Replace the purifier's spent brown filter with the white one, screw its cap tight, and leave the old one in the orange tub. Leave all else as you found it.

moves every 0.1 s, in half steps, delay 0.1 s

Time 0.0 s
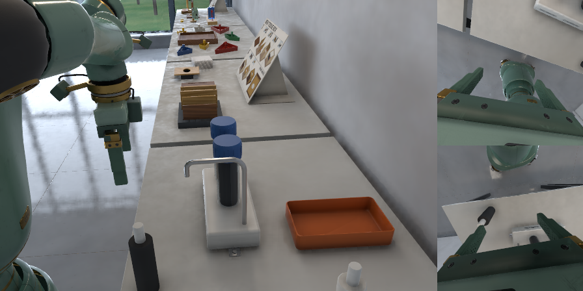C527 R455585394500600500483500599110e454514323 L437582462500600500517500401110e416544529

hold
R504496499501508497500 L509498497500498500500
R511492500502520495494 L527498493500496500496
R522488501504536492500 L550496487500494500500
R530486500507548491495 L576492480500492500496
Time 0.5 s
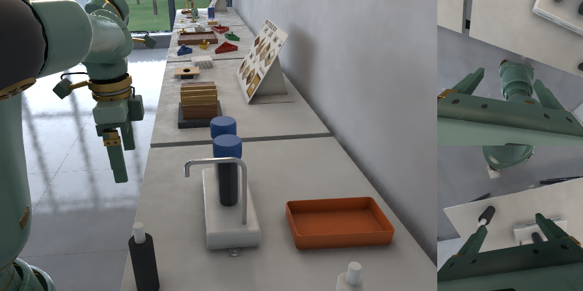C527 R457584394504600501499499600104e454513323 L443582461499600500520500402106e420543526

R536482500509558490500 L593492476499490498500
R540478501512568487494 L603492473499488498497
R543476502514572487500 L605492474499486498500
R545476501517570488495 L605492474499486498496
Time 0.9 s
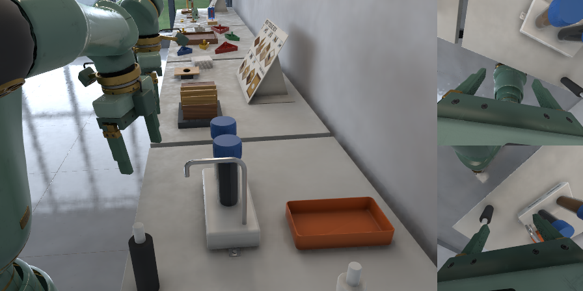C527 R465580394513599505540490591093e453513321 L462580456499600500528500404099e427541518

R545476501519570489500 L607490473499488498500e545492436
R542476500522570490495 L607492473501488497497
R543474502526570491500 L603496473501486496500
R543474502526570491494 L597502475499486496500
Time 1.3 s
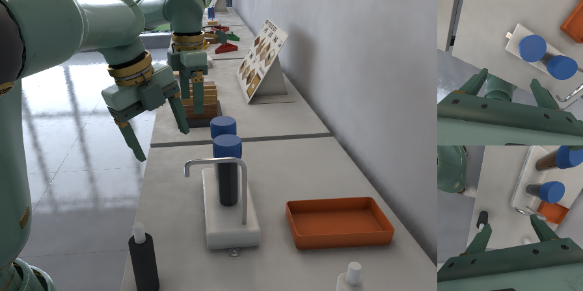C527 R475575394525596510579474555083e452513318 L486579450499600500537501407092e437538504

R543476502527570493500 L578510481499488498500
R543476502532568493495e497504492 L549518487501492497500
R542474500534566494500e496504489 L523516494
R542474500534566494495 L508506497499498496503
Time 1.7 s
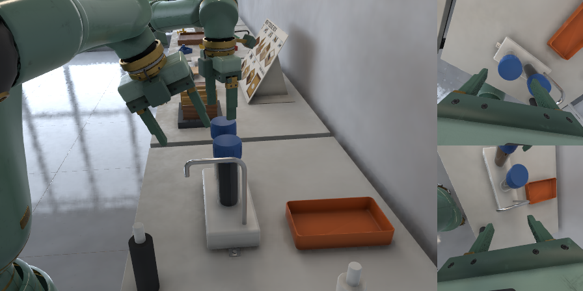C527 R485570395536592515593463500072e451514316 L500582446499600500544501410092e443537489

R543474502537566496500
R543476502539564497494 L498500501500500500495
R542476500542562498500
R542474500542562498496
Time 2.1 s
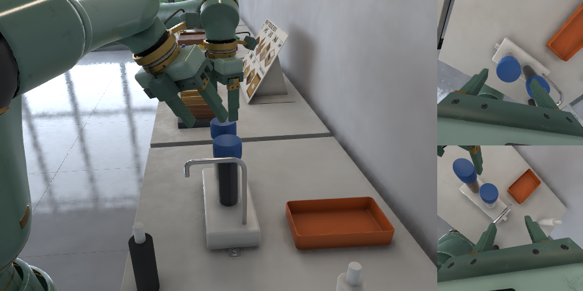C527 R495564395548586520578469446061e452516314 L501583446500600500544500410090e443538489

R540476501540556499500
R537478502540550499500
R528482501534540501500
R521486499525530500500
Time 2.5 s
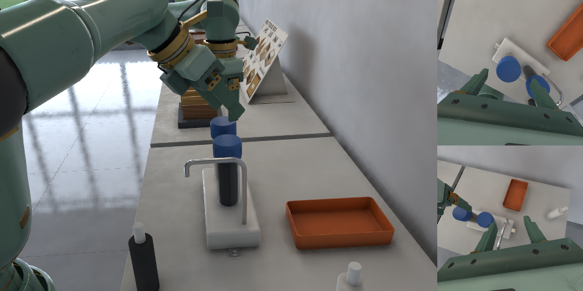C527 R504559395557579524548491413057e453520313 L501583446500600500544500410090e443538489

R513490500515518499500
R504496501506506500503
hold
R497498499500500500495
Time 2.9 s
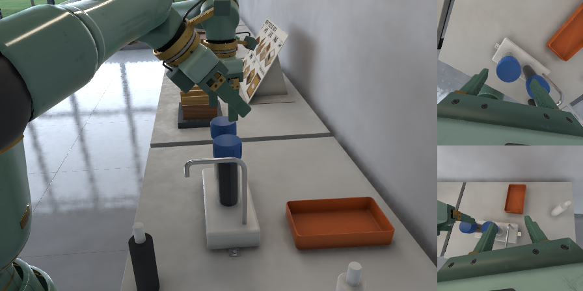C527 R507558395559577525538500407060e453522313 L501583446500600500544500410090e443538489

hold
hold
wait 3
L498496501
R498498501
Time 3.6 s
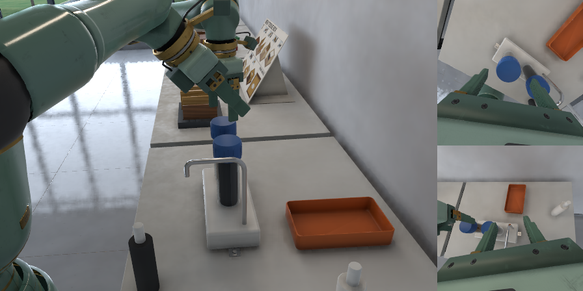C527 R506558395559577525538500407055e453522312 L501583446500600500544500410090e443538489

hold
hold
L499512503499498498497
L499526504499498498488
L502542506500498500500
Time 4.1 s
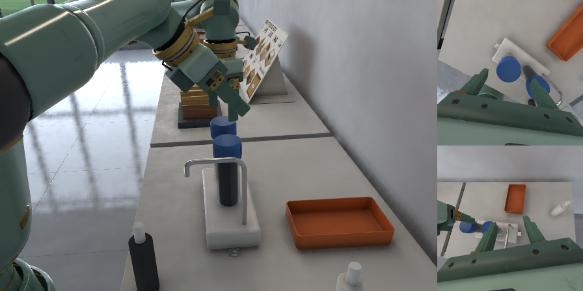C527 R506557395559577525538500407055e453522312 L500583447500600500545500411087e443539489

L502552506500498500494
L501548504
L498532501
R497498499 L497514499
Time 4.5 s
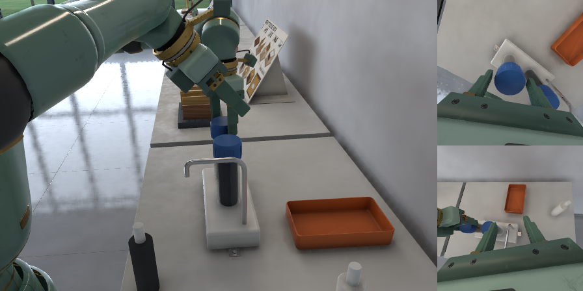C527 R506558395559577525538500407055e453522312 L501594448500600500546500411072e444545491

Le500510500
L500500500
L500500500500500500473
hold
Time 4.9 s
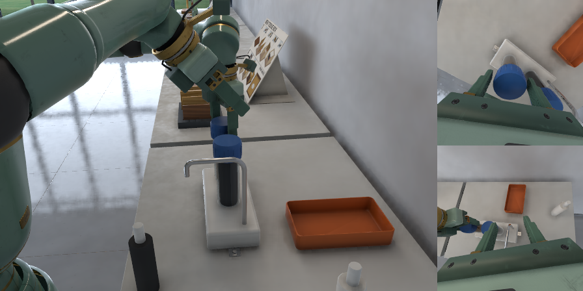C527 R506557395559577525538500407055e453522312 L501596448500600500546500411072e444547491

hold
hold
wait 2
L498498501500454500500
L498498501500408500500
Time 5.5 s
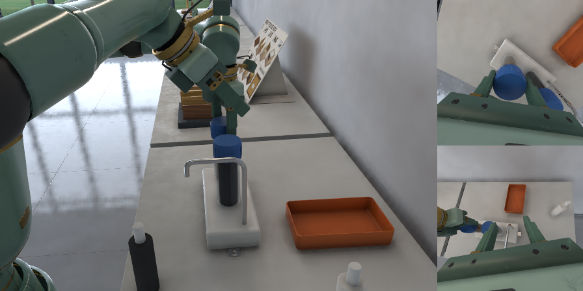C527 R506558395559577525538500407055e453522312 L501596448500600500546500411059e444547491

L497498499500392500500
L499498498498390501500e503522497
L499498498498390501500
L499498498498392501500
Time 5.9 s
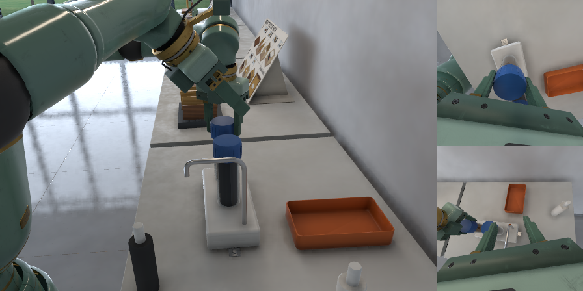C527 R506558395559577525538500407055e453522312 L501596448501600500595500468059e444550491

L501498497498392501500
L501498497498392501500e501498497
L503498497496394501500
L504498499496394501500e501498497
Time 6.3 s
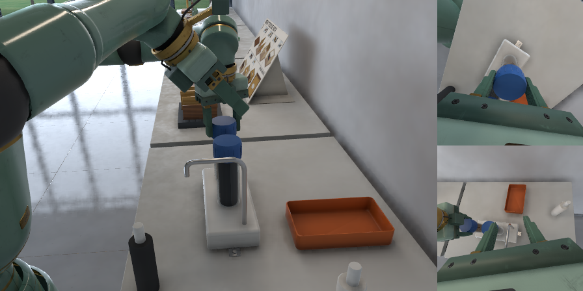C527 R506557395559577525538500407055e453522312 L500596448501600501587499549059e444552491

L504498499496392501500
L504498499496390501500e501500497
L506498500496390501500
L506498500496392501500e500498500
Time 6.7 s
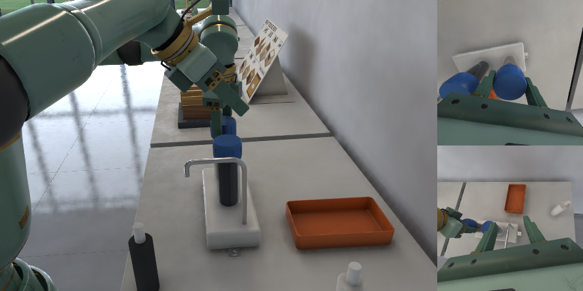C527 R506557395559577525538500407055e453522312 L500596447500600501522499597059e444553490

L507498502496392501500
L507498502497392499500e501496502
L507498502497392499500
L506498504497394499500e499500503
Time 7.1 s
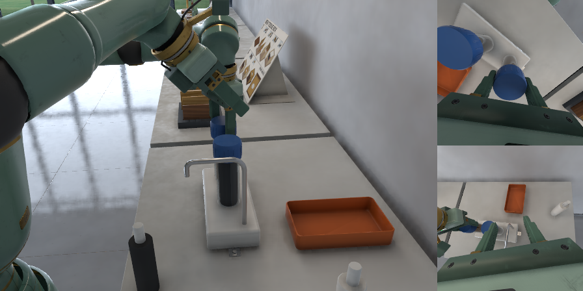C527 R506557395559577525538500407055e453522312 L500596447500600501442499582059e444552490

L506498504497392499500
L506498504497392499500e499500503
L504498505497390499500
L504498505497392499500e499500504
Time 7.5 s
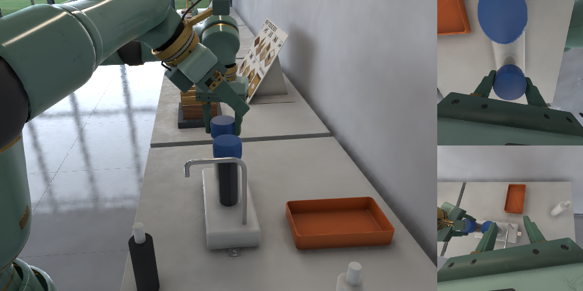C527 R506557395559577525538500407055e453522312 L500595447500600500401500513059e444552490

L502498506498392501500
L502498506500390500500e499498503
L499498504498392501500
L499498504498398501500
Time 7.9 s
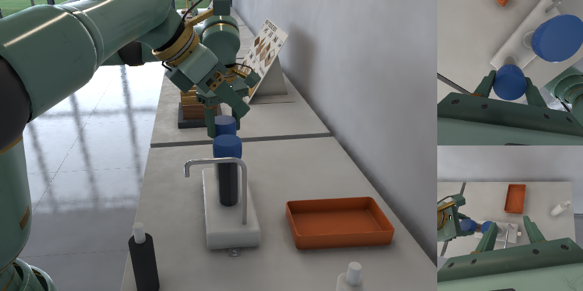C527 R506558395559577525538500407055e453522312 L501595447500600500424500435059e444553490

L499498504498438501500
L499498503498480501500
hold
L497498503498500501500
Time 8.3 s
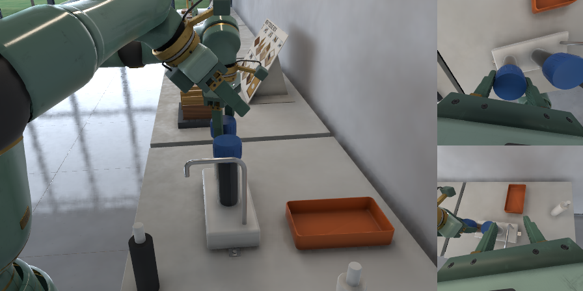C527 R506558395559577525538500407055e453522312 L501595447500600500463501407059e444554489

hold
L498498501500500500500
hold
hold
hold
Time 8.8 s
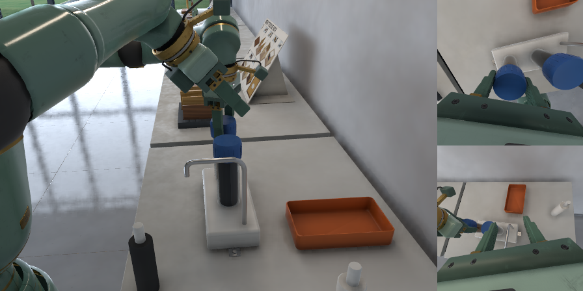C527 R506558395559577525538500407055e453522312 L501595447500600500464501407059e444554489

L498498501500500500500
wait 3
L498498501500500500514
L498498501500500500511
hold
L498500501500530500500
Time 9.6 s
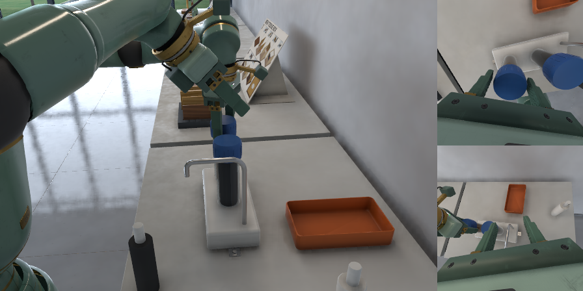C527 R506558395559577525538500407055e453522312 L501595447500600501464501407070e444554489

L498498501500576500500
L499498503500602500500
L501498502499606498500
L500498500499608498500
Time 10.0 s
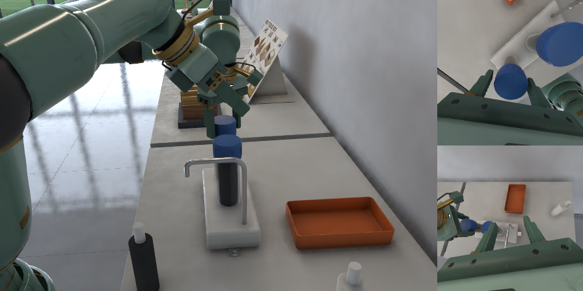C527 R506558395559577525538500407055e453522312 L501595448500600500418500442070e444551490

L498498501501608497500
L497498499502606499500
L497498499500608500500
L500498500500608500500
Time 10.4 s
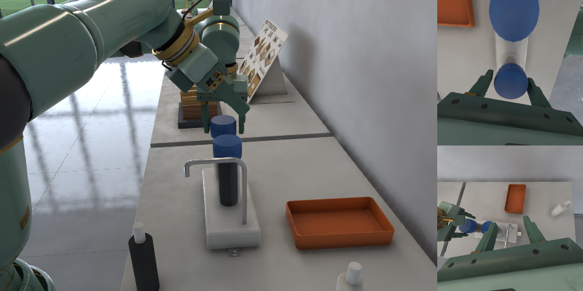C527 R506558395559577525538500407055e453522312 L501595447500600500402500522070e444547491

L500498500501608497500
L497498499499606498500
L498498501500606500500
L498498501502608499500
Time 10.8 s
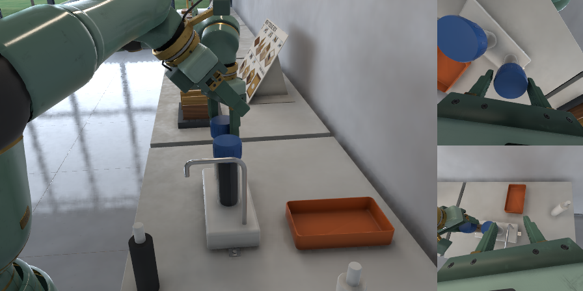C527 R506558395559577525538500407055e453522312 L501595447500600500451500587070e443543491

L500498500499608498500e500494500
L500498500499606498500
L498500501499608498500
L498498501501608497500
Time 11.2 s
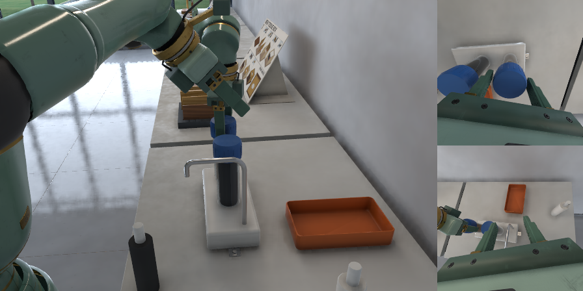C527 R506558395559577525538500407055e453522312 L501595448500600500532500595070e443541491

L500498500502606499500
L499498498500608500500
L499498498500608500500
L498498501501606497500
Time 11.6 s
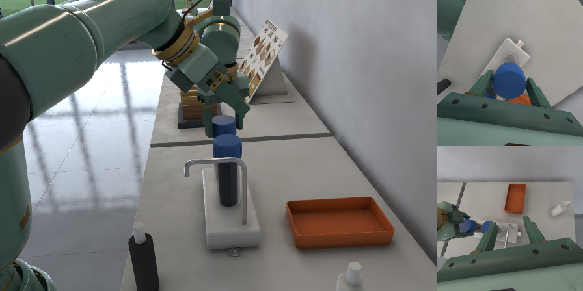C527 R506558395559577525538500407055e453522312 L501595447500600500592500540070e443538490

L498500501499608498500
L498498501500608500500
L500498500502606499500
L500498500502608499500
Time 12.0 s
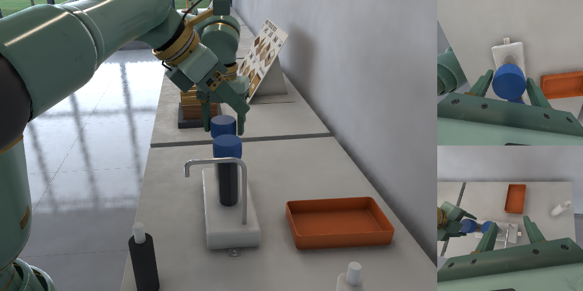C527 R506558395559577525538500407055e453522312 L501595448500600500591500459070e443536490

L498498501500608500500
L497498499500578500500
L497500499500534500500
hold
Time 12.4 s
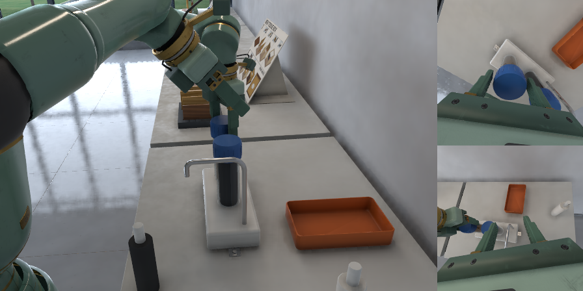C527 R506558395559577525538500407055e453522312 L501595447500600500547500412070e442534489

L500498500500500500475
hold
hold
hold
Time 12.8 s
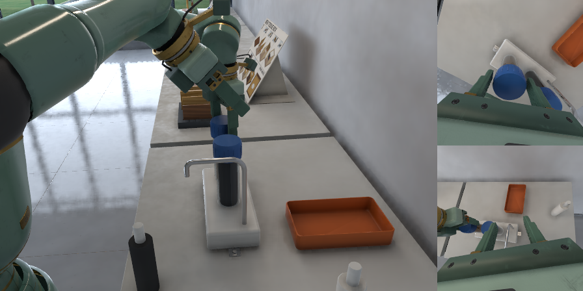C527 R506558395559577525538500407055e453522312 L501595447500600500546500411070e442534489

hold
hold
hold
L497500499500472500500
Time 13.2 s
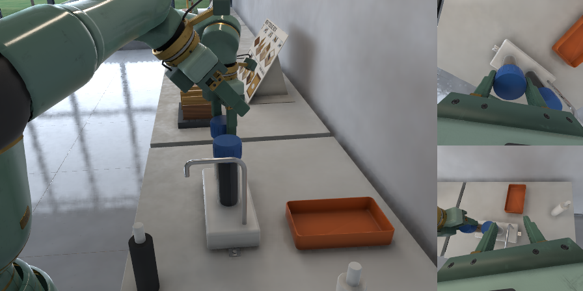C527 R506558395559577525538500407055e453522312 L501595448500600500546500411059e442534489

L497498499500426500500
L497498499500400500500e500514506
L499498498498392501500
L499498498498390501500
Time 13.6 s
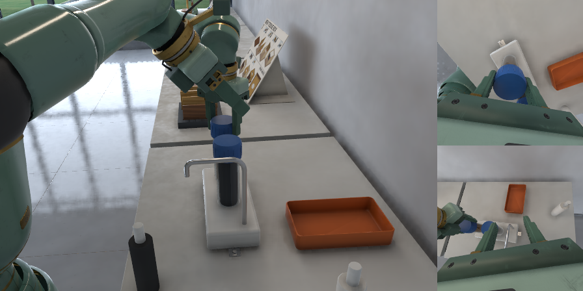C527 R506558395559577525538500407055e453522312 L501595448500600500587500450059e443535490

L499498496498392501500
L501498496498390501500
L501498496498390501500
L503498497498392501500
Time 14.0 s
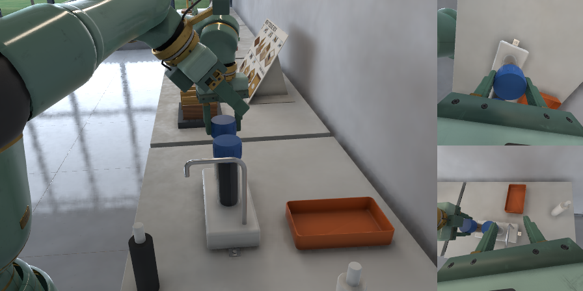C527 R506557395559577525538500407055e453522312 L500595448500600501595500532059e443537491

L503498497498392501500
L503498497498390501500
L505498496498392501500
L506498498497390499500
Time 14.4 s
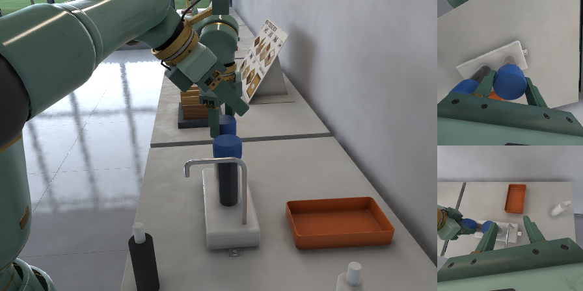C527 R506557395559577525538500407055e453522312 L500595448500600501541499591059e443539491

L506498498497390499500e503522501
L506498498497390499500
R500500500 L506498500497390499500
L506498500497392499500
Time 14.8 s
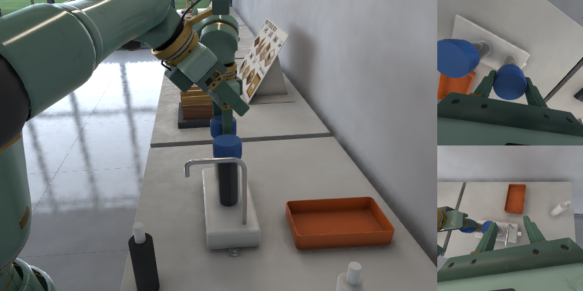C527 R506557395559577525538500407055e453522312 L500595447500600501459499591059e443543491

L506498500497390499500
L504498501497392499500
L504498501497392499500
L503498501497390499500
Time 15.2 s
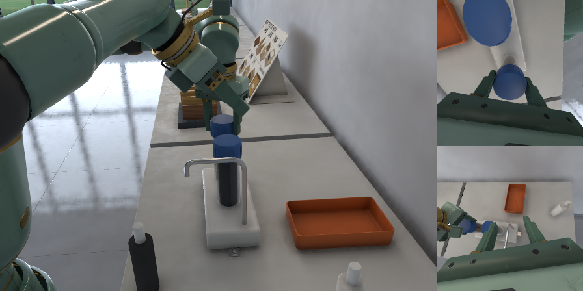C527 R506558395559577525538500407055e453522312 L500595447499600501402499522059e444546490

L503498503497390499500
L503498501497392499500
L501498502497392499500
L501498502497390499500e502528499
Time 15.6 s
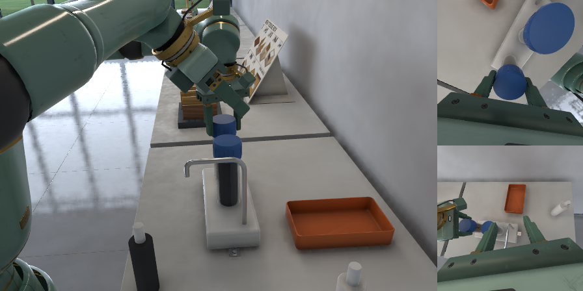C527 R506558395559577525538500407055e453522312 L501595447500600500413500450059e444549490

L499498503498394501500
L498498501498420501500
L498500501500466500500
hold
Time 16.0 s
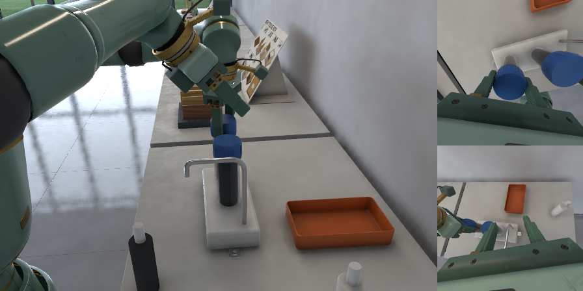C527 R506558395559577525538500407055e453522312 L501594447500600500463500407059e444553489

hold
L498500501500500500515
L498500501500500500511
hold
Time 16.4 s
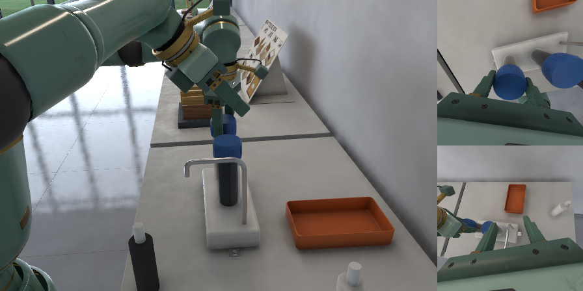C527 R506558395559577525538500407055e453522312 L501595447500600500464500407073e444553489

L497498499
L497498499499512498500
L498498501499552498500
L498498501500590500500
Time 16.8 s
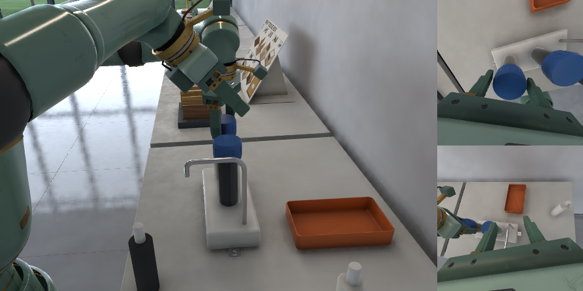C527 R506558395559577525538500407055e453522312 L501595447501600500455500411070e444553490

L500498500500606500500
L500498500500608500500
L498498501501608497500
L498498501501608497500
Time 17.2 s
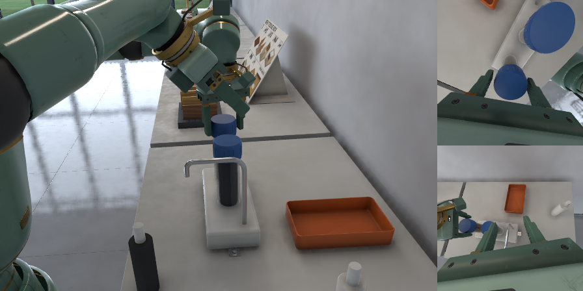C527 R506558395559577525538500407055e453522312 L501595447500600500404500471070e444549490

L498498501500606500500
L500498500500606500500
L500498500499608498500
L497498499501608497500
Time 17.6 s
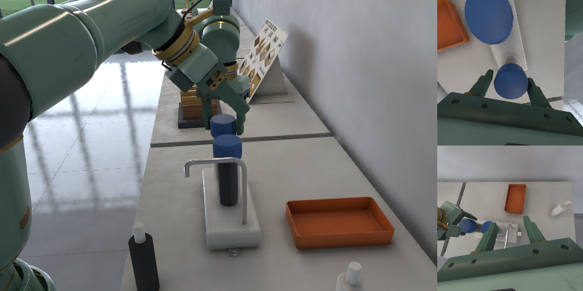C527 R506558395559577525538500407055e453522312 L501595447500600500414500551070e444545491

L498498501501606497500
L500498500500608500500
L500498500500606500500
L497500499501608497500e499498503
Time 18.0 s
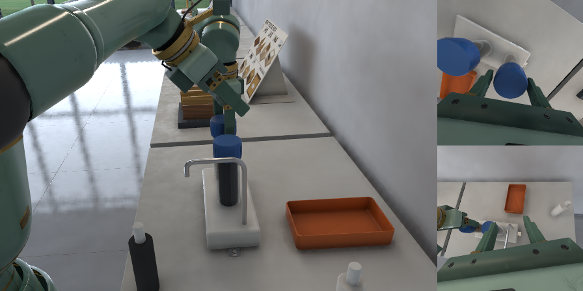C527 R506558395559577525538500407055e453522312 L501595447500600500491500600070e443541490

L498498501501608497500
L500498500500608500500
L500498500500606500500
L498500501499608498500
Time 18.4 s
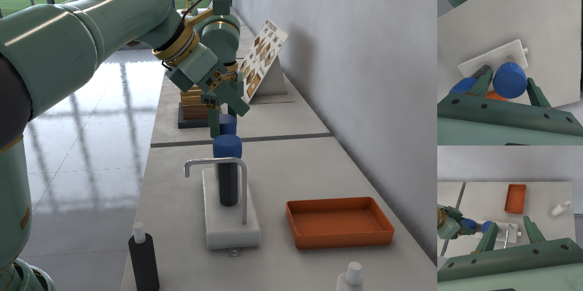C527 R506558395559577525538500407055e453522312 L501595447500600500559500580070e443540490

L498498501499608498500
L498498501502608499500
L500498500502608499500
L500498500499606498500
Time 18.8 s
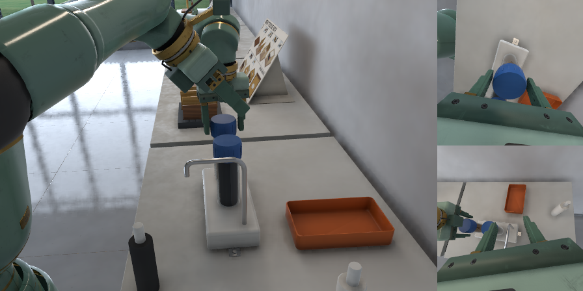C527 R506558395559577525538500407055e453522312 L501595447500600500600500510070e443537490

L498498501499608498500
L498498501500608500500
L500498500502606499500
L499498498502596499500
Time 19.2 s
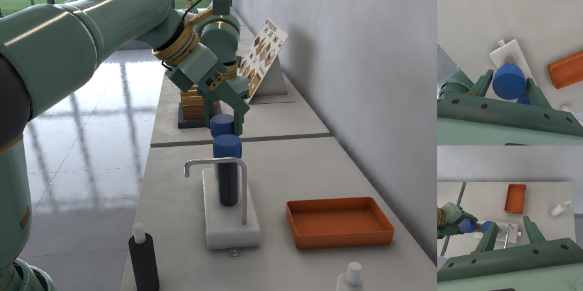C527 R506558395559577525538500407055e453522312 L501595448500600500574500433070e442535490

L498500501500556500500
L498500501500518500500
hold
L499498498500498500475
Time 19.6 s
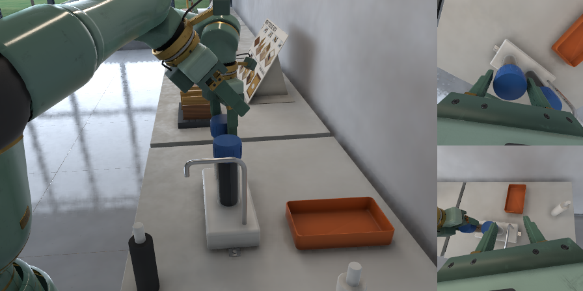C527 R506558395559577525538500407055e453522312 L501595448500600500545500411070e442534490

hold
L497498499500500500500
hold
L497498499500490500500
L497498499500450500500
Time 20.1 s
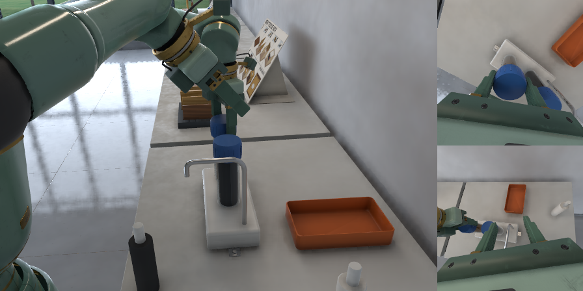C527 R506558395559577525538500407055e453522312 L501595448500600500546500411058e442534490

L499498498498410501500
L499498498498394501500
L499498498498392501500e501512504
L499498498498390501500
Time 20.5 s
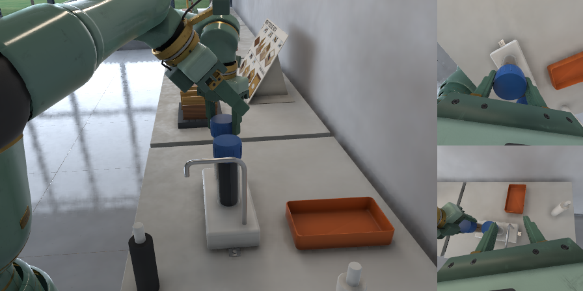C527 R506557395559577525538500407055e453522312 L501594448500600500587500450058e442535490

L501498497498392501500
L501498496498390501500
L501498497498392501500
L503498497496390501500
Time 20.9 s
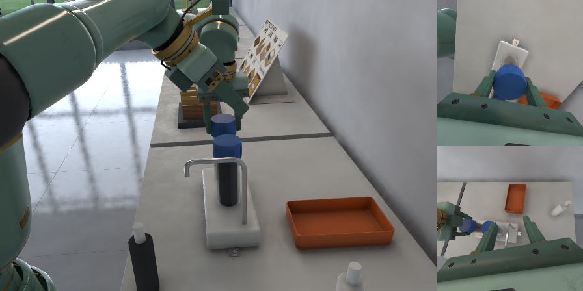C527 R506557395559577525538500407055e453522312 L500594448500600501595499531058e443537490

L503498497496390501500e503518501
L503498497498390501500
L505498496498392501500
L506498498498392501500
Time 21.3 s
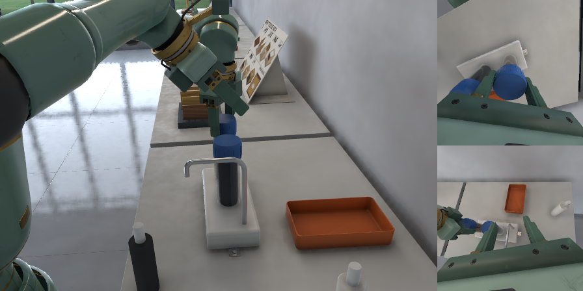C527 R506557395559577525538500407055e453522312 L500594448500600501541499591058e443539491

L506498498497390499500
L506498498497390499500
L504498501497390499500
L504498501497390499500
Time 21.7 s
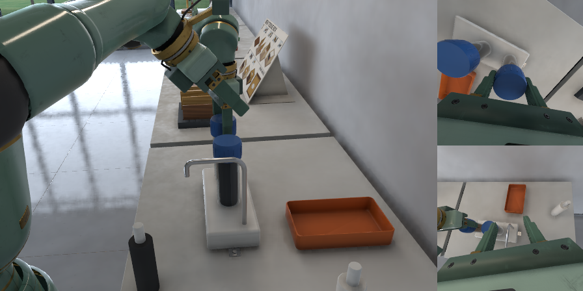C527 R506557395559577525538500407055e453522312 L500594447500600501460499592058e443541490

L504498501497390499500e503522501
L504498501497390499500
L504498501497390499500
L503498501497390499500
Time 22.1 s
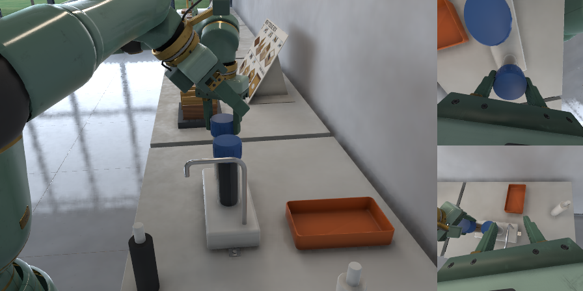C527 R506558395559577525538500407055e453522312 L500594447499600501405499532058e444545490

L503498501497392499500
L501498502497392499500
L501498502497392499500
L500498500498392501500
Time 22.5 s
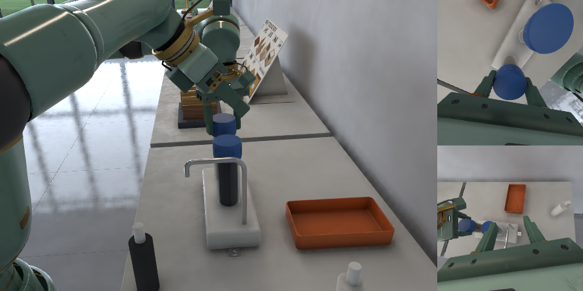C527 R506558395559577525538500407055e453522312 L501594447500600500413500450058e444548490

L498498501498404501500
L498494501500444500500
L497490499
hold
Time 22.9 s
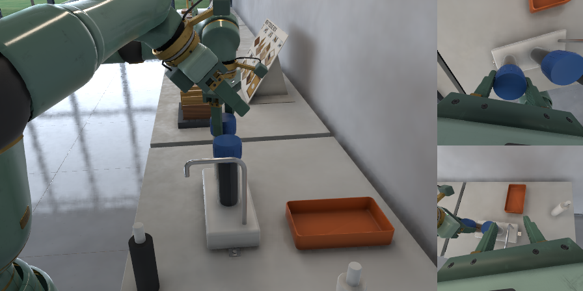C527 R506558395559577525538500407055e453522312 L501593447500600500462500407058e444551490

L498496501500500500500
L500498500
hold
R499500503 L498496501
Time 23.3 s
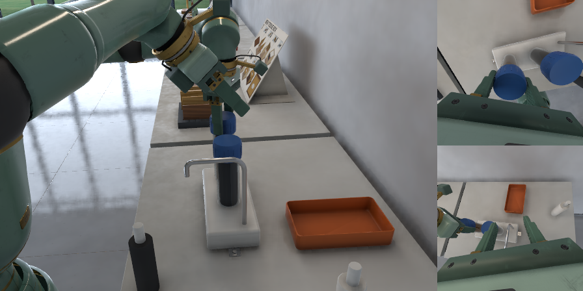C527 R506558395559577525538500407055e453522312 L501593447500600500463500407058e444551490

R496504514500498500500 L498486501
R495512529500494500500 L498472501
R494522551500488500500 L497454499e502476493
R491530567498486501500 L498442505500502500500
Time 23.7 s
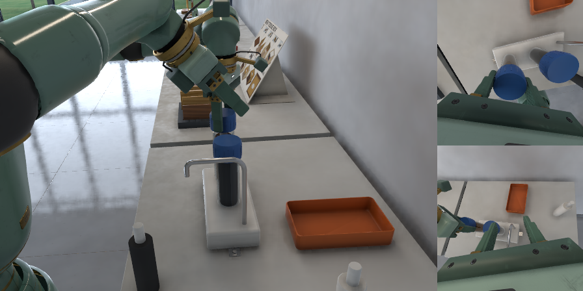C527 R506559398559577526540500408055e455522315 L501590447500600500463500407058e444549490

R492534579498484501500 L493446528500512500500
R490536588500482500500 L487456553500520500500
R489536591502482499500 L485470573500524500500
R489538591502482499500 L484478582500524500500
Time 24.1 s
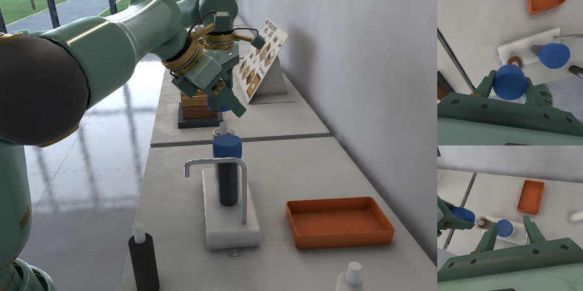C527 R505567415555577532551500414055e461525327 L500579453501600500456500410058e442542493

R490538588502480499500 L485484584502522499500
R490538586502480499500 L485486584503522501500
R492536579501484497500 L484488575501520502500
R493530570501486497500 L486490564500516500500
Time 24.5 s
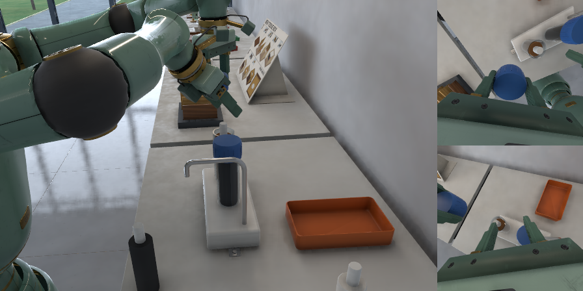C527 R503577437549577541564500423055e466533345 L496574474500600500439500421058e434538508

R494522551501488497500 L490492546500512500500
R496512531502492499500 L493494530502508499500
R496506514
L499498503
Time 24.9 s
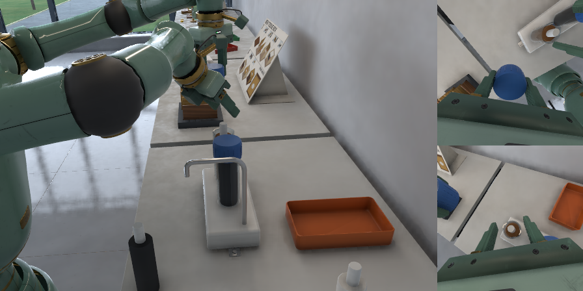C527 R502581447546577544569500428055e466536351 L494573483500600500432500426058e431537512

hold
hold
R499508498499500498495
R497520497499500498484
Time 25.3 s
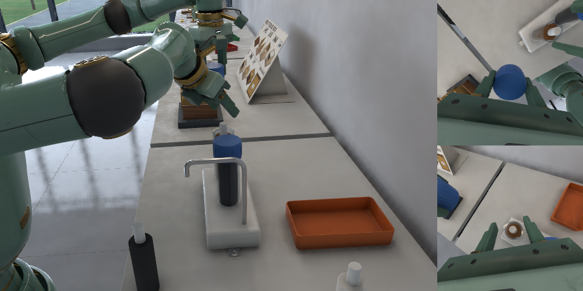C527 R502581448546576545569500428055e466536351 L494573483500600500432500426058e431537512

R497532497
R499540496500500500495
R499536498
R498526501
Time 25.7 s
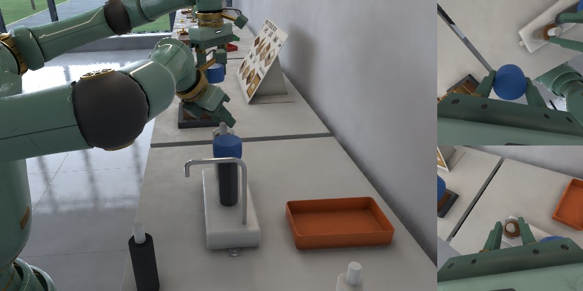C527 R502589447547576545570499428034e467540351 L494573483500600500432500426058e431537512

R498512501
hold
hold
R497500499500500500466
hold
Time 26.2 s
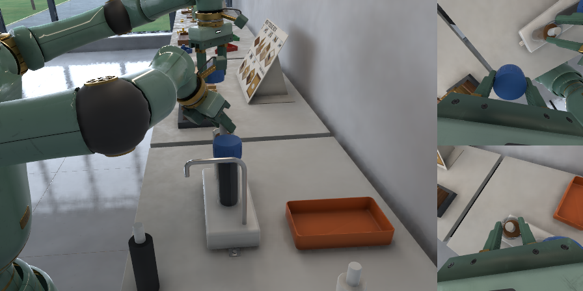C527 R502592447547576545570500428034e467542351 L494573483500600500432500426058e431537512

hold
hold
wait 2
R500482500e498484501
R500462500e496472501
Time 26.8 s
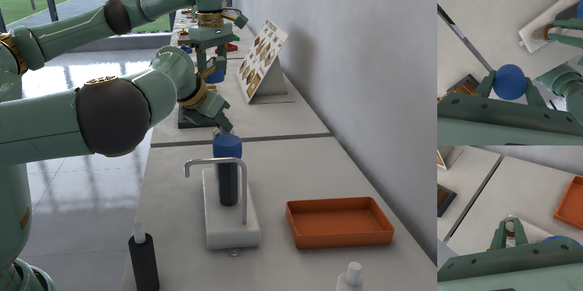C527 R501592447547576545570499428017e467542351 L494573483500600500432500426058e431537512

R497436499
R497416499
R497402499
R498398501
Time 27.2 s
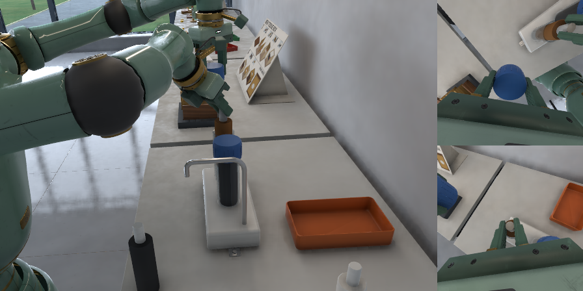C527 R502579447547576545569500428017e466534351 L494573483500600500432500426058e431537512

R496398501
R501404497
R524428485501508502500
R548456475501516502500
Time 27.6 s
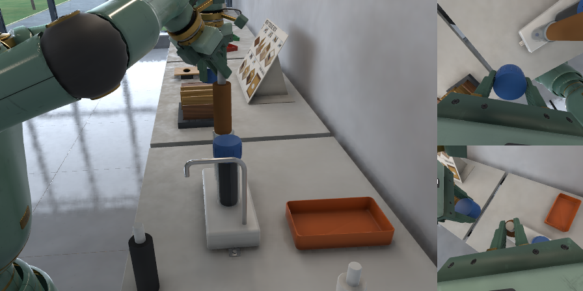C527 R502557447547577544569499428017e463523352 L494573483500600500432500426058e431537512

R568494466500516500500
R579526460500516500500
R582542455500514500500
R578546450499514498500
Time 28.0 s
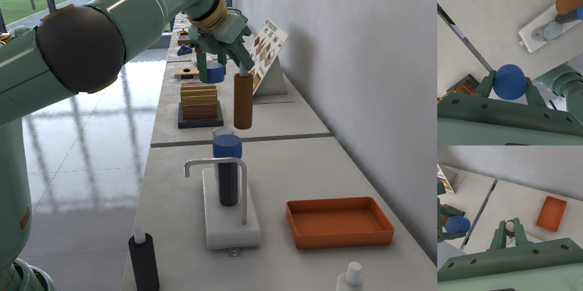C527 R516555440550577539560500420017e463523352 L494573483500600500432500426058e431537512

R571546443499514498500
R566546439500514500500
R560546435500514500500
R555546428499514498500
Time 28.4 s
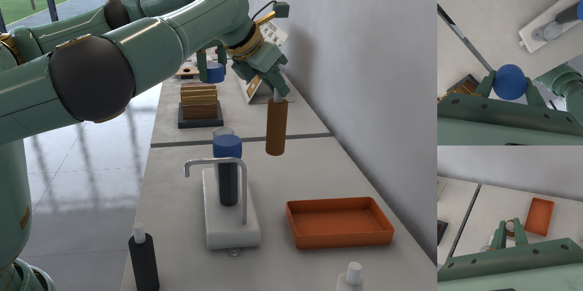C527 R532565428554577533552500414017e465531348 L494573483500600500432500426058e431537512

R549546428499514498500
R545550429499512498500
R538558438501512497500
R528560452502512499500
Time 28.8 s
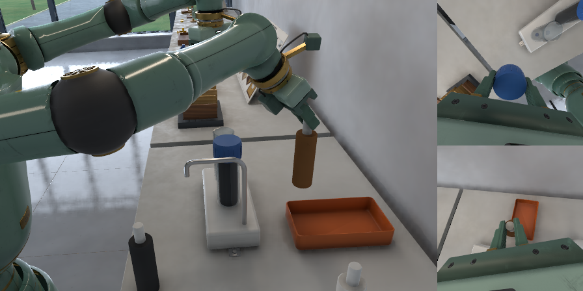C527 R544577412558577527543499410017e466537341 L494573483500600500432500426058e431537512

R515550471500510500500
R506534487499506498500
R501518496
R497504499500502500500
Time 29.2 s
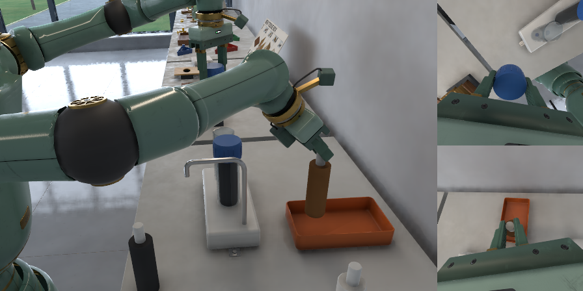C527 R548588405560576523536500407017e467544338 L495573483500600500432500426058e431537512

hold
R498496501
R498500501
R498514501
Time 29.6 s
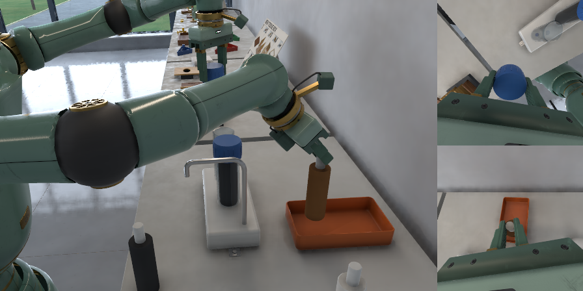C527 R548589404560576523536500407017e467544338 L494573483500600500432500426058e431537512

R498532501
R500546500
R500552500
R497544499
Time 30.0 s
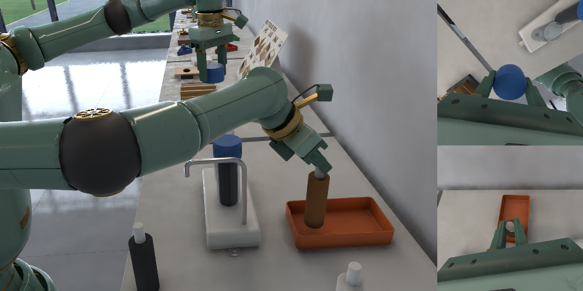C527 R549595405560576523536500407017e467548338 L495573483500600500432500426058e431537512

R497526499
R497510499
hold
hold
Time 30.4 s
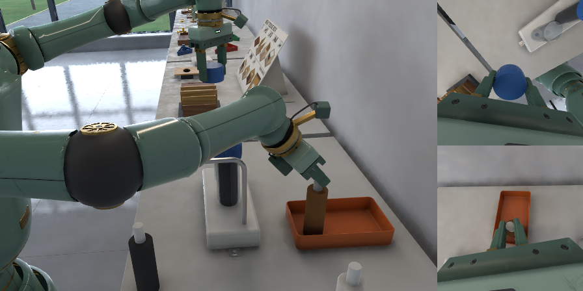C527 R548602405561576523536500407017e467551338 L494573483500600500432500426058e431537512

R500500500500500500500
hold
hold
hold
R500498500
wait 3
R497498499500500500527
hold
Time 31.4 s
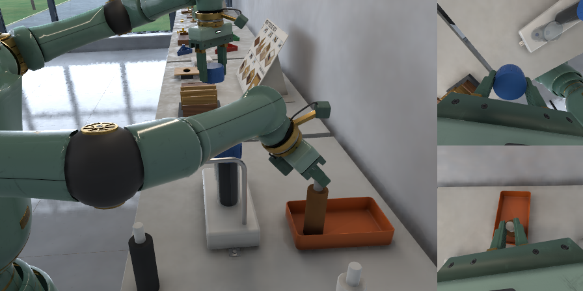C527 R548602405561576523536500407017e467551338 L494573483500600500432500426058e431537512

hold
R500498500
hold
R498496501
R498490501
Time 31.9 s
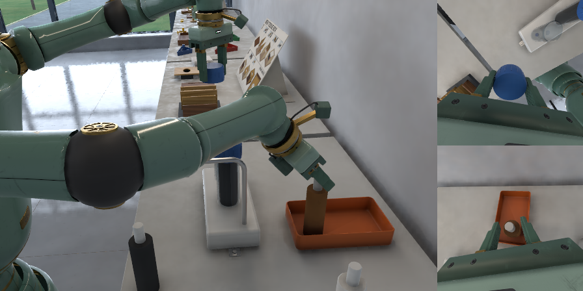C527 R548602404561576523536500407044e467551338 L494573483500600500432500426058e431537512

R498476501
R498462501500500500503
R492454477501504502500
R482454443501514502505
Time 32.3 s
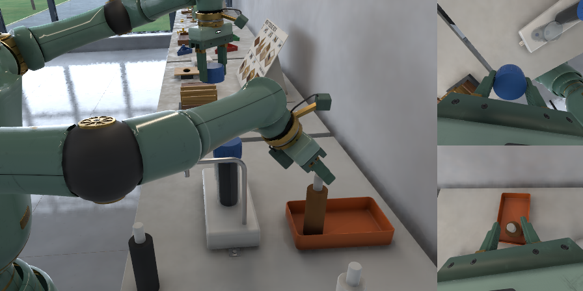C527 R548596404561576523535500406044e467547336 L495573483500600500432500426058e431537512

R476466413499520503500
R474482401499518503505
R480492393500518500500
R487496388500520500500
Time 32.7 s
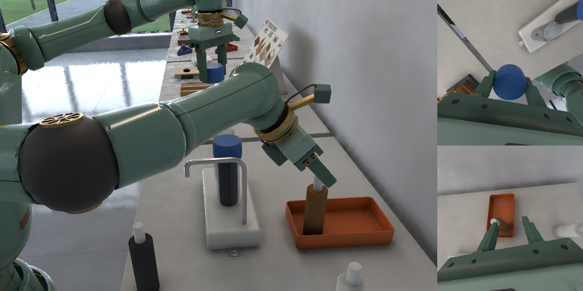C527 R544590388562577516524500403051e464543324 L494573483500600500432500426058e431537512

R499494386499520503500
R512494390498520501503
R522500393500520500500 L498498501
R525506400500518500500
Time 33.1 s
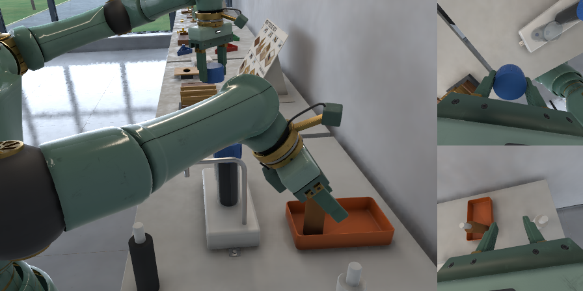C527 R543589364564577506510500400054e458543309 L494573483500600500432500426058e431537512

R521512421499516498500e489502481
R513518453499512498500
R505516477499508498500
R499508492500504500504
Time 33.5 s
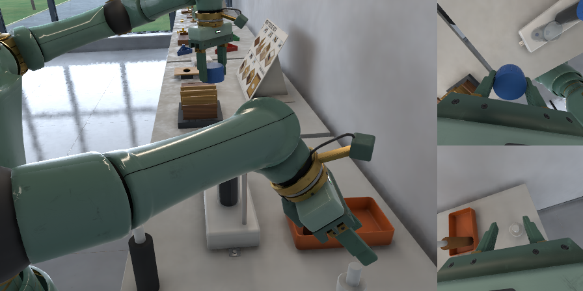C527 R548591347564577499498500400054e455544304 L494573483500600500432500426058e431537512

hold
hold
hold
hold
R498508501499500498493
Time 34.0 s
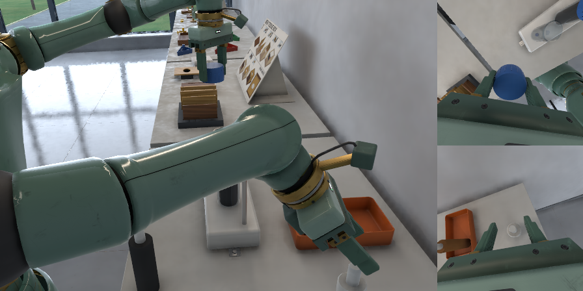C527 R548593346564577498496500400058e455544304 L494573483500600500432500426058e431537512

R498518501499500498482
R497532499
R497540499500500500494
R498534501
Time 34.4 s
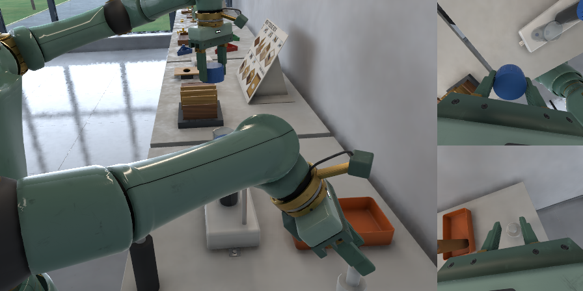C527 R548597346565576498496500400040e455547304 L494573483500600500432500426058e431537512

R498524501
hold
R499502498
hold
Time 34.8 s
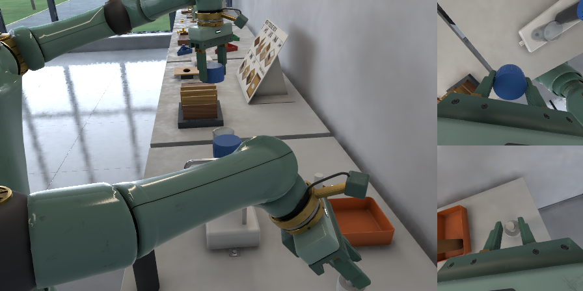C527 R548603346565576498496500400034e455549304 L494573483500600500432500426058e431537512

R498498501500500500466
R498498501
hold
hold
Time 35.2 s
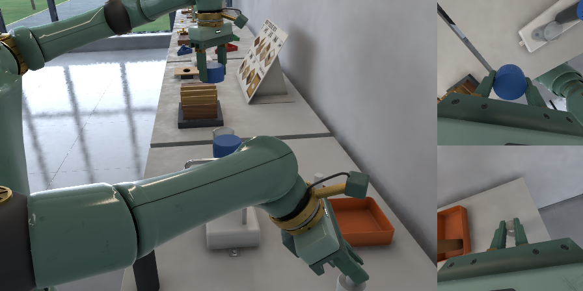C527 R548603346565576498496500400016e455549304 L494573483500600500432500426058e431537512

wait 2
R498482501500496500500
R498462505501494502500
R496436514499490503500
R495418527499486503500
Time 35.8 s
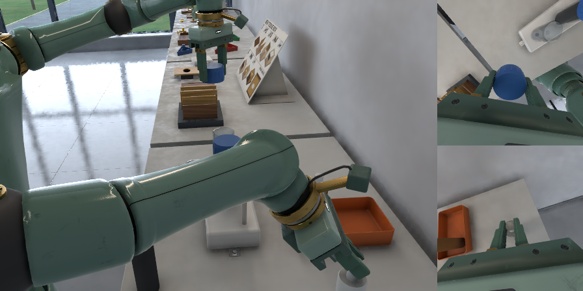C527 R547599346564577499499500400016e455548304 L494573483500600500432500426058e431537512

R492416549499484504500
R490422569499484504500
R488434587501484502500
R486448594501484502500
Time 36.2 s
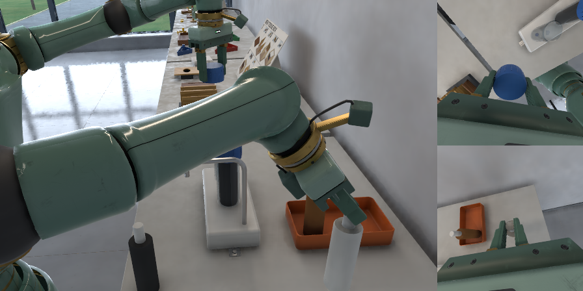C527 R546582357562578506510499401016e456540308 L494573483500600500432500426058e431537512

R485452598501484502500
R485454598501486502500e516466558
R484456601500486500500
R482456600500484500500
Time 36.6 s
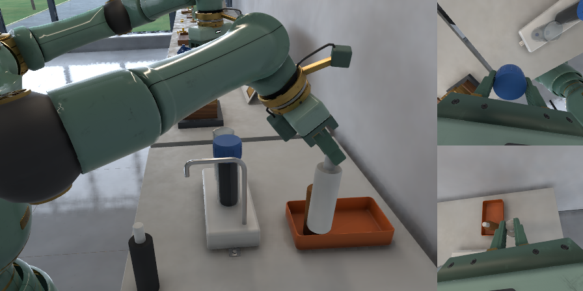C527 R544571378559579513522500402016e461533319 L494573483500600500432500426058e431537512

R478456596500484500500
R472454595500484500500
R459452590502484499500
R450452587502484499500
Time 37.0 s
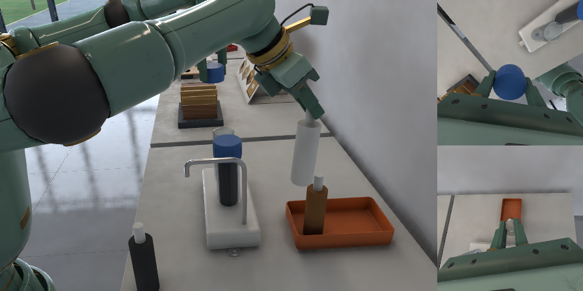C527 R539561400557580520533499406016e463527333 L494573483500600500432500426058e431537512

R441454580502484499500
R435456575502484499500
R433456574500484500500
R432456572500484500500
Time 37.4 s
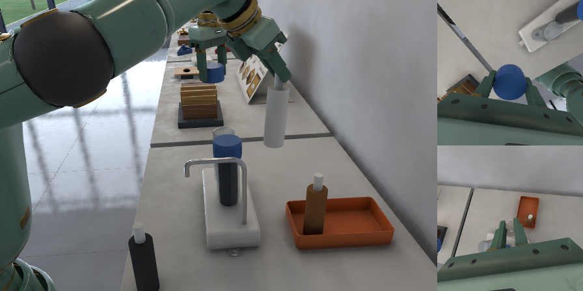C527 R527551419555579527545500411016e462521342 L494573483500600500432500426058e431537512

R430456573502484499500
R428460574502484499500
R430478573503482497500
R434504572503478497500
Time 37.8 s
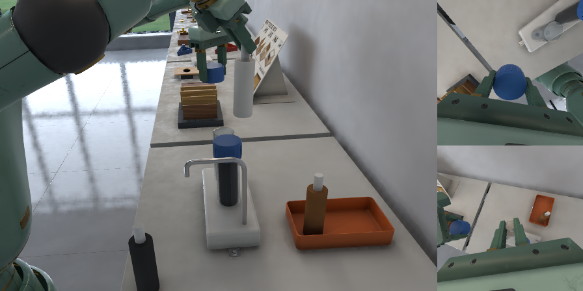C527 R512542435551579534555500417016e459515351 L494573483500600500432500426058e431537512

R455544552503480497500
R476570528503482497500
R491564510503488497500
R496544501501494497500
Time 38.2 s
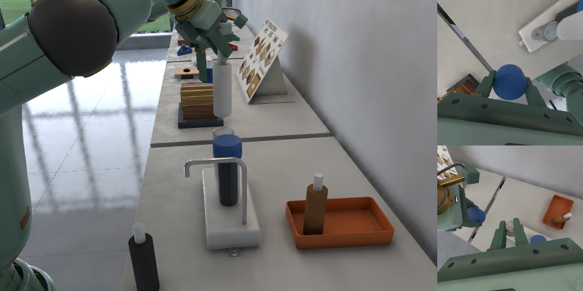C527 R502550447548577543567500426016e461520354 L494573483500600500432500426058e431537512

R497522499500496500500
R497506499
hold
hold
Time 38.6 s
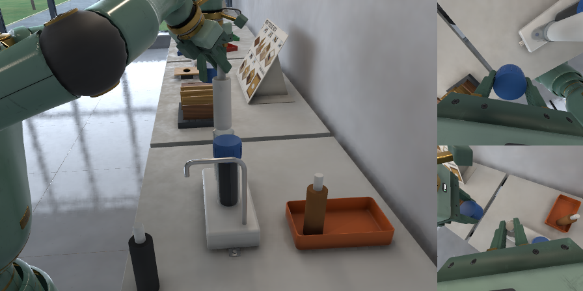C527 R502557447546576545570500428016e463524352 L494573483500600500432500426058e431537512

R499504498
R501512497
R501518497
R499522498
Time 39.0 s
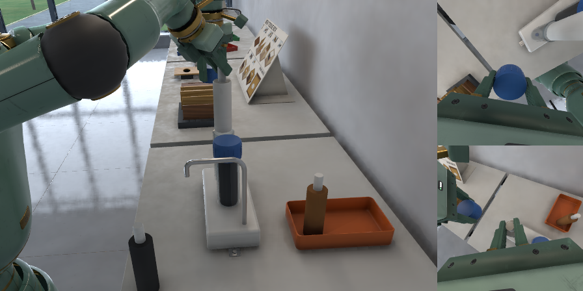C527 R502559447546576545570500428016e463524352 L494573483500600500432500426058e431537512

R499530498
R498540501
R498558501
R500576500
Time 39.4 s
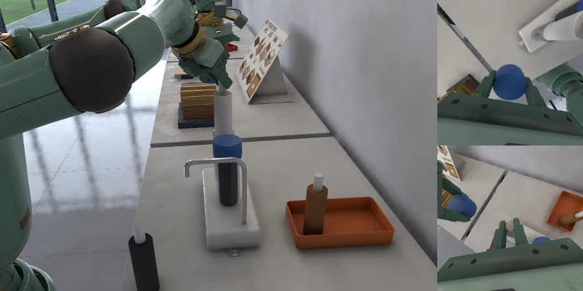C527 R502567447546576545570500428016e464528351 L494573483500600500432500426058e431537512

R499582498
R497578499499500498500
R496564501
R498548501
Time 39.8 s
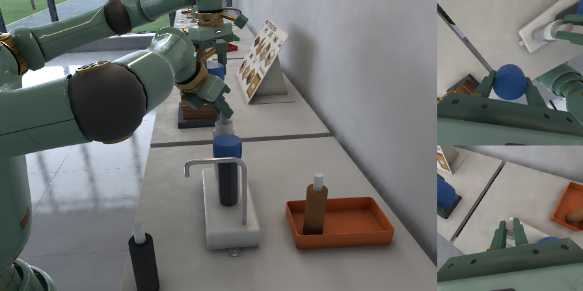C527 R502585447547576545570500428016e467537351 L494573483500600500432500426058e431537512

R497534499
R497524499
R499512498
hold
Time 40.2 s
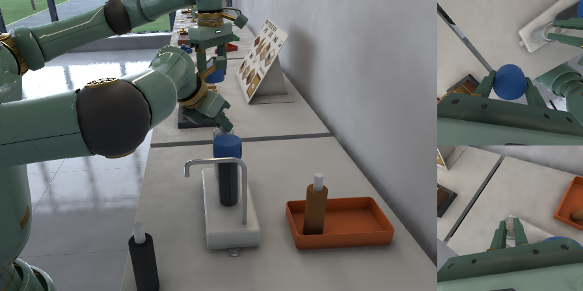C527 R502592447547576545570500428016e467542351 L494573483500600500432500426058e431537512

hold
hold
R500500500500500500500
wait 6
R500498500
R500498500500500500526
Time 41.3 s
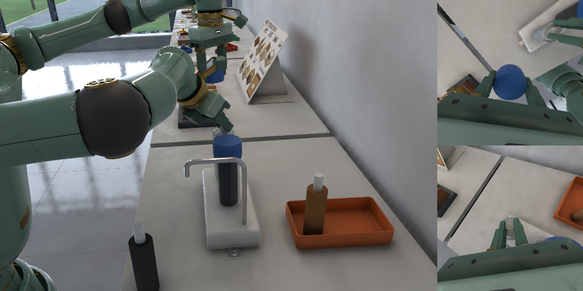C527 R502592447547576545570500428016e467543351 L494573483500600500432500426058e431537512

hold
hold
hold
R497498499
R497492499
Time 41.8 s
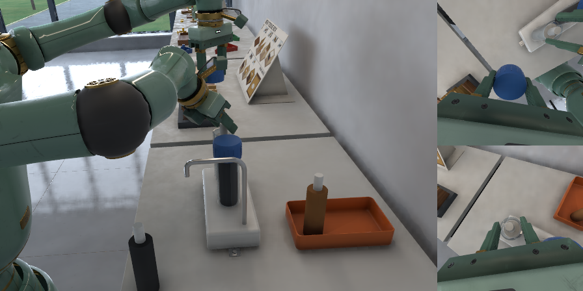C527 R502592447547576545570500428042e467543351 L494573483500600500432500426058e431537512

R498482501498502501500 L499500496
R498468501 L502500487500496500500
R499454492500502500505 L503502473500492500500
R503444467500508500500 L507506453500488500500
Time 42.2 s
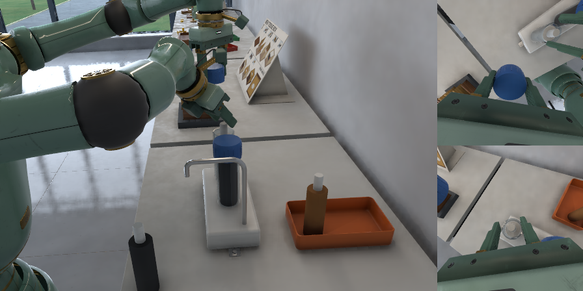C527 R502586447547577544569500428044e467540351 L495574481500600500434500425058e432537512

R505440441498516501500 L511508433500484500500
R506444420499518503500 L513510421500480500500
R508450408501518502500 L513514415498478501500
R509454404500520500500 L514516413498478501500
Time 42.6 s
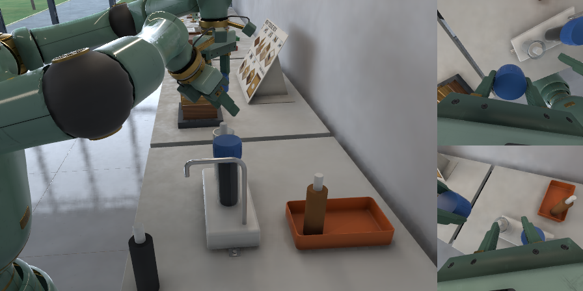C527 R503574433551577539560500420047e465532342 L497576466500600500445500417058e437539504

R509458404498520501505 L513520417499478498500
R509458404498518501500 L512532430499478498500
R509458404500518500505 L509542446500480500500
R509462410500518500500 L505546471500488500500
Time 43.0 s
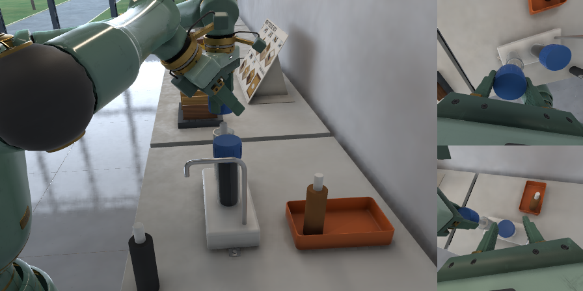C527 R505564409557577530547500412054e459526322 L501584448500600500462500408058e444544489

R507466421500516500500 L501544491
R503474442499512498500e476484462 L498536501
R503482461499508498500 L499528503
R502490480498504501500 L498520501
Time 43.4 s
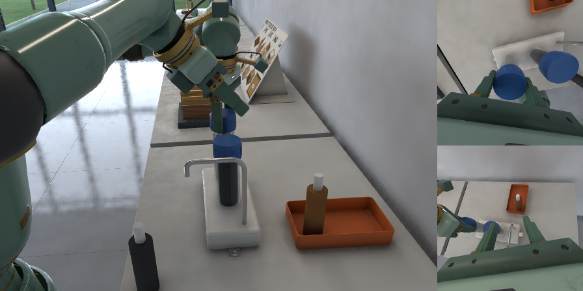C527 R506558396560576525539500408054e454523313 L501592447500600500463500407058e444550489

L500516500
hold
R498500501
hold
hold
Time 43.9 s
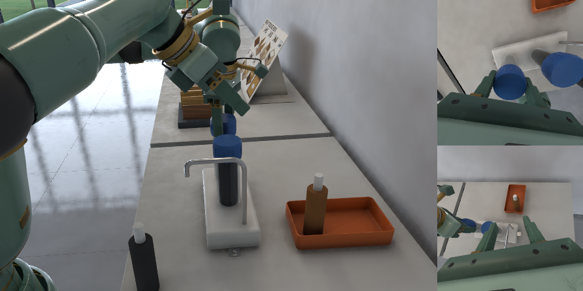C527 R506558395560576524538499408054e454523313 L501594447500600500463500407058e444551489

L500502500500546500500
L500502500499592498500
L500502500499608498500
L500502500499610498500
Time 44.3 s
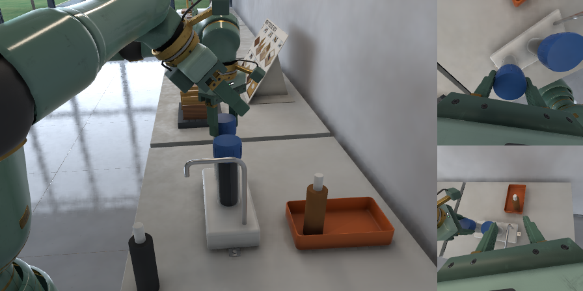C527 R506558395560576524538499408054e454523313 L501594447500600500426500432058e444550490

L501502502499608498500
L501502502499610498500e499492504
L503502501499610498500
L503502503499608496500
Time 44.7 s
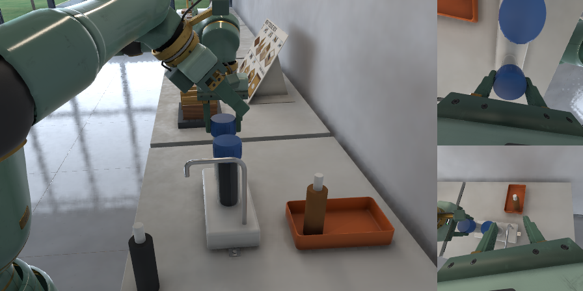C527 R506558395560576524538499408054e454523313 L500594447499600500400499509058e444546490

L503502503499608496500
L505502502499610496500
L505500502499610496500
L507500502499610496500
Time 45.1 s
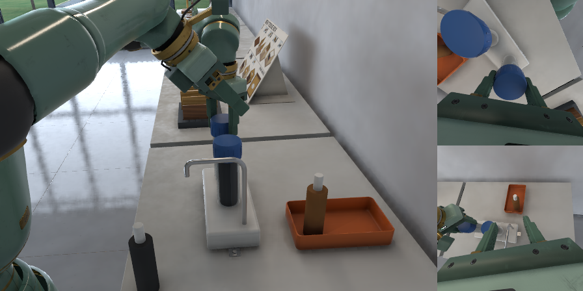C527 R506557395560576524538499408054e454523313 L500594447499600501440499580058e444543490

L507500502499610496500
L507500502497608497500
L506500500497608497500
L506500500497608497500
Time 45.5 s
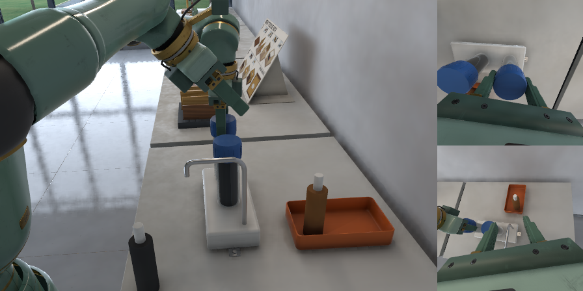C527 R506557395560576524538499408054e454523313 L500594448499600501519499598058e443539490

L506500500497610497500
L506500500497610497500
L506500498497610499500
L506500498497610499500
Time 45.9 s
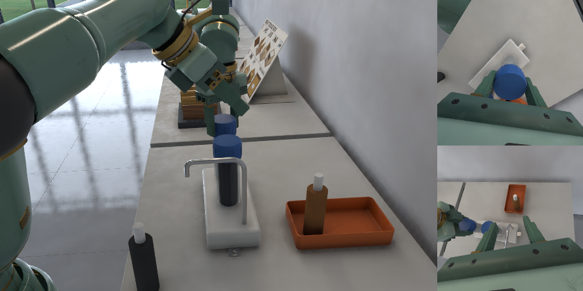C527 R506557395560576524538499408054e454523313 L500594448500600501585500552058e443537490

L506500498497610499500
L506498498497610499500
L504498499497608499500
L504498499497610499500
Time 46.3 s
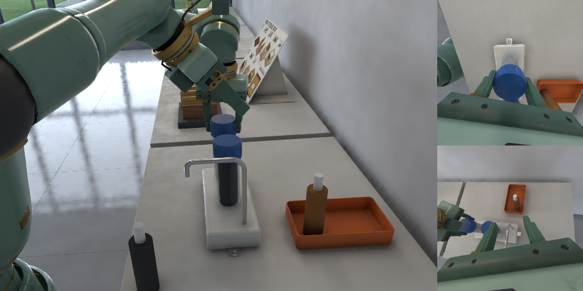C527 R506558395560576524538499408054e454523313 L501595448500600501596500471058e443535490

L504498499499608498500
L502498499499600498500
L502498499499564498500
hold
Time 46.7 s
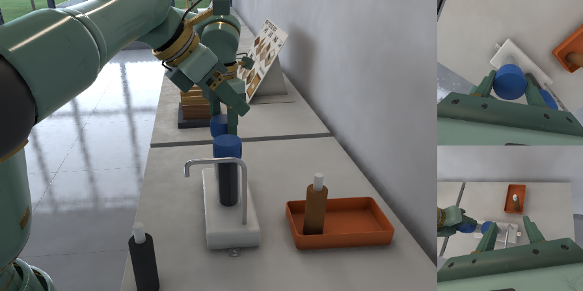C527 R506558395560576524538499408054e454523313 L501595448500600500550500413058e442533489

hold
hold
L502498499500500500514
L502498499500500500512
L500498500
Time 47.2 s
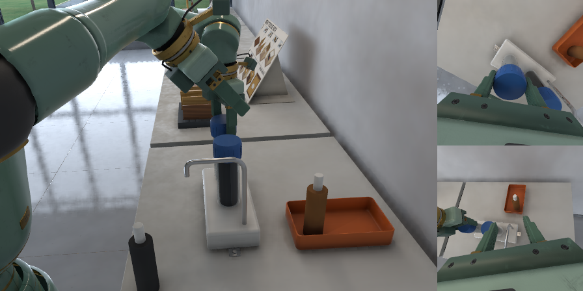C527 R506558395560576524538499408054e454523313 L501595448500600500546501411070e442533489

hold
L498498501499476498500e502510506
L498498501498432501500
L500500500498402501500
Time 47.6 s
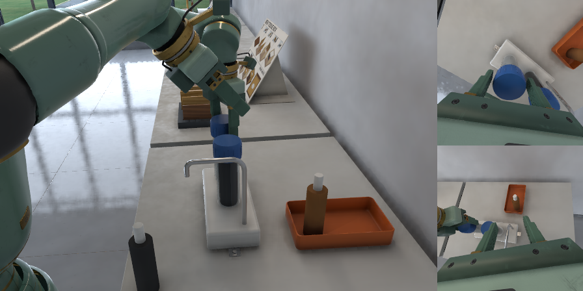C527 R506558395560576524538499408054e454523313 L501594448500600500553500415070e442534489

L499498498500392500500
L497498499500392500500
L498500501500392500500
L498500501498392501500
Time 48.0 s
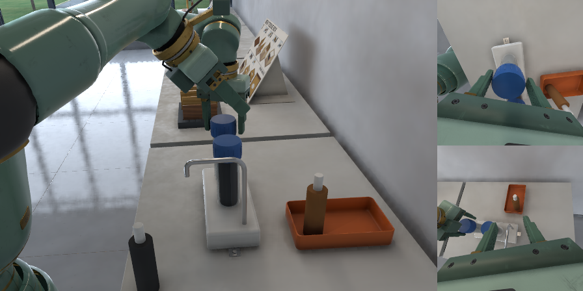C527 R506558395560576524538499408054e454523313 L501594448500600500599500489070e443536490

L497498499498394501500
L497498499501392502500
L499498498501394502500
L500500500500394500500
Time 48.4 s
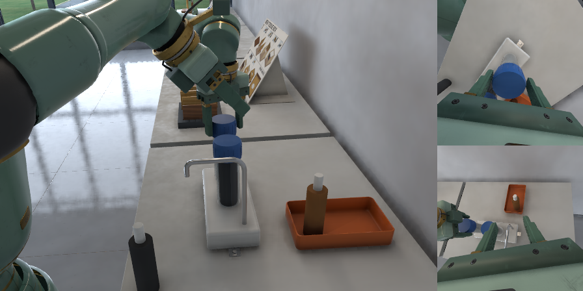C527 R506558395560576524538499408054e454523313 L501594447500600500581500558070e443537490

L498500501500392500500
L498498501500390500500e501518504
L497498499500392500500
L497500499498394501500
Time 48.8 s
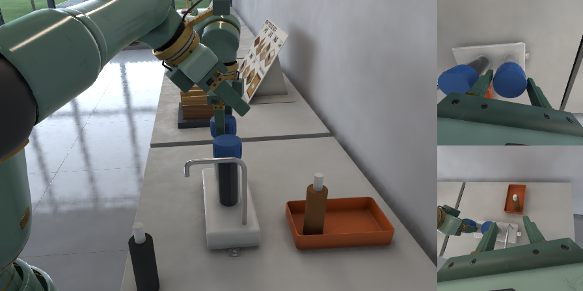C527 R506558395560576524538499408054e454523313 L501594447500600500512500599070e443540491

L500500500498394501500
L498500501501392502500
L497498499501392502500
L497498499500392500500
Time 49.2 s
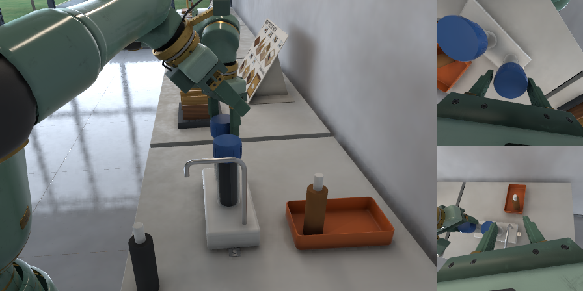C527 R506558395560576524538499408054e454523313 L501595447500600500434500575070e443543491

L498500501500394500500
L498500501499394503500
L499498498499392503500
L499498498501394502500
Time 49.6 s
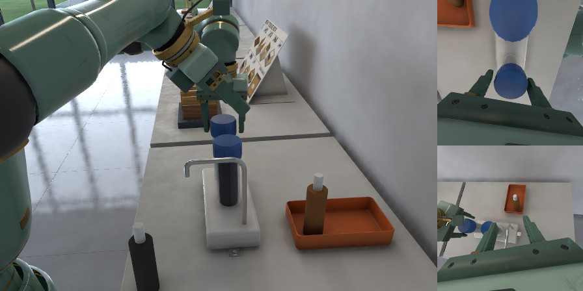C527 R506558395560576524538499408054e454523313 L501594447500600500400500502070e444546491

L498498501500392500500e502522499
L498500501500392500500
L498500501501392502500
L499498498498416501500
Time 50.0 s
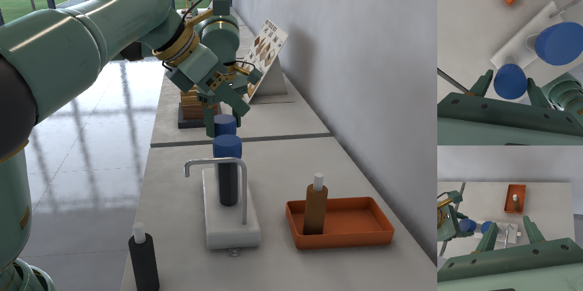C527 R506558395560576524538499408054e454523313 L501594447500600500431500427070e444550490

L499498498500462500500
L498500501500492500500
hold
L498500501500502500475
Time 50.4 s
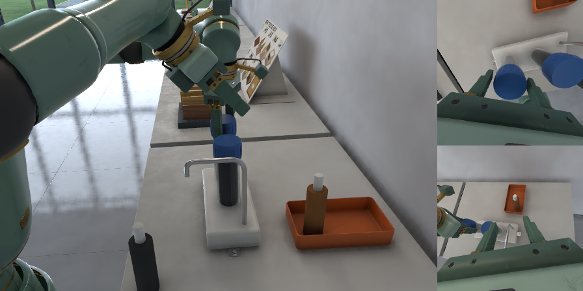C527 R506558395560576524538499408054e454523313 L501594447500600500464500407070e444552490

hold
L497498499
hold
L500498500500524500500
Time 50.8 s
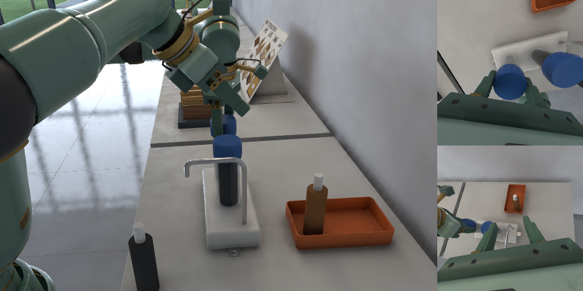C527 R506558395560576524538499408054e454523313 L501595447500600500463500407059e444552490

L500498500500568500500
L500498500499598498500
L500498500501608497500
L501498502501610497500
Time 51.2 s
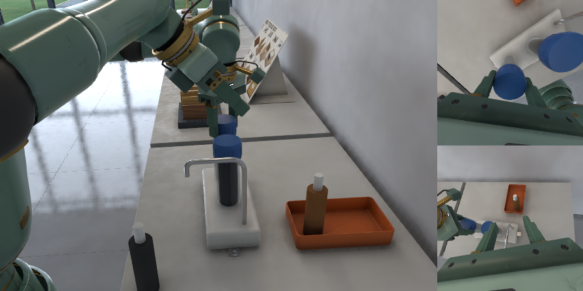C527 R506558395560576524538499408054e454523313 L501595447500600500427499432059e444549490

L501498502501608497500
L501498502501608497500
L503498501499608496500
L503498501499608496500
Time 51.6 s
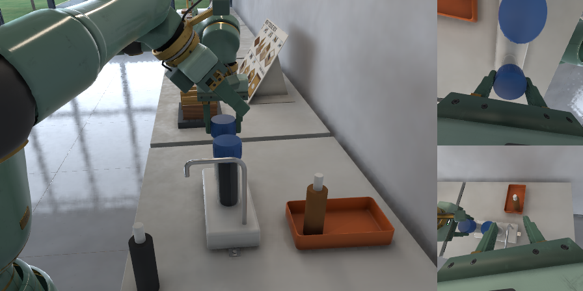C527 R506558395560576524538499408054e454523313 L500595447499600500401499510059e444545490

L503498501501606496500
L503498501499606496500
L504498501499608496500e497494503
L504498501499608496500
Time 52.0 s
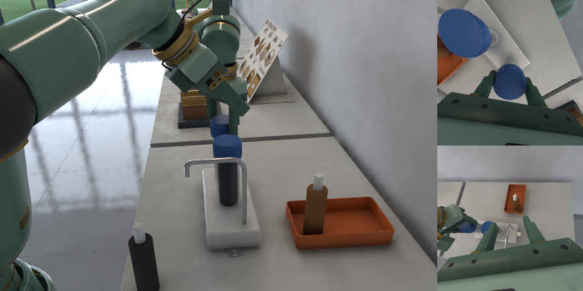C527 R506558395560576524538499408054e454523313 L500595447498600500440499580059e444542490

L504498501499608496500
L504498501497608497500
L504498501497608497500
L504498501497608497500
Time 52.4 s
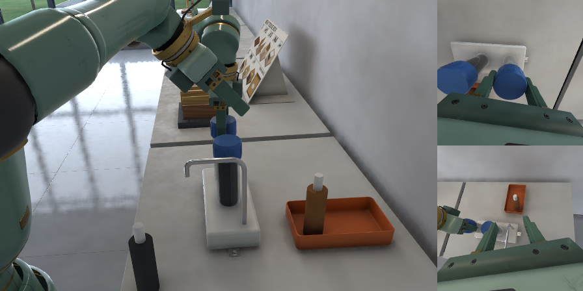C527 R506558395560576524538499408054e454523313 L500595447499600501520499598059e443539490

L504498499497608497500
L504498499497606499500
L504498499497608499500
L504498499497608499500
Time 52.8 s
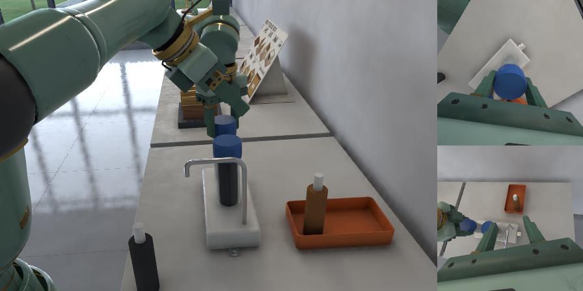C527 R506558395560576524538499408054e454523313 L500595448500600501586500551059e443537490

L504498499497608499500
L502498499497608499500
L502498499499608498500
L502498499499606498500
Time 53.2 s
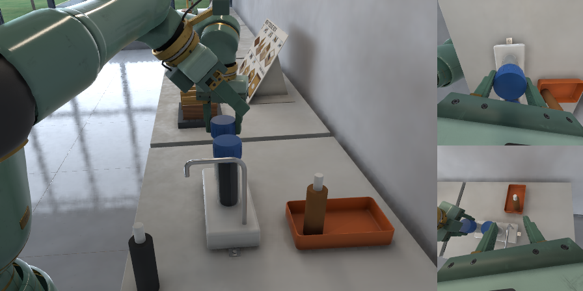C527 R506558395560576524538499408054e454523313 L501595448500600500595500470059e442535490

L502498499499608498500
L502498499499584498500
L502498499499540498500
hold
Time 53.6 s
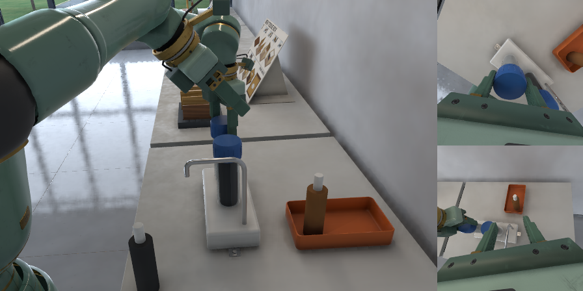C527 R506558395560576524538499408054e454523313 L501595448499600500549501413059e442533489

hold
L500498500499498498514
L500498500499498498511
hold
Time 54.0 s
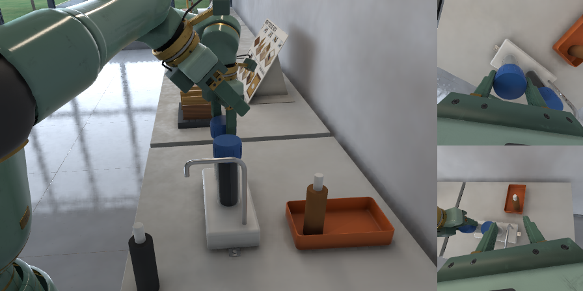C527 R506558395560576524538499408054e454523313 L501595448500600500546501411059e442533489

hold
L500500500500492500500
L500500500498454501500
L497498499498412501500
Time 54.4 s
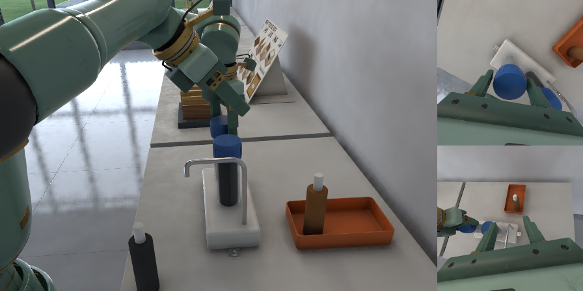C527 R506558395560576524538499408054e454523313 L501595448500600500548500412070e442533489

L497498499500396500500e501512504
L500498500500394500500
L500500500500392500500
L498500501500390500500
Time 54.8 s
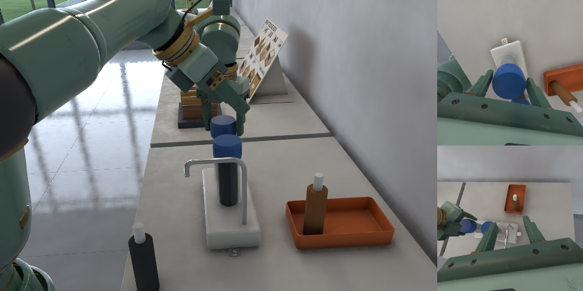C527 R506558395560576524538499408054e454523313 L501595447500600500595500468070e443536490

L497498499498392501500
L498498501498394501500
L498500501501392502500
L499498498501392502500
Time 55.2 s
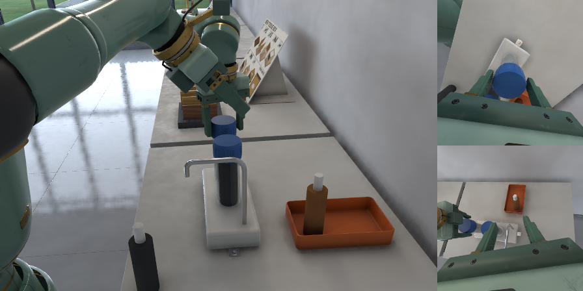C527 R506558395560576524538499408054e454523313 L501595448500600500587500549070e443537490

L499498498500392500500
L498500501500392500500e500518506
L498498501500392500500
L498500501500392500500
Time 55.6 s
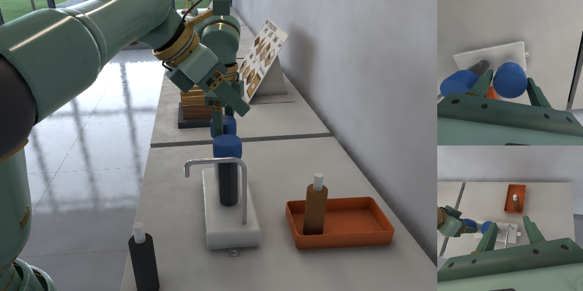C527 R506558395560576524538499408054e454523313 L501595447500600500522500597070e443540491

L499498498500392500500
L499498498498394501500
L497500499498392501500
L498500501501392502500
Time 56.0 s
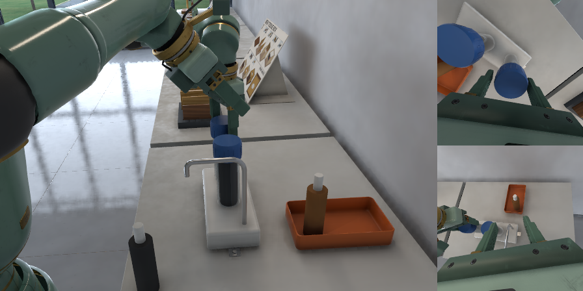C527 R506558395560576524538499408054e454523313 L501595447500600500443501582070e443543491

L498498501501392502500
L497498499500394500500
L498498501498392501500
L500500500499392503500e503522497
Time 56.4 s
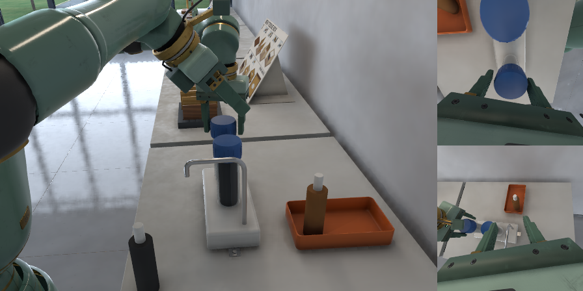C527 R506558395560576524538499408054e454523313 L501595447500600500401500513070e444545491

L500500500501392502500
L499500498500392500500
L497498499500392500500
L498498501499400503500
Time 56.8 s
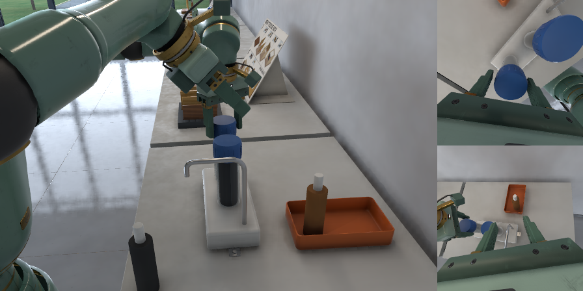C527 R507558395560576524538499408054e454523313 L501595447500600500424500435070e444550491

L498500501498438501500
L497500499500480500500
hold
L500498500500502500475
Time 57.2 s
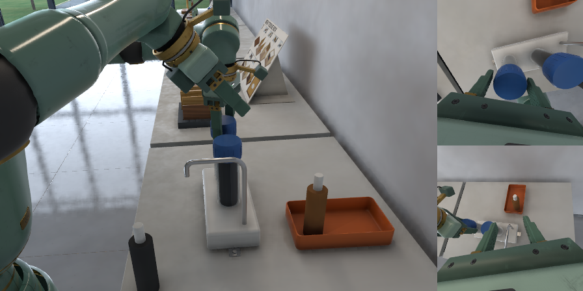C527 R506558395560576524538499408054e454523313 L501595447500600500464500407070e444552490

hold
hold
hold
L498498501500508500500
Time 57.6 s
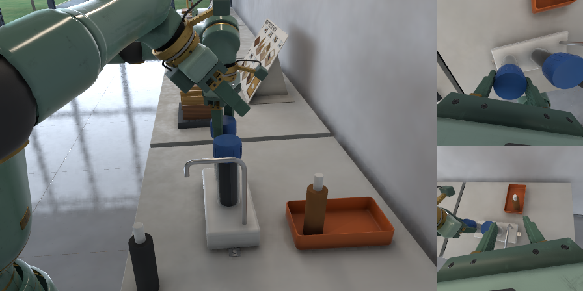C527 R506558395560576524538499408054e454523313 L501595447500600500463500407059e444552490

L498498501500542500500
L498498501499580498500
L498500501501596497500
L500500500501602497500
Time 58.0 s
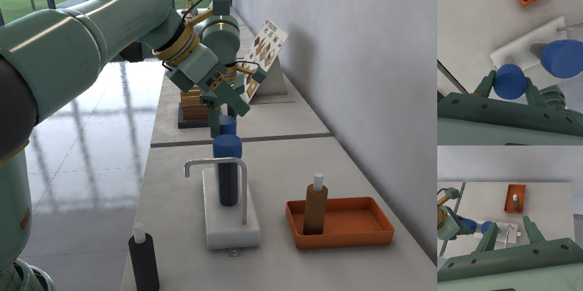C527 R506558395560576524538499408054e454523313 L501595447500600500436500423059e444550491

L501500502501600497500
L501500502501600497500
L501500502501600497500
L501500504501598496500
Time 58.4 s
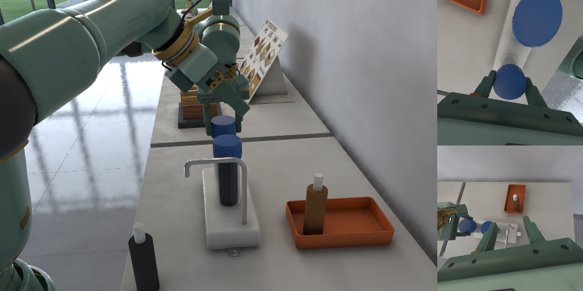C527 R506558395560576524538499408054e454523313 L500595447499600500400499491059e444546491

L503500503499600496500
L503500503499600496500
L503500503499600496500
L505500502499600496500
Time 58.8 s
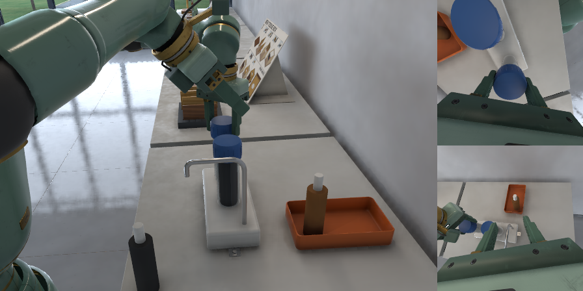C527 R506558395560576524538499408054e454523313 L500595447499600500422499562059e444543490

L505500502499600496500e496500506
L505500502499600496500
L504500501497600497500
L504500501497602497500
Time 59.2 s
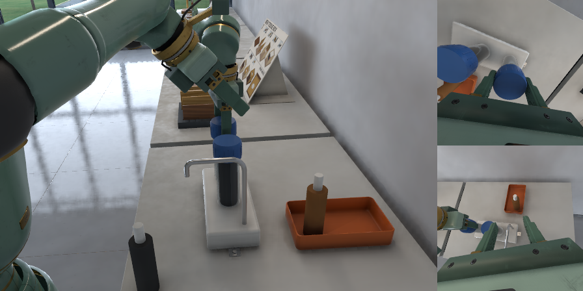C527 R506557395560576524538499408054e454523313 L500595447499600501497499600059e443540490

L504500501497600497500
L504500501497598497500
L504500499497600497500
L504500499497600499500
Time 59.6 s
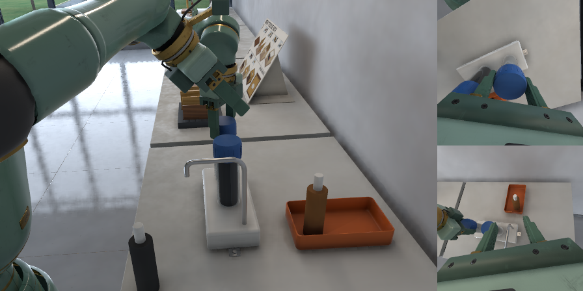C527 R506558395560576524538499408054e454523313 L500596448499600501561499580059e443539490

L504500499497600499500
L504500499497600499500
L504500499497600499500
L502500499499594498500
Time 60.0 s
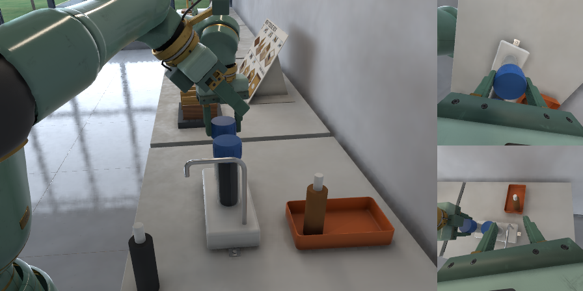C527 R506558395560576524538499408054e454523313 L500596448500600501599500514059e443536490

L502500499499572498500
L501500497500544500500
L501500497500528500500
L501500497499520498500
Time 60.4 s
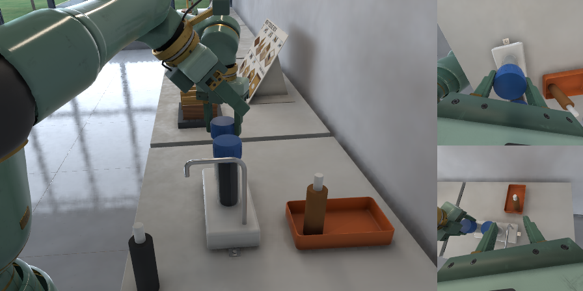C527 R506558395560576524538499408054e454523313 L501596448500600500592500461059e443535490

L502500499499518498500
L502500499500518500500
L502500499499514498500
L501500497499510498500
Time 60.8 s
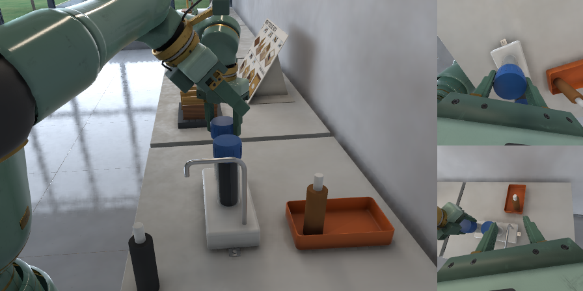C527 R506558395560576524538499408054e454523313 L501596448500600500587500450059e443535490

L500500500500498500500
hold
hold
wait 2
L500500500500500500519
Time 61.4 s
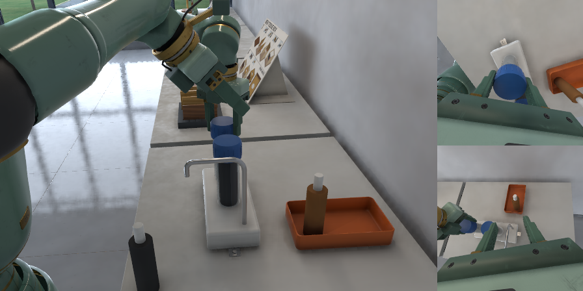C527 R506558395560576524538499408054e454523313 L501596448499600500586500449059e443535490

hold
hold
hold
L497490499
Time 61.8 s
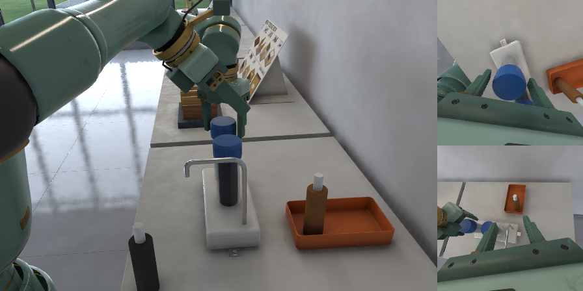C527 R506558395560576524538499408054e454523313 L501596448499600500586500449078e443535490

L497474499
L497452499
L496428499
L477422502500500500505
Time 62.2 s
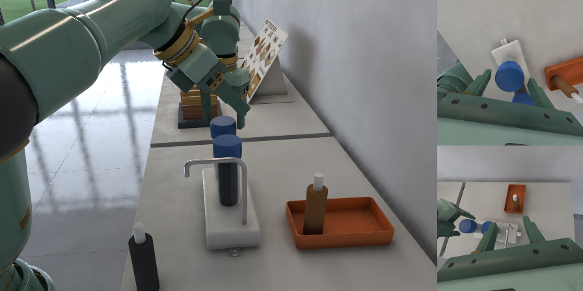C527 R506558395560576524538499408054e454523313 L501588448499600500586500449078e442532489

L441436508
L415456512500498500505
L408470515
L417482512501500502500
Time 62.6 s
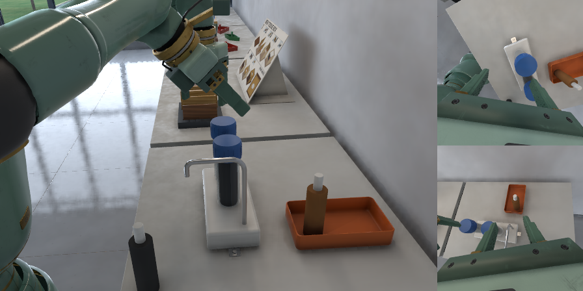C527 R506558395560576524538499408054e454523313 L487575450501600500587499450088e436523497

L439488506
L463494504
L484498501
L494498500501500502505
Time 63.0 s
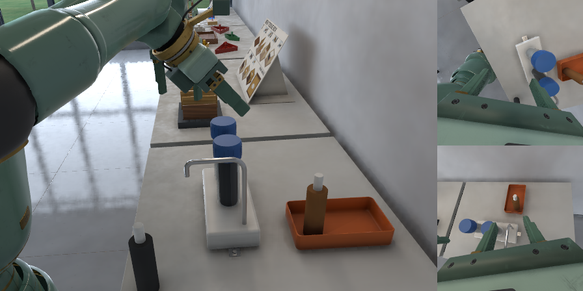C527 R506558395560576524538499408054e454523313 L476573451500600500587500450088e430520506

hold
L500500500500500500497
L500500500
hold
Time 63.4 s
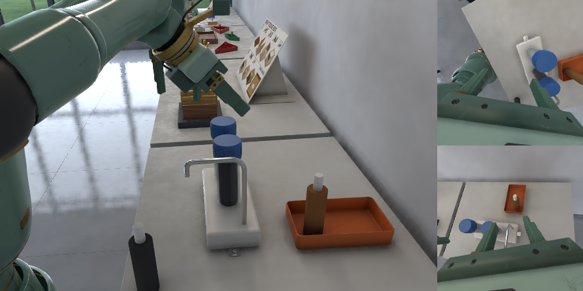C527 R506558395560576524538499408054e454523313 L476573451500600500587500450090e430520506

hold
hold
hold
hold
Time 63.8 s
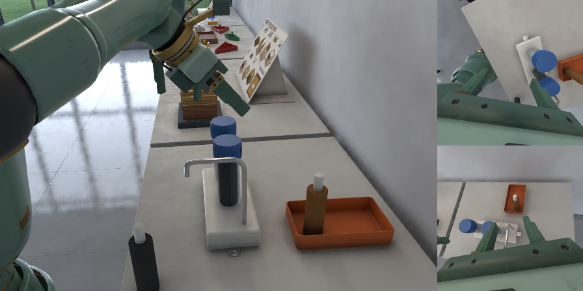C527 R506558395560576524538499408054e454523313 L476573451500600500587500450090e430520506

hold
hold
hold
hold
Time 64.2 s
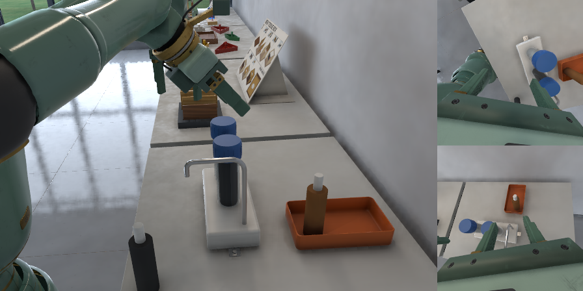C527 R506558395560576524538499408054e454523313 L476573451500600500587500450090e430520506

done
